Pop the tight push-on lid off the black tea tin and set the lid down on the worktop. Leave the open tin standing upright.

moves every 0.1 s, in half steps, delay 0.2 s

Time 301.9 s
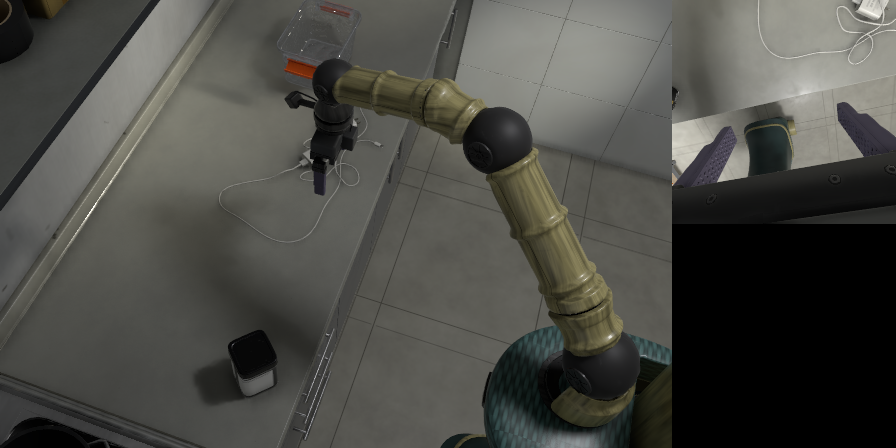C556 R514782472500600499532501595110e572703423

hold
R501502494500498503500
R498504486499496506500
R495508473499492514500
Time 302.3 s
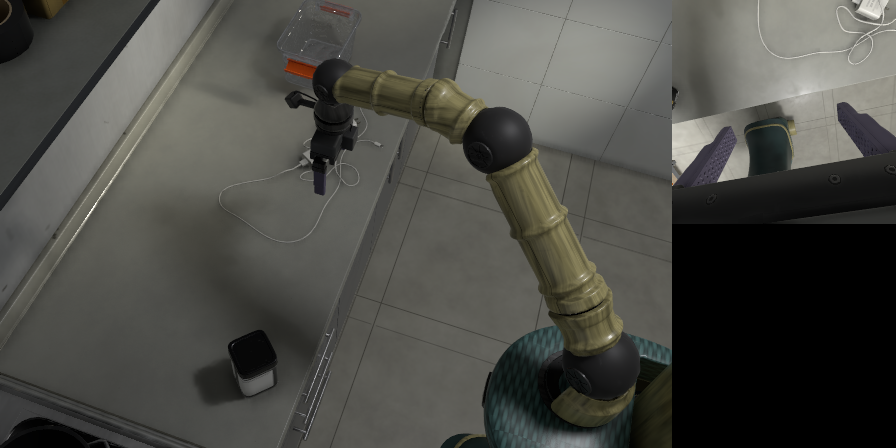C556 R514782471499600499532501595110e572702423

R494514458498488523500
R493516448499486527500
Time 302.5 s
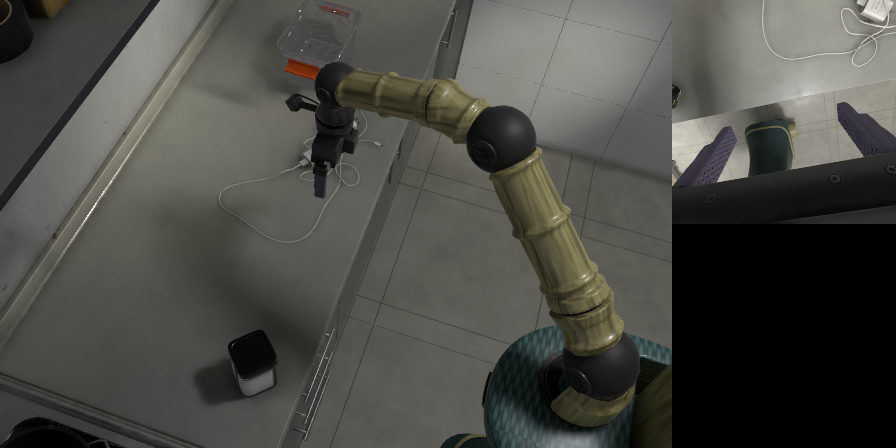C556 R513783468495600499529503596110e574700422

R493518441499484530500
R490520438497484531500
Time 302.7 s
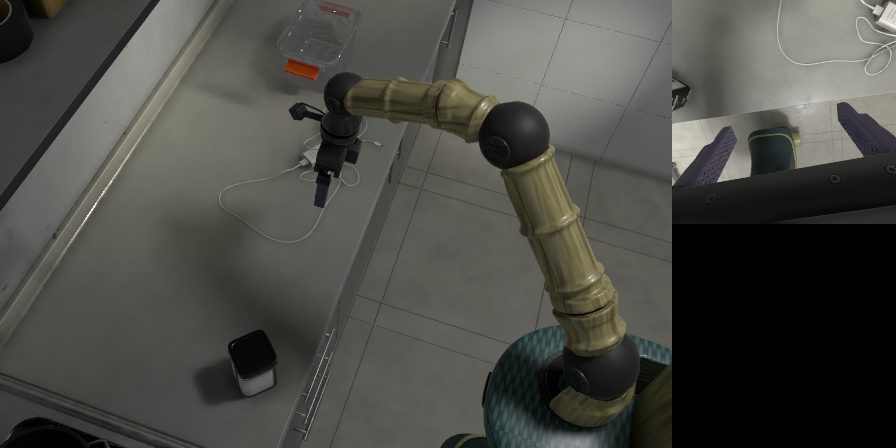C556 R512785463485599498524506597110e579696421

R490520438497484531500
R490522438497482531500
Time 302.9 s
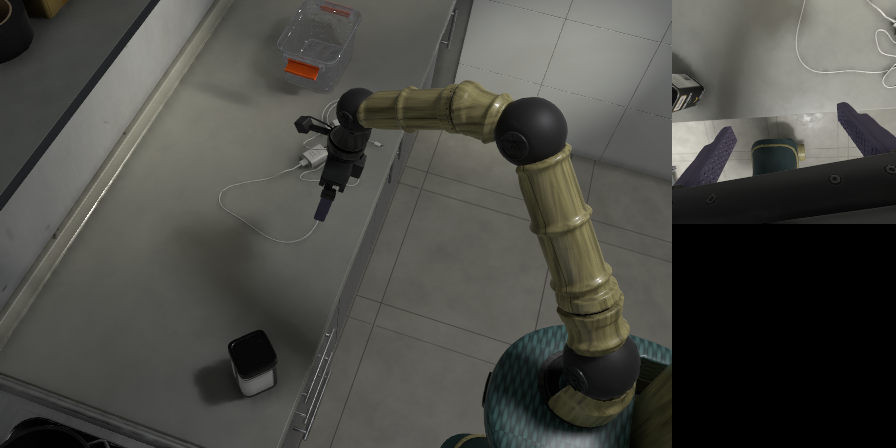C556 R511788456474596496517509598110e584693420

R490524438498482533500
R490524441498484533500
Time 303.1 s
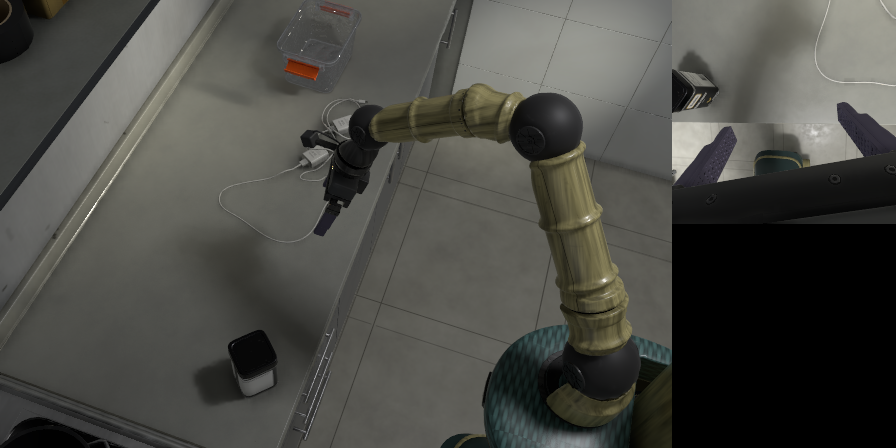C556 R510790449463593493509511599110e588691421

R490524441497484531500
R490524441497482531500
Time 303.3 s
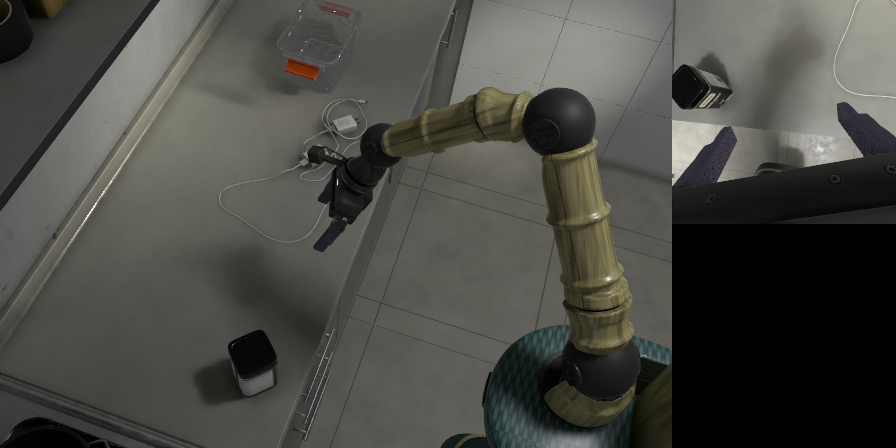C556 R509792444455589491503511599110e591692423

R490524441497482531500
R490524441497484531500
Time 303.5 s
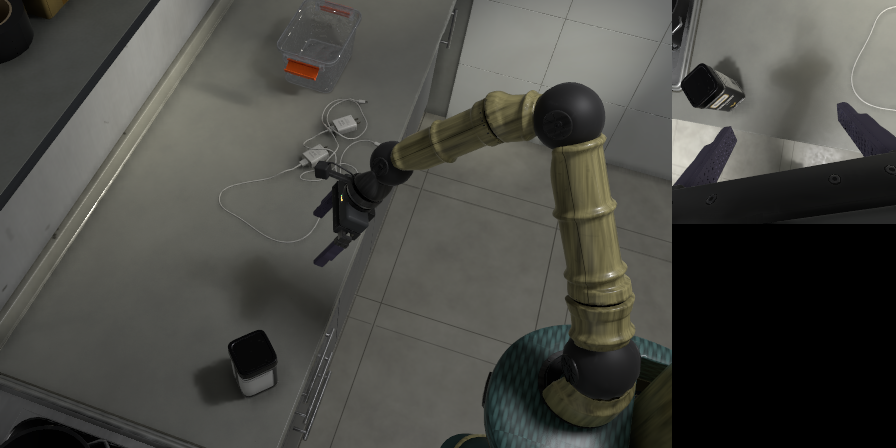C556 R508795437446583487496512599110e596694428

R489526439497484531500
R489528439496482532500
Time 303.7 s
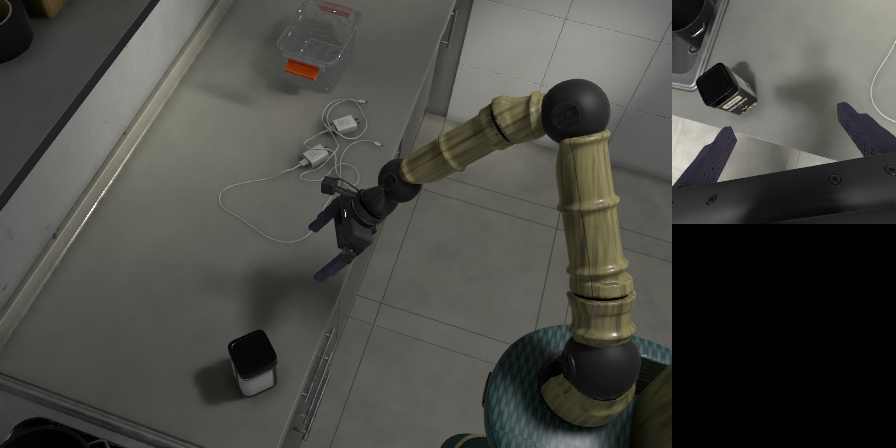C556 R507798429435574482486511598110e603703439

R488528442496482532500
R490530444497482531500
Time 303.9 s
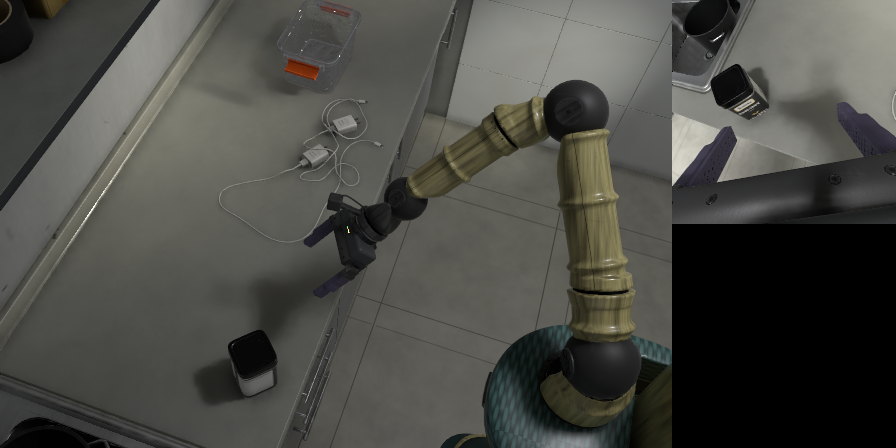C556 R505801423428566477478510597110e607713448

R488530442498482533500
R488530445497484531500
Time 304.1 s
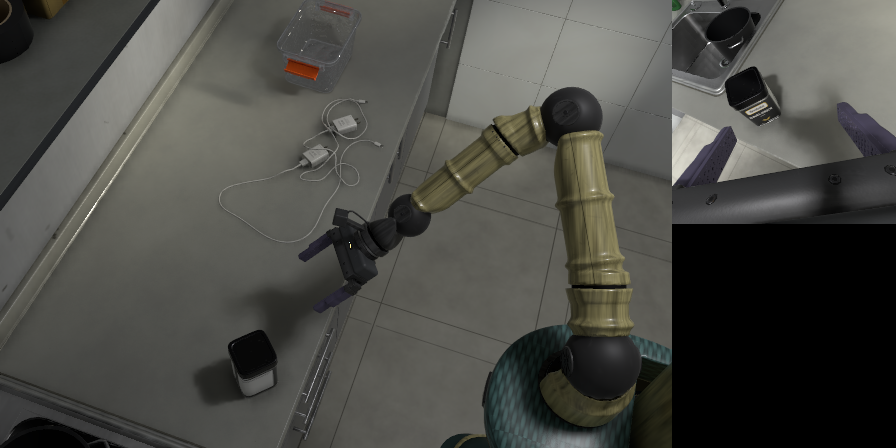C556 R504804417423557471471508595110e609726455

R490530451497486528500
R490530456499488524500
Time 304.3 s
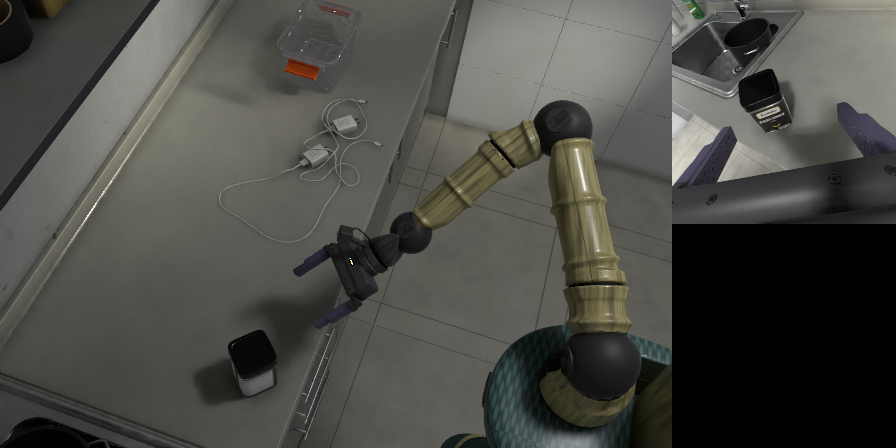C556 R502807410418547466464505593110e611741460

R492526462500490518500
R494522471499494511500
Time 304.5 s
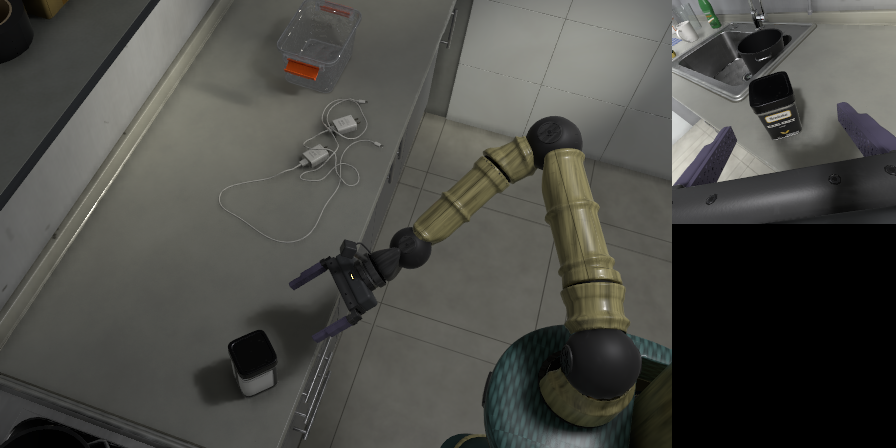C556 R501810406416539462459501591110e611753463

R496520480498496504500
R497512487
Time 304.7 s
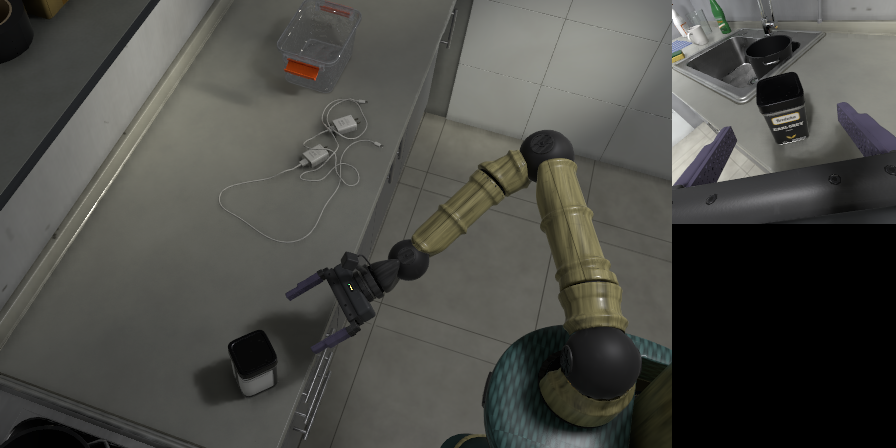C556 R500813402415535460457499590110e611761464

R498504494
hold
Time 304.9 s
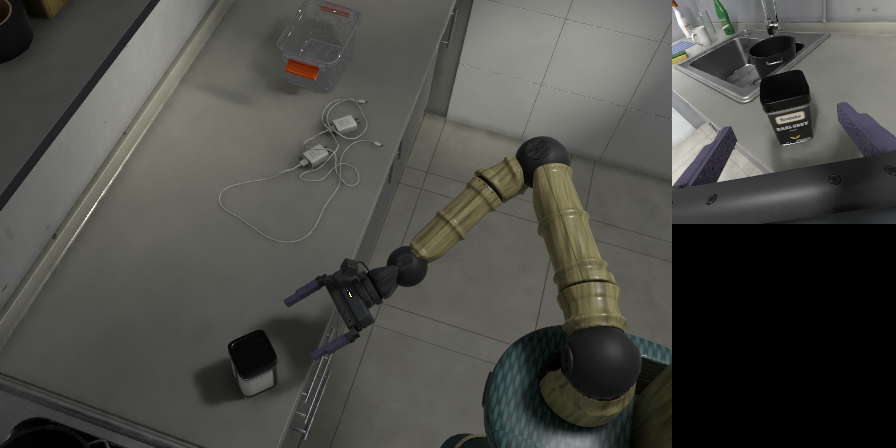C556 R500814401415534459456500590110e610763464

hold
R494506499
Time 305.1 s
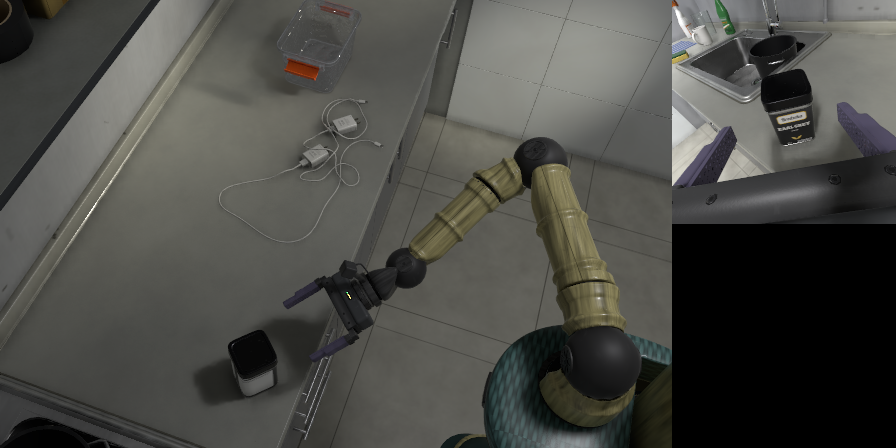C556 R500814401415534459456500590110e610763464

R486514496
R471526490
R460536486
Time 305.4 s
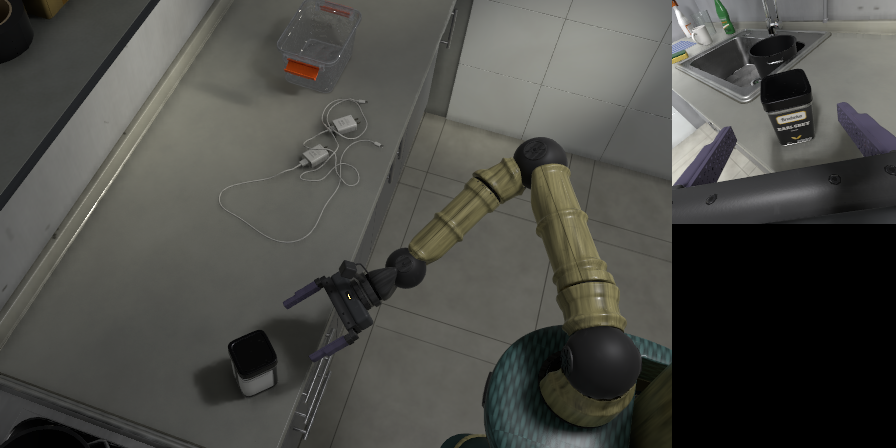C556 R499815401415534459456500590110e608765464

R451538481
R448534478
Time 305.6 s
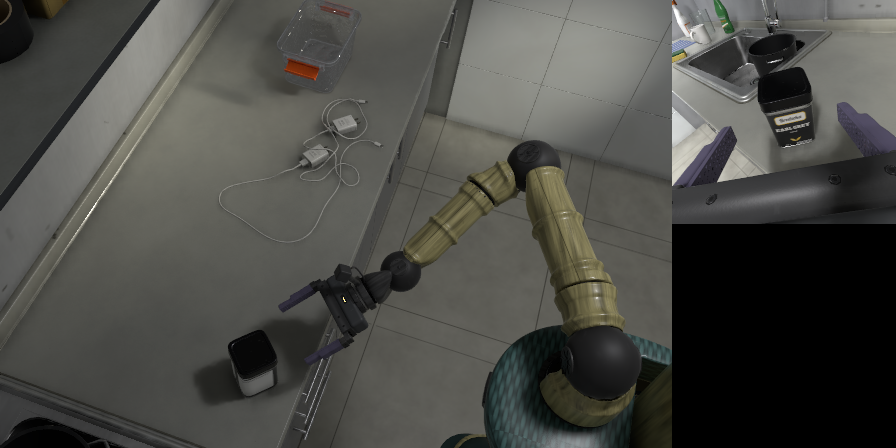C556 R495819399416534459456500590110e603768463

R450528477
R456520479
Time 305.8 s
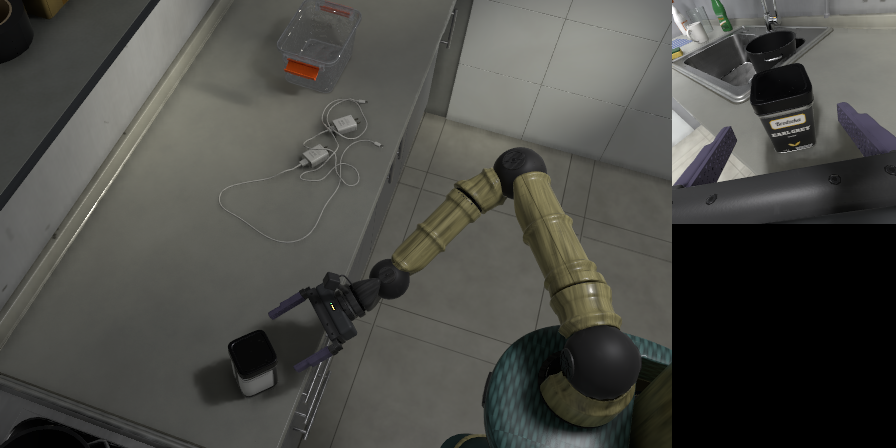C556 R490823397416534459456500590110e597772461

R465514483
R473510486
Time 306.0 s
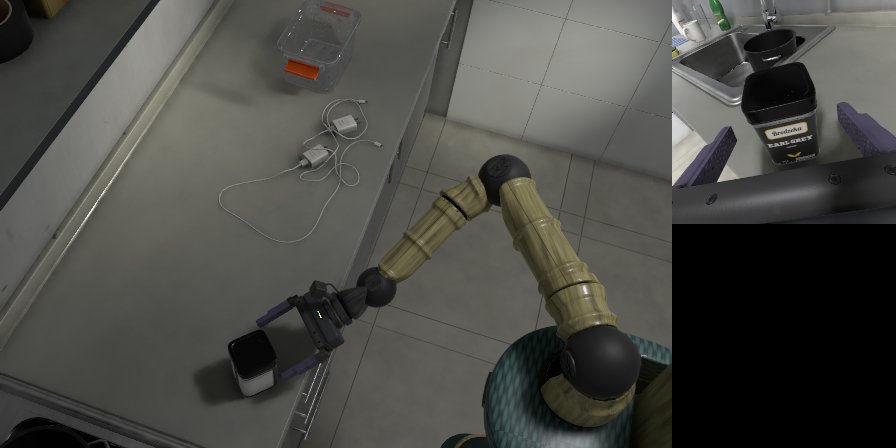C556 R485825395416534459456500590110e593773460

R481506490
R489504493
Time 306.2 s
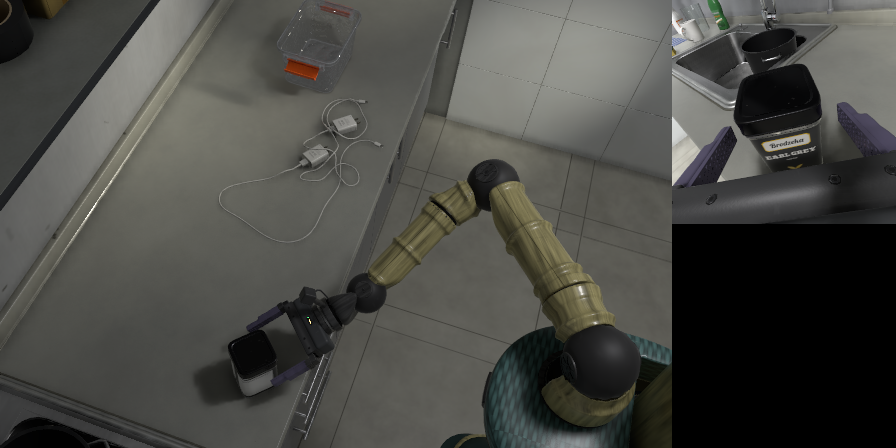C556 R481827393416534459456500590110e587775458

R496502498
hold
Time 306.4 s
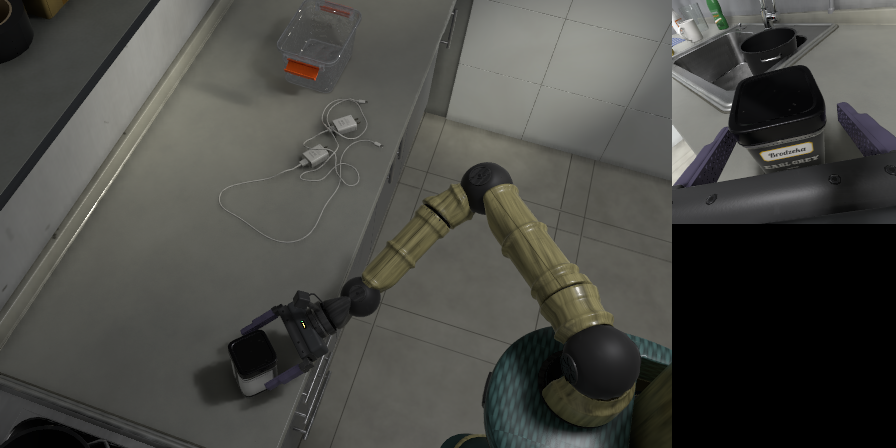C556 R479828392416534459456500590110e586776458

hold
R500498500500500500460
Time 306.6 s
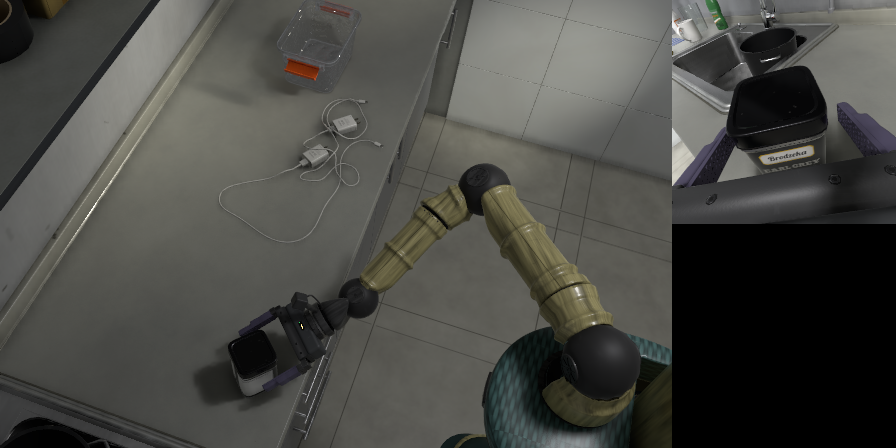C556 R478828392415534459456500590110e586776458

R500498500500500500460
R500500500500500500460
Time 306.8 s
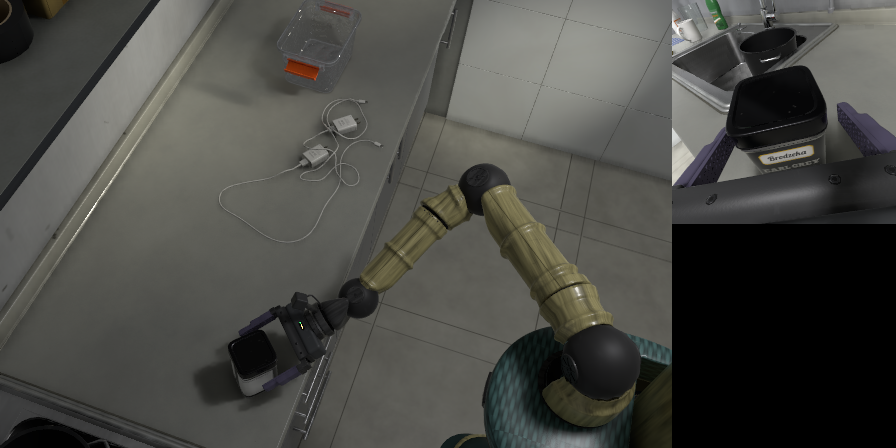C556 R478828392415534459456500590104e586776458

R500500500500500500460
R500500500500500500490
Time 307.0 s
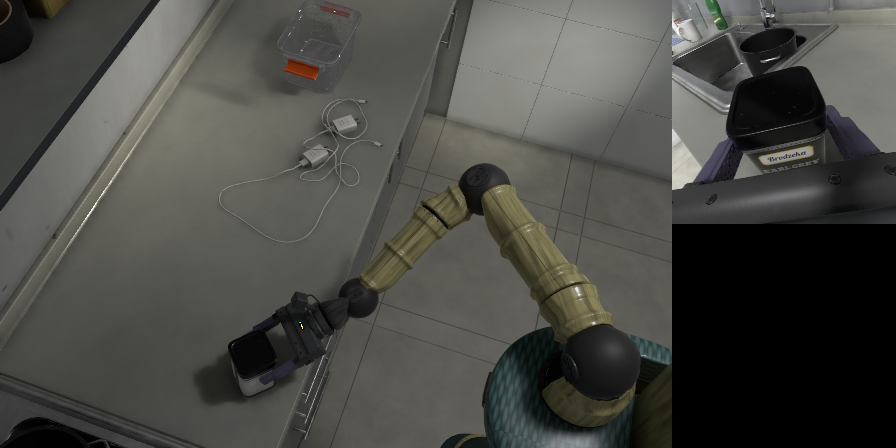C556 R478828392415534459456500590074e586776458

R500500500500500500490
R500500500502500499490
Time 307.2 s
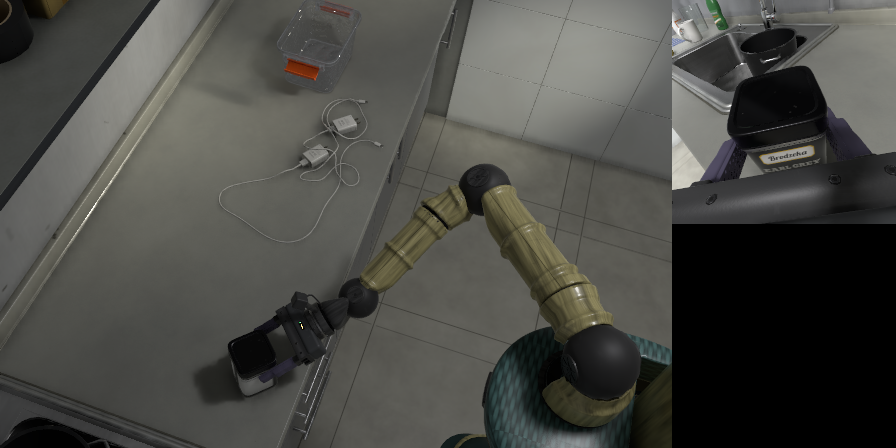C556 R478828392415534459456500590073e586776458

R500502500
R500506500503500495500
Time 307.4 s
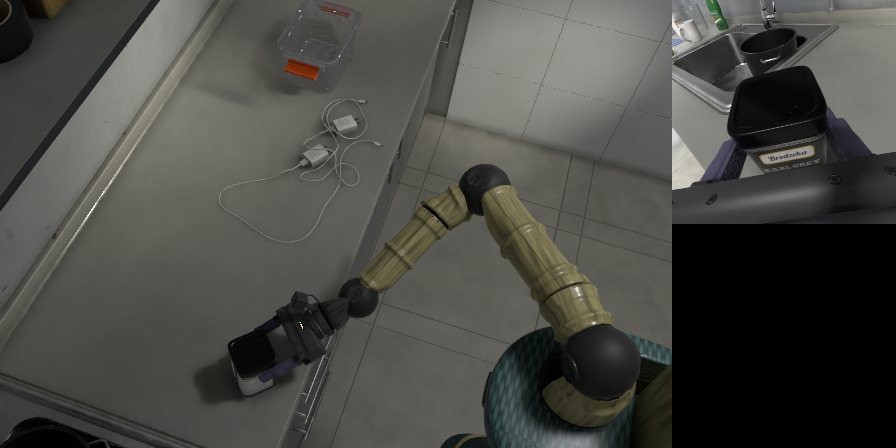C556 R478828392416534459456500590073e586776458

R500508500507500489500
R501508502508500485500
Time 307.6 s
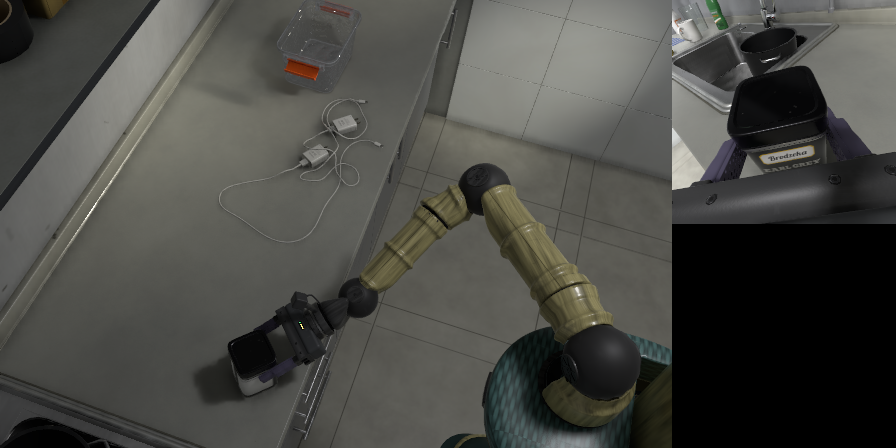C556 R478828392416535459456500590073e585775458

R504510502512502480500
R503510503513502478500
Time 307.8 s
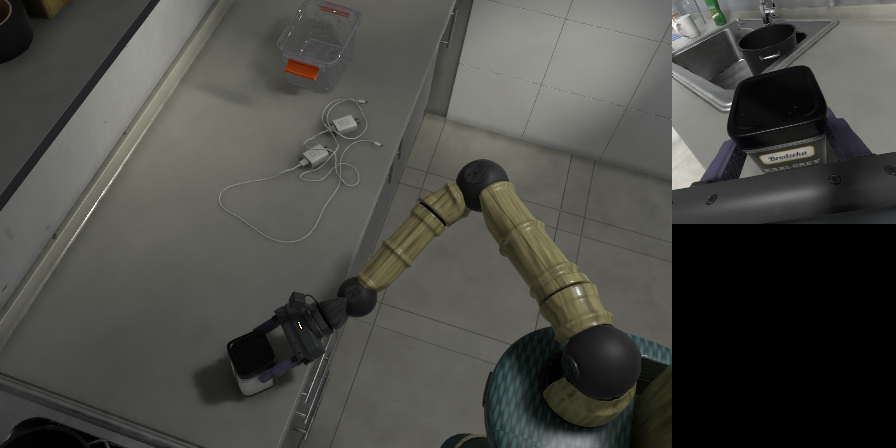C556 R479828392418539459456501590074e583770457

R503510503511500478500
R503510503512500480490
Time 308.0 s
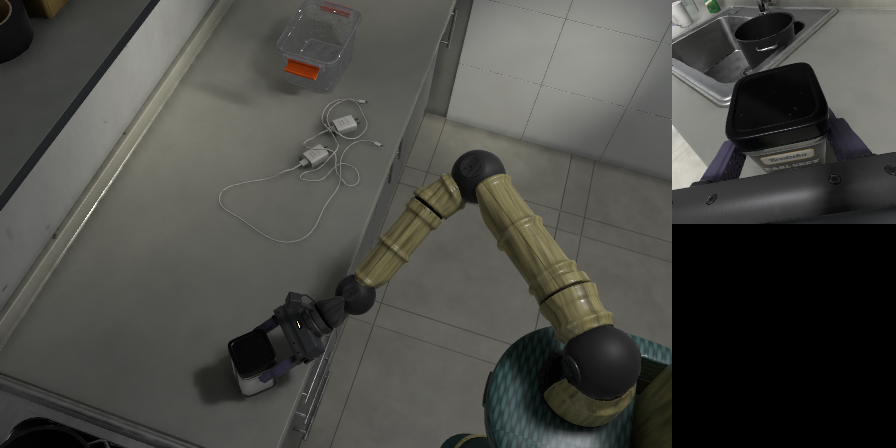C556 R479829392420547462457500590073e578760455

R503508503508500485490
R503508503504500492490
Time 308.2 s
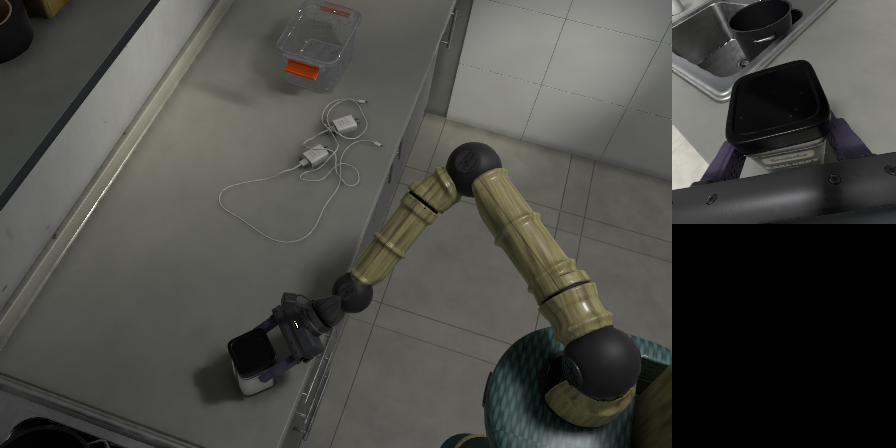C556 R479829392423553463457500590074e574753452

hold
hold
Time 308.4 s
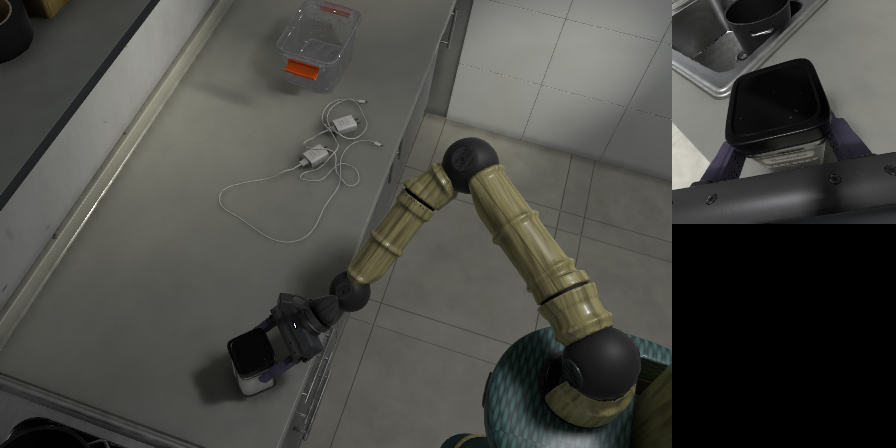C556 R479829392424554464457500590074e574751451

hold
hold
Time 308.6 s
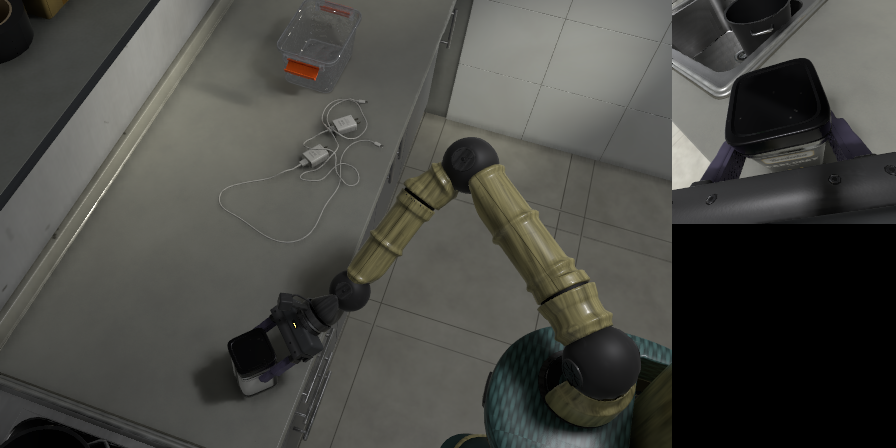C556 R479829392424554463457500590073e574751451

hold
hold
R500500500500500500500
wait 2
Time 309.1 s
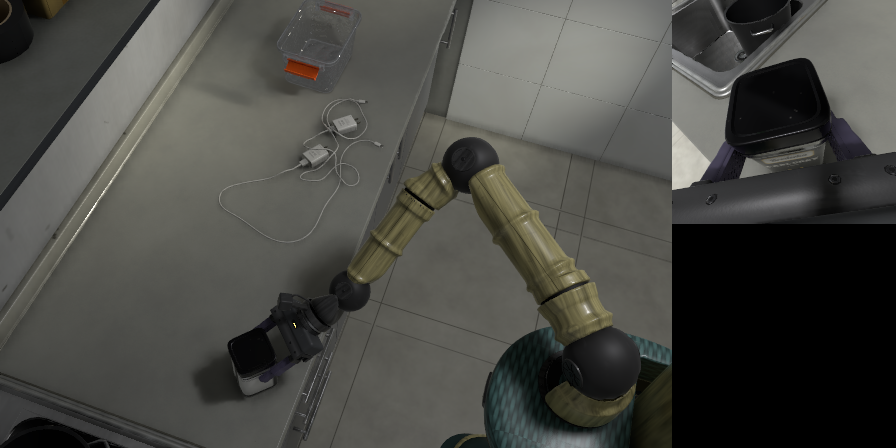C556 R479829392424554463457500590073e574751452

hold
R500500500500500500529
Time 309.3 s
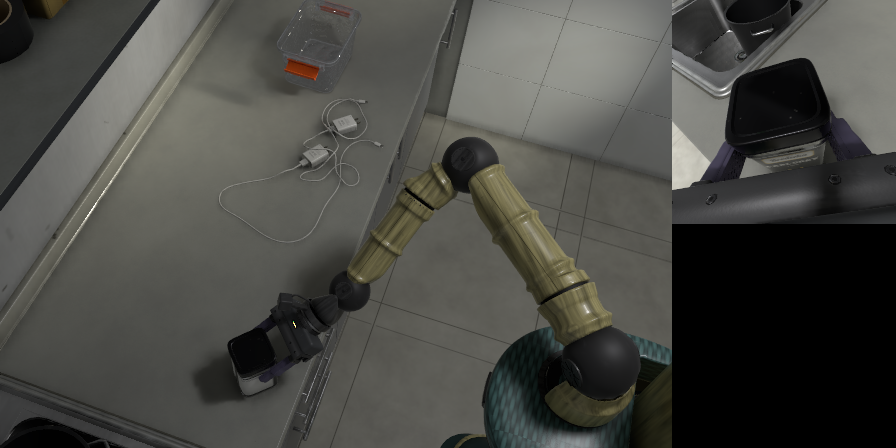C556 R479829392424554463457500590073e574751451

hold
hold
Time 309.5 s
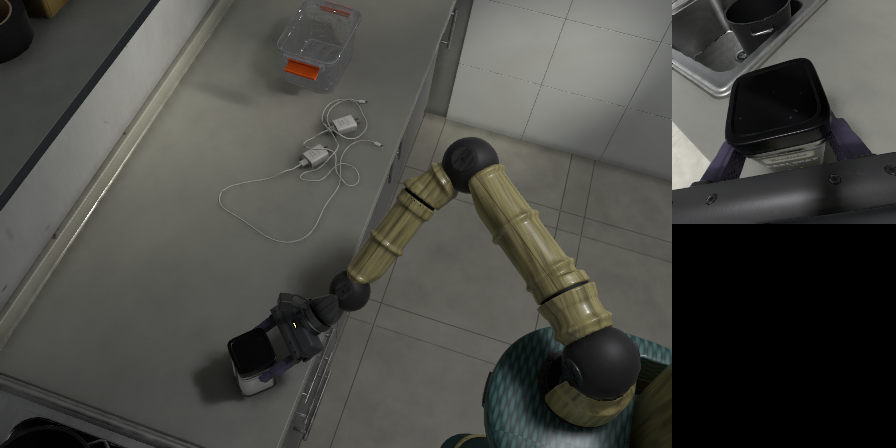C556 R479829392424554463457500590073e574751451

hold
R500498500500500497500
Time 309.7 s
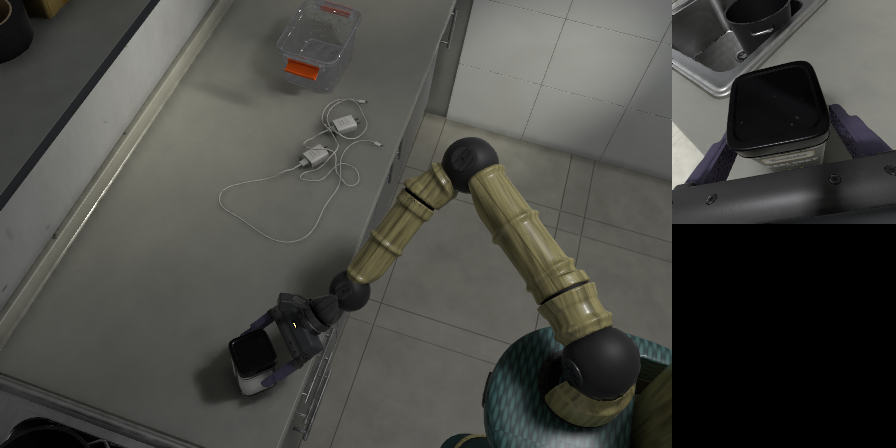C556 R479829392424554463457500590102e574751451

R497494500505500491500
R496486498508500485500
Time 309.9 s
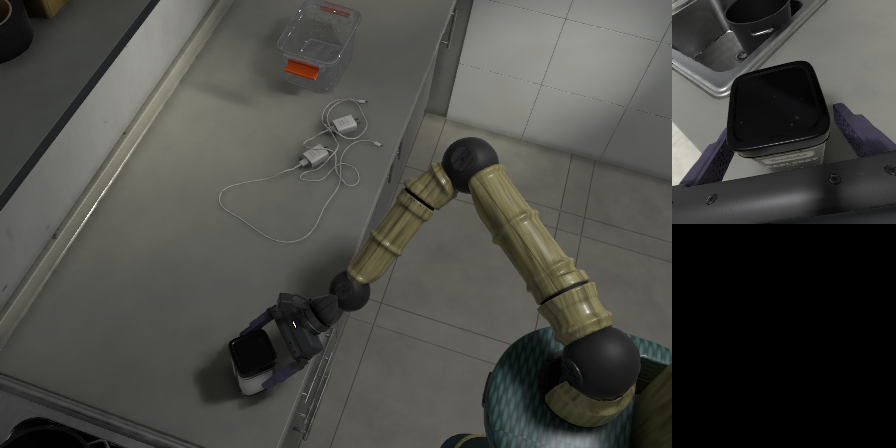C556 R479829392425555463457501590102e573750451

R492470496510500481500
R492462496511500478500
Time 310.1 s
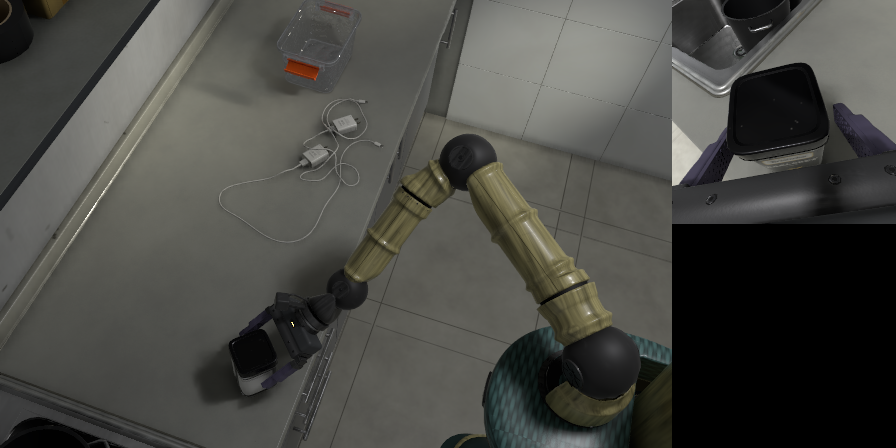C556 R479828392428560465457500590102e570742447

R491462495512500480500
R493470495510500484500
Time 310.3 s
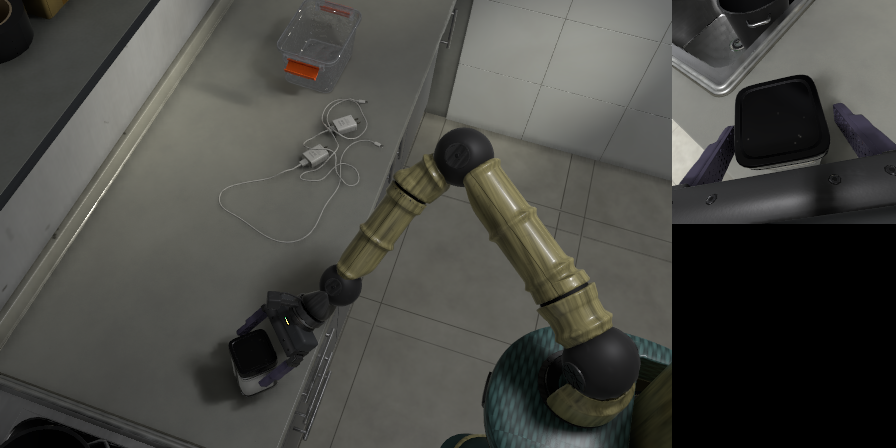C556 R478824392433567467456500590102e566731440

R496480498507500489500
R497488500502500493500
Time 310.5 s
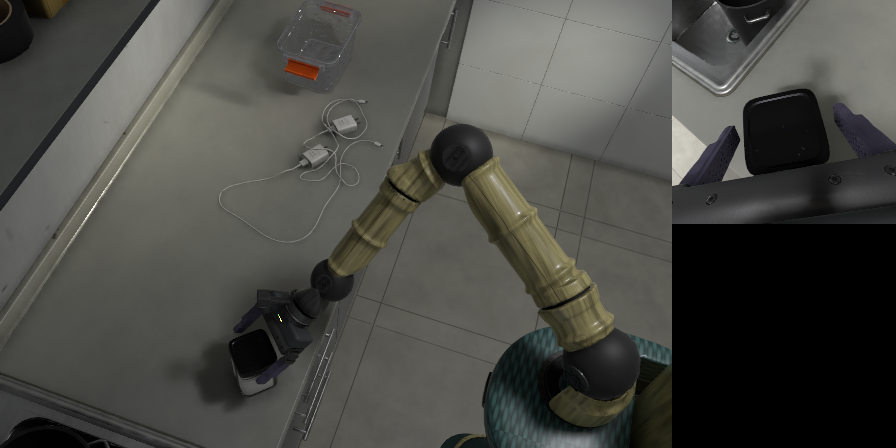C556 R477820391438572470456500590102e562722432

hold
hold
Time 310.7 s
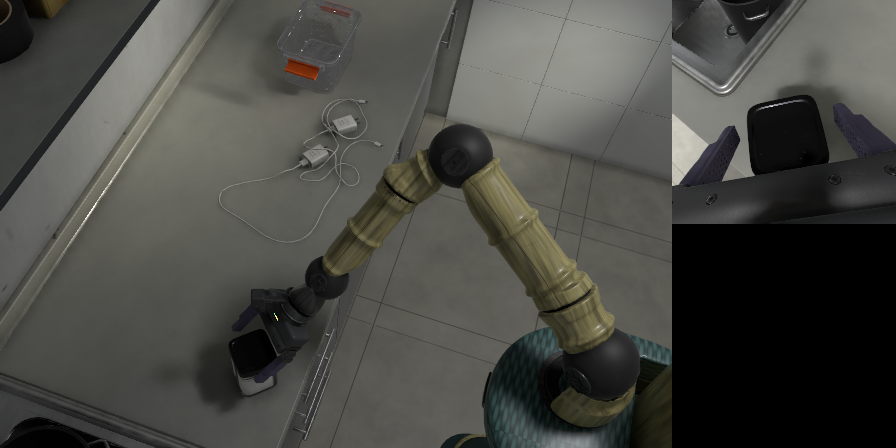C556 R477819391440574471456500590102e562719429

hold
R502500499500500500460
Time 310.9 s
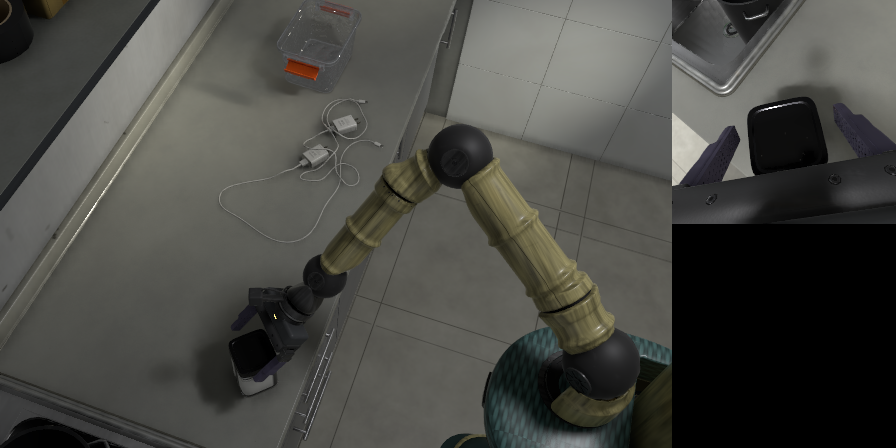C556 R476819391440574471456500590102e561718429

R500500500500500500460
R500500500500500500460
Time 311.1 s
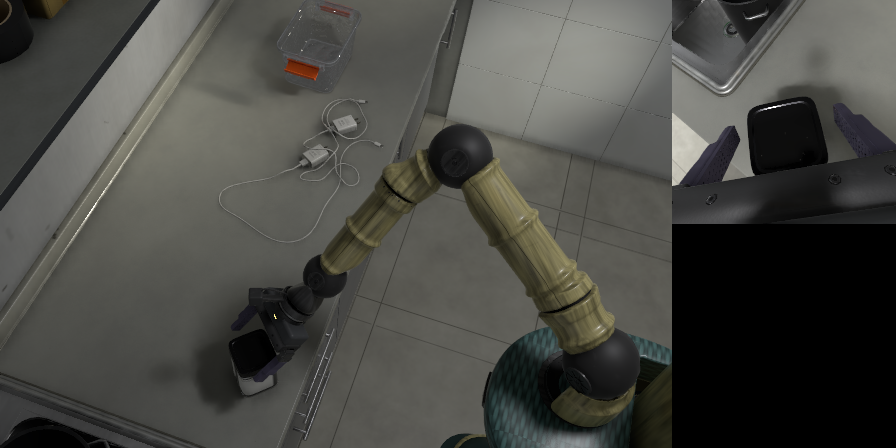C556 R476819391440574471456500590102e561718429

R500500500500500500490
R501498502500500500490
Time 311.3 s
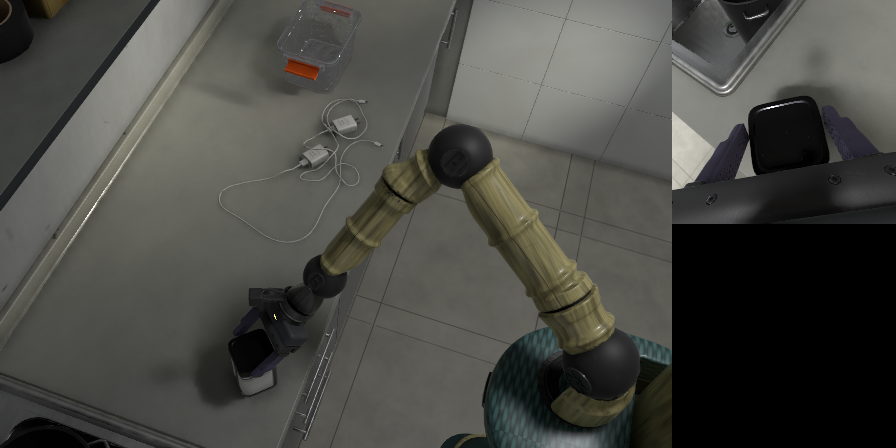C556 R476819391440574471456500590081e561719429

R501494502501500502490
R500488500
R500478500
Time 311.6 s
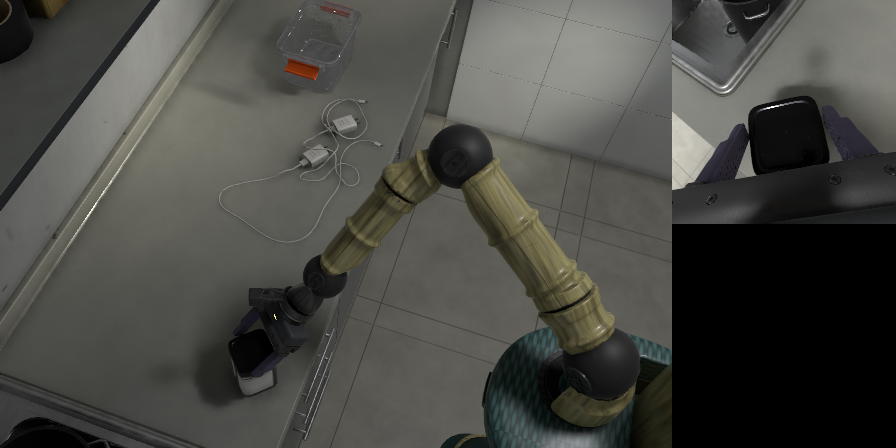C556 R476819391440574471456500590081e562718429

R500466500
R500466500
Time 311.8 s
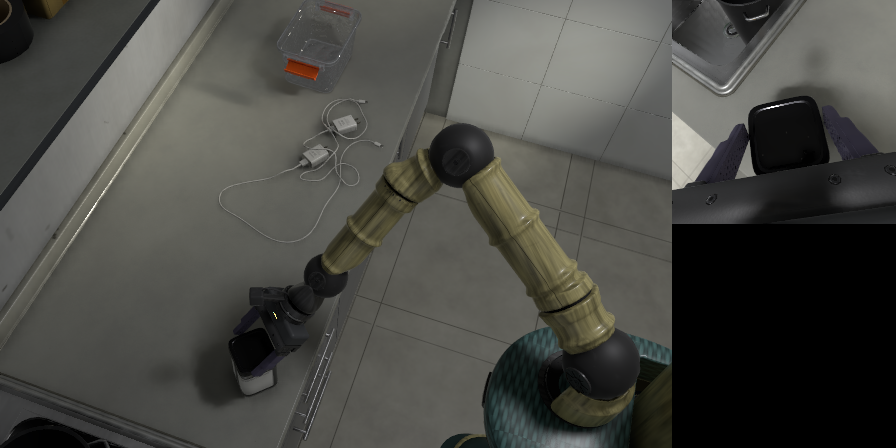C556 R476817391440574471456499590081e562716428

R502474499
R500486500
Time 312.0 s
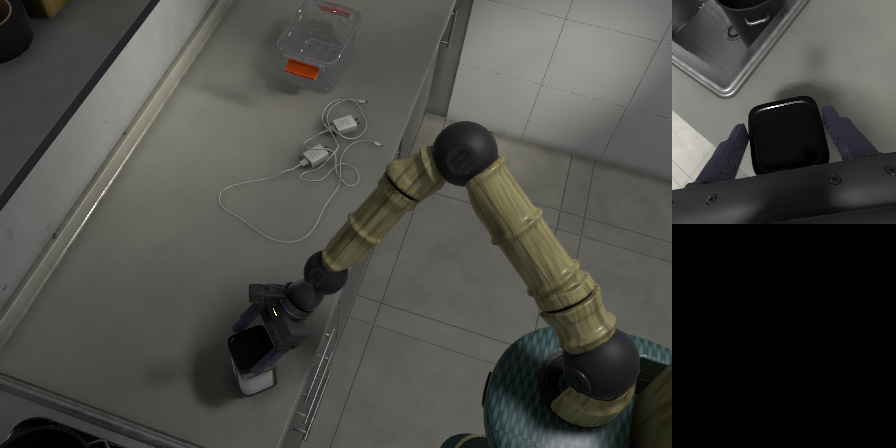C556 R476813391440574471456499590081e564713427

R500496500
hold
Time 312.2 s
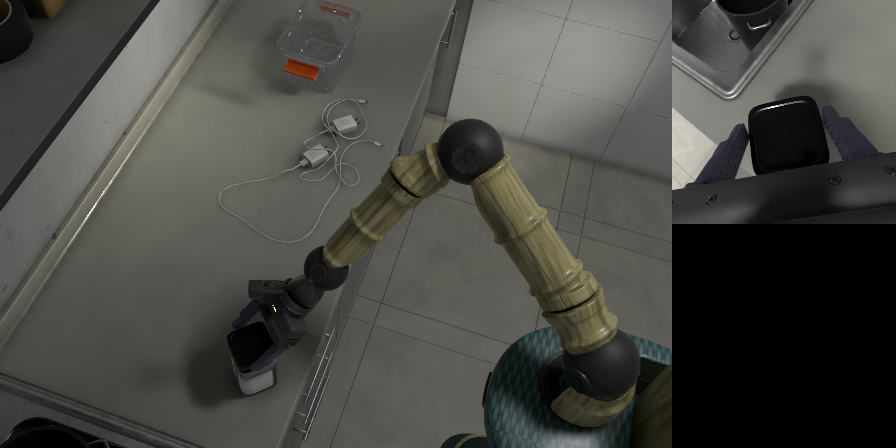C556 R477811391440574471456499590081e564712426

hold
R500498513
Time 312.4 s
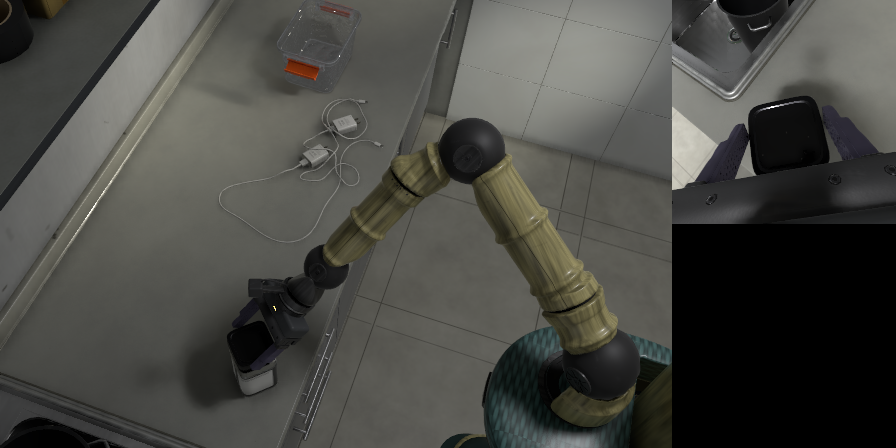C556 R476811391440574471456499590081e564712426

R499498530
R496500555
R496500576
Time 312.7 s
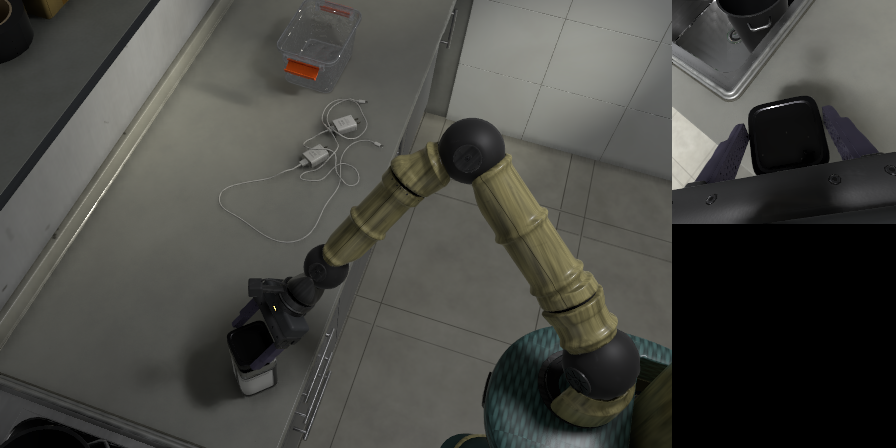C556 R476811393440574471456499590081e565713428

R494500596
R494506602
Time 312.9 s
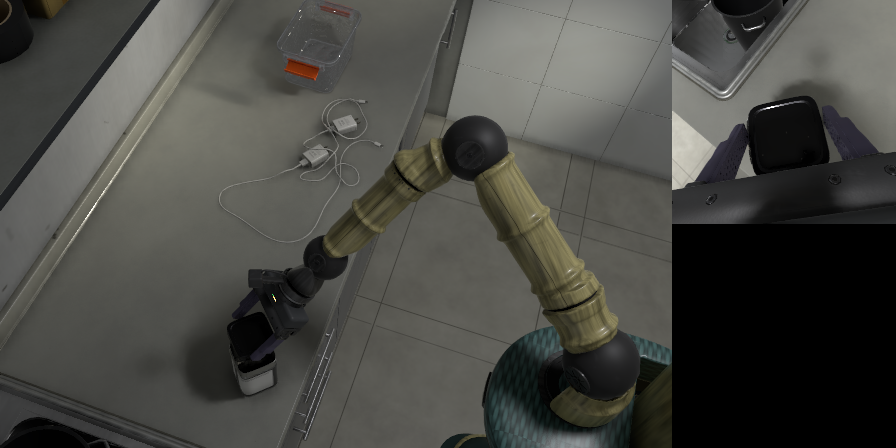C556 R476811400440574471456499590081e568715432

R493528592
R495552575
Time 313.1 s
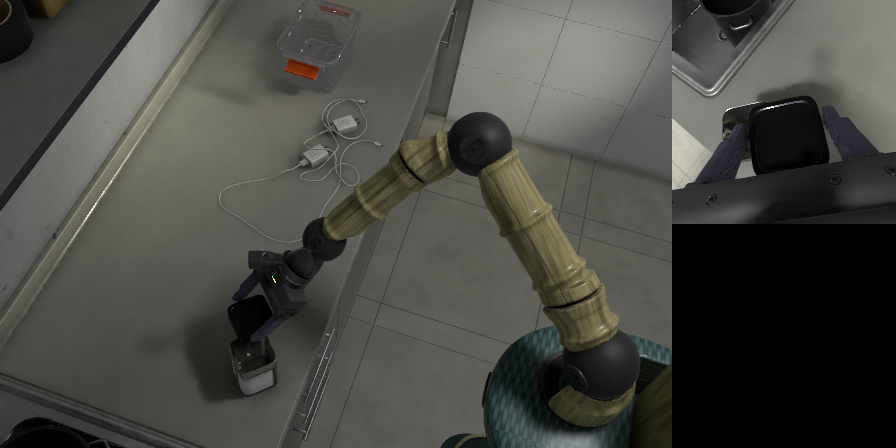C556 R475811411440574471456500590081e571718436

R497572544
R500578518
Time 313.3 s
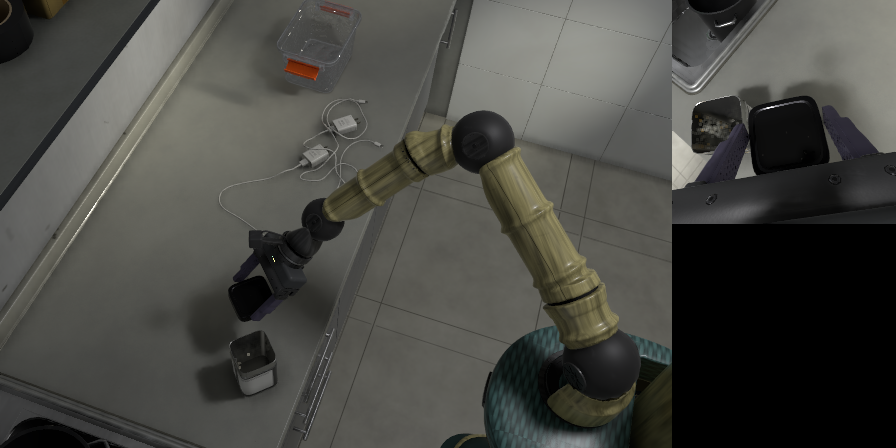C556 R474815420440574471456500590081e571725441

R499574506
R500566503
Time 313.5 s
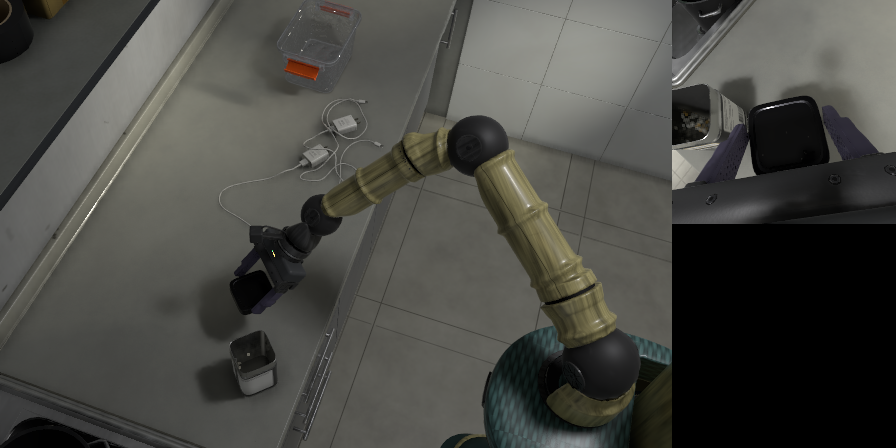C556 R474821424440574471456500590081e571729442

R501556502
R501548502
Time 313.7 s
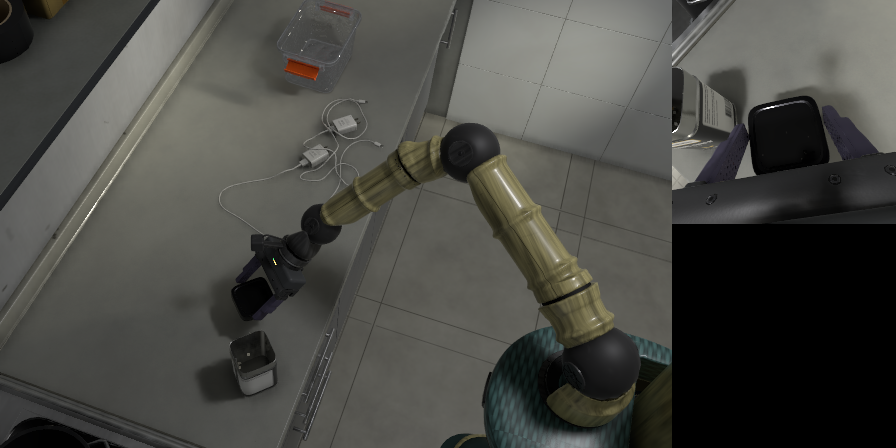C556 R474830424439574471456500590081e569735445

R500538500
R500530500
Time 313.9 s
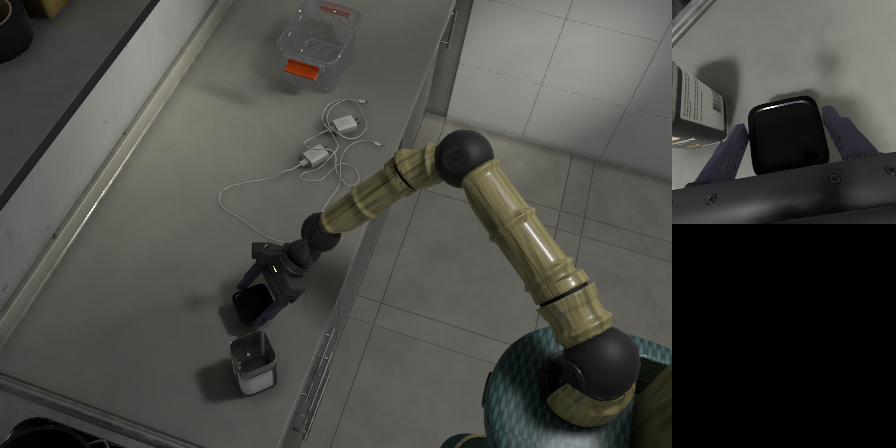C556 R474837425439574471456500590081e568743446

R500520500
R500512500
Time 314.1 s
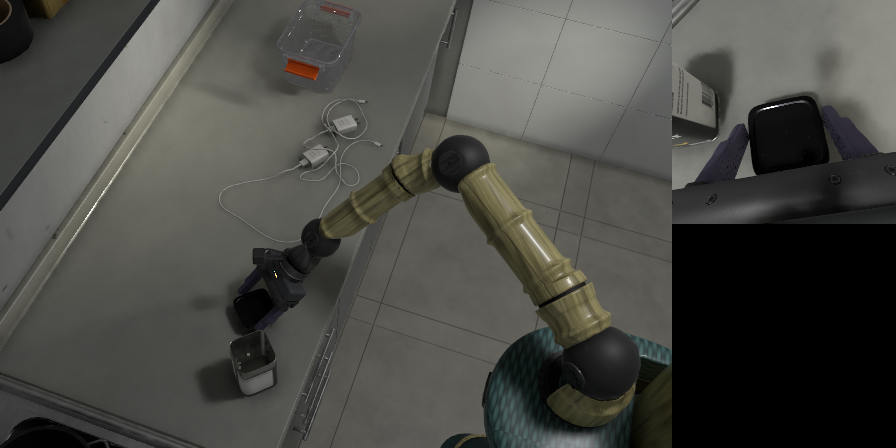C556 R474841425439574471456499590081e568745447

R502506499
hold
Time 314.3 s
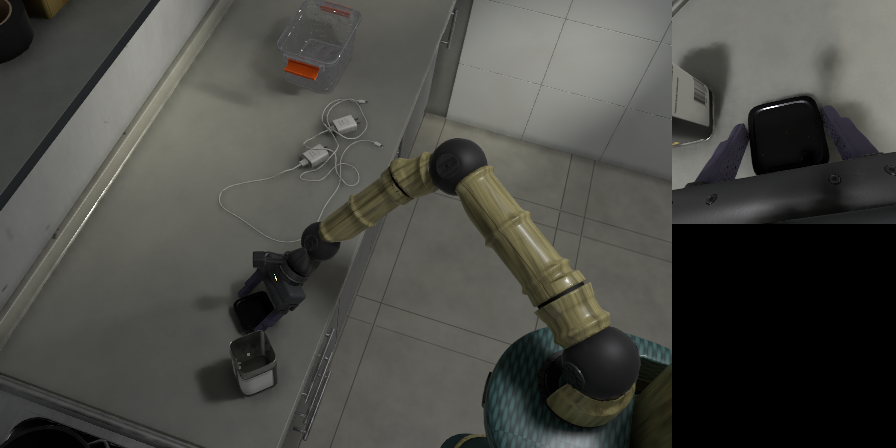C556 R474843425439574471456499590081e567747447

hold
R500502500500500497521
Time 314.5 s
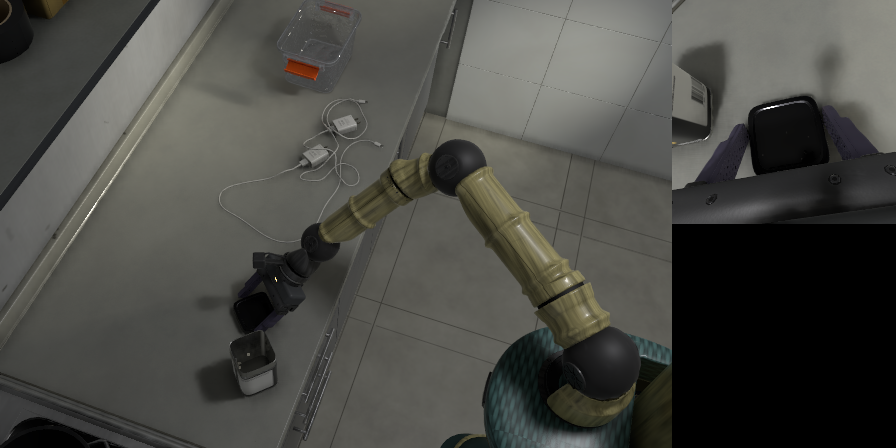C556 R474844425439574471457500590081e567747447

hold
R500502500500500500500
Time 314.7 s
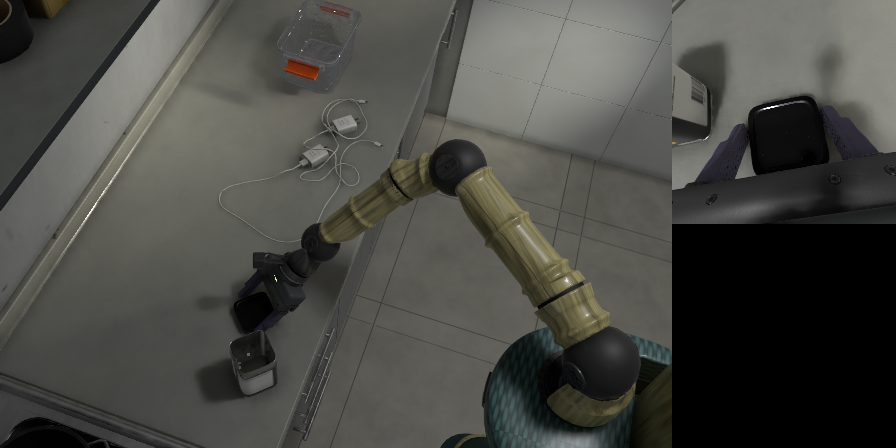C556 R474844425440574471457500590082e567747447

hold
R503494500
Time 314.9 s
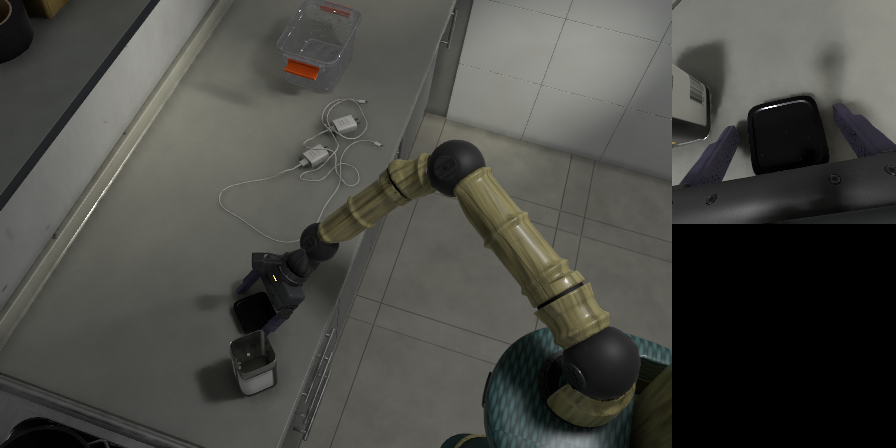C556 R474844425440575471457500590102e567747447

R506484501
R511468504
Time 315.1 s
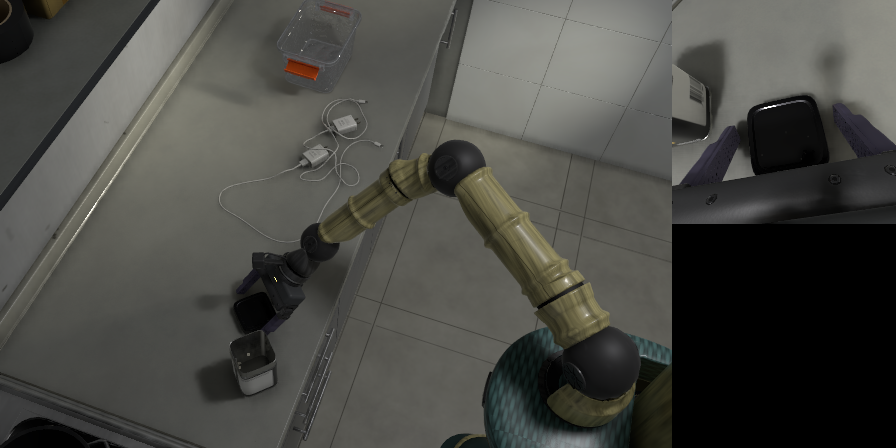C556 R474844425440574471457500590102e567747447

R518452509
R523434512
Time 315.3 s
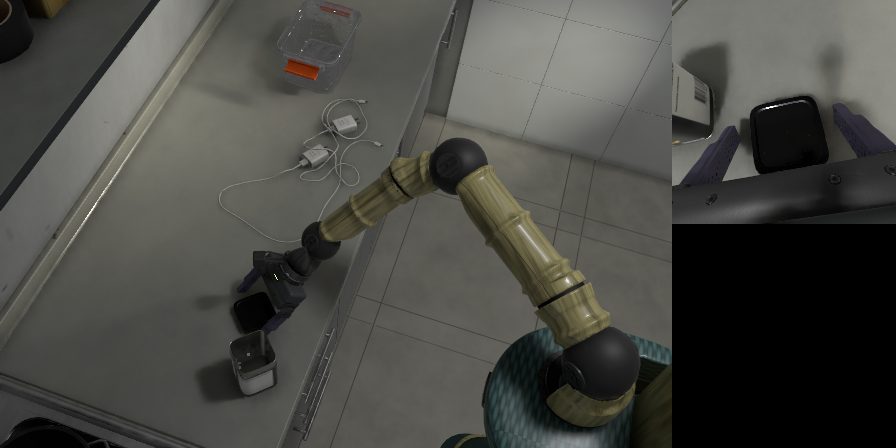C556 R475841425440574471457500590102e568744447

R529416513
R530412514
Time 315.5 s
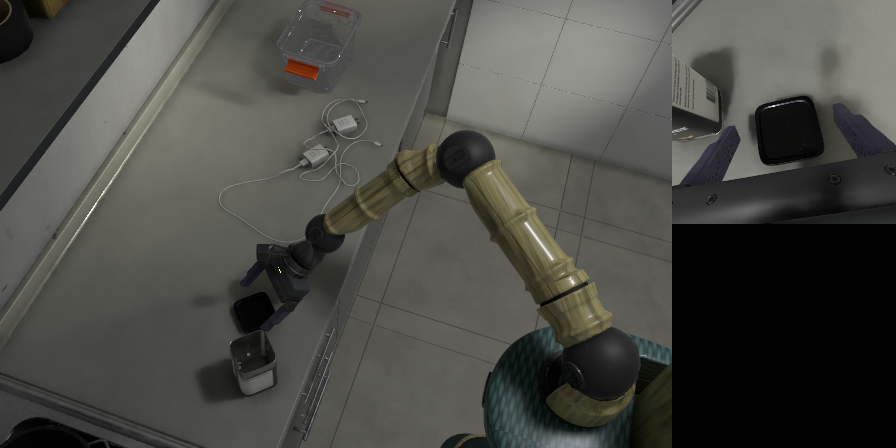C556 R478834426440574471457500590102e572738447

R529418513e537430488
R522436511
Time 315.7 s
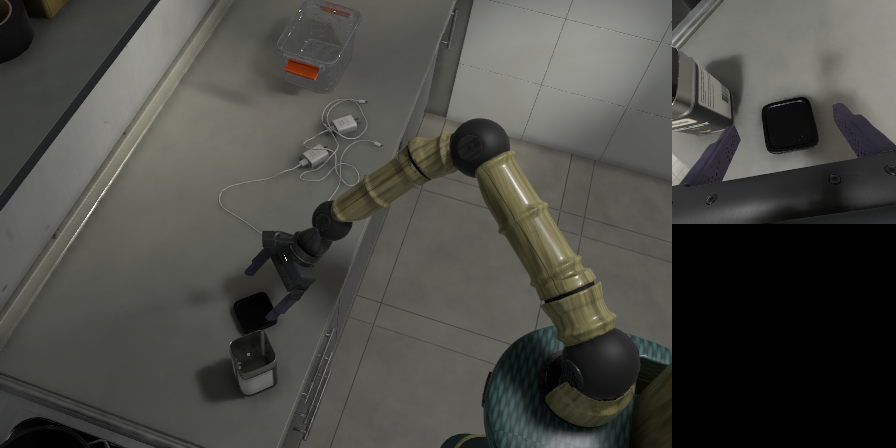C556 R481824428440574471457500590102e576730446

R514456507
R508476504
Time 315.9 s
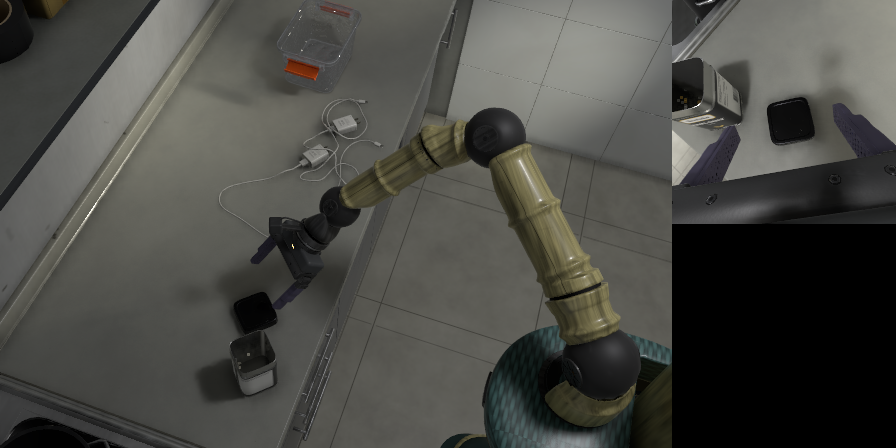C556 R484817429440574471457500590102e580723445

hold
hold
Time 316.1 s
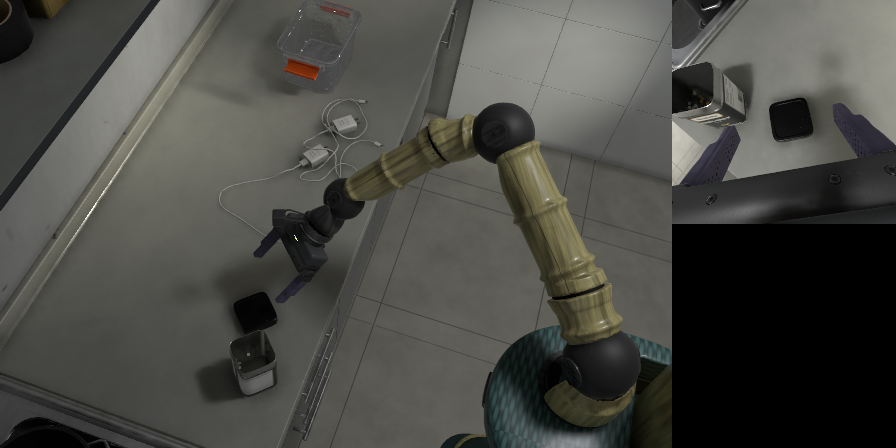C556 R485814429440574471457500590102e581722445

hold
hold
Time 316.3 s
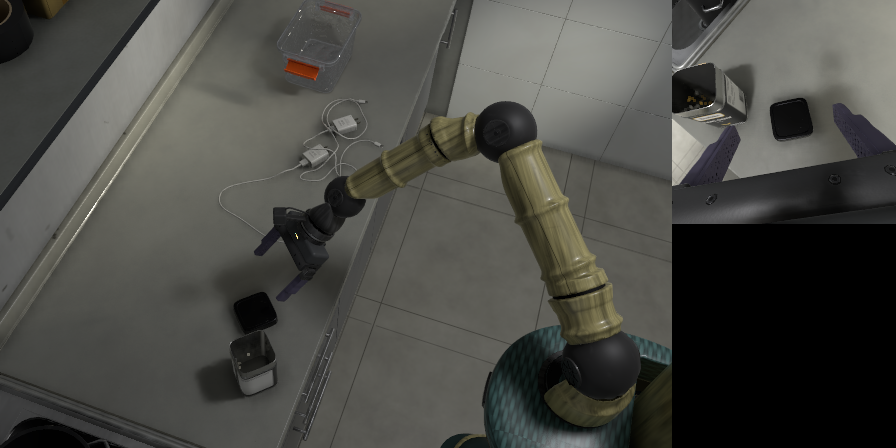C556 R485814430440574471456500590102e581721444

hold
hold
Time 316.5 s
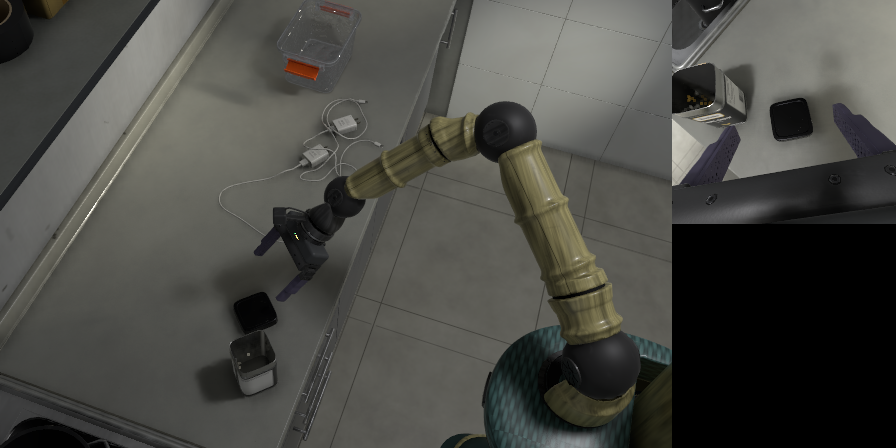C556 R485814430440574471456500590102e581721444

hold
hold
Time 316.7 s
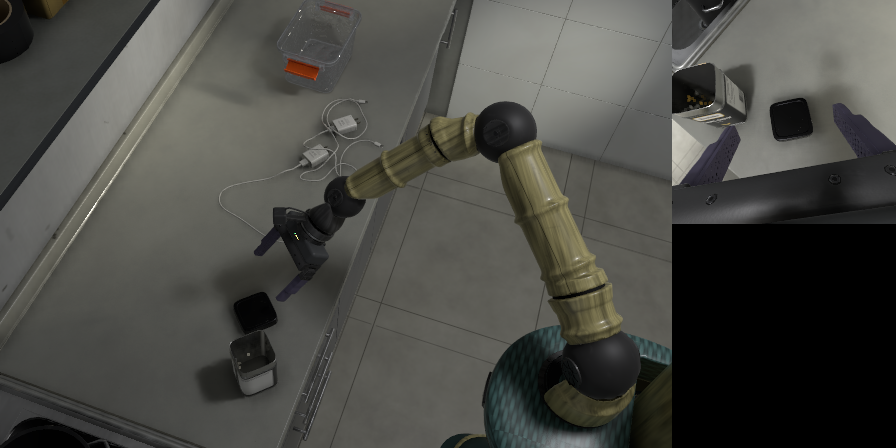C556 R485814430440574471456500590102e581721445

hold
hold
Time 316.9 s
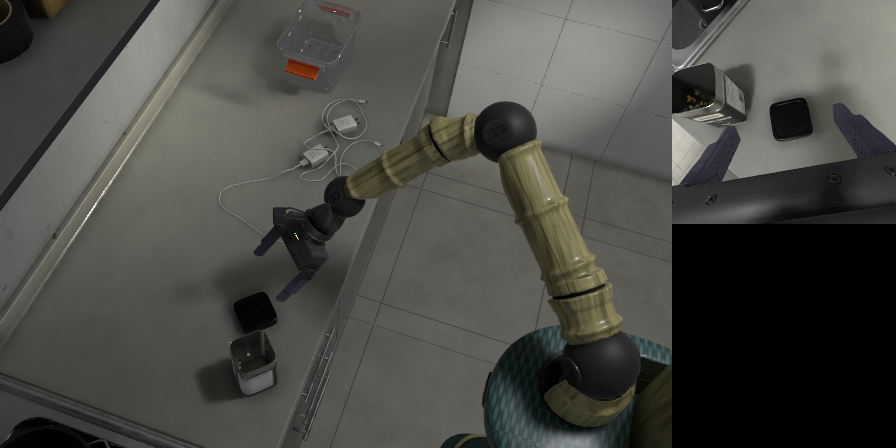C556 R485814430440574471456500590102e581721445

done
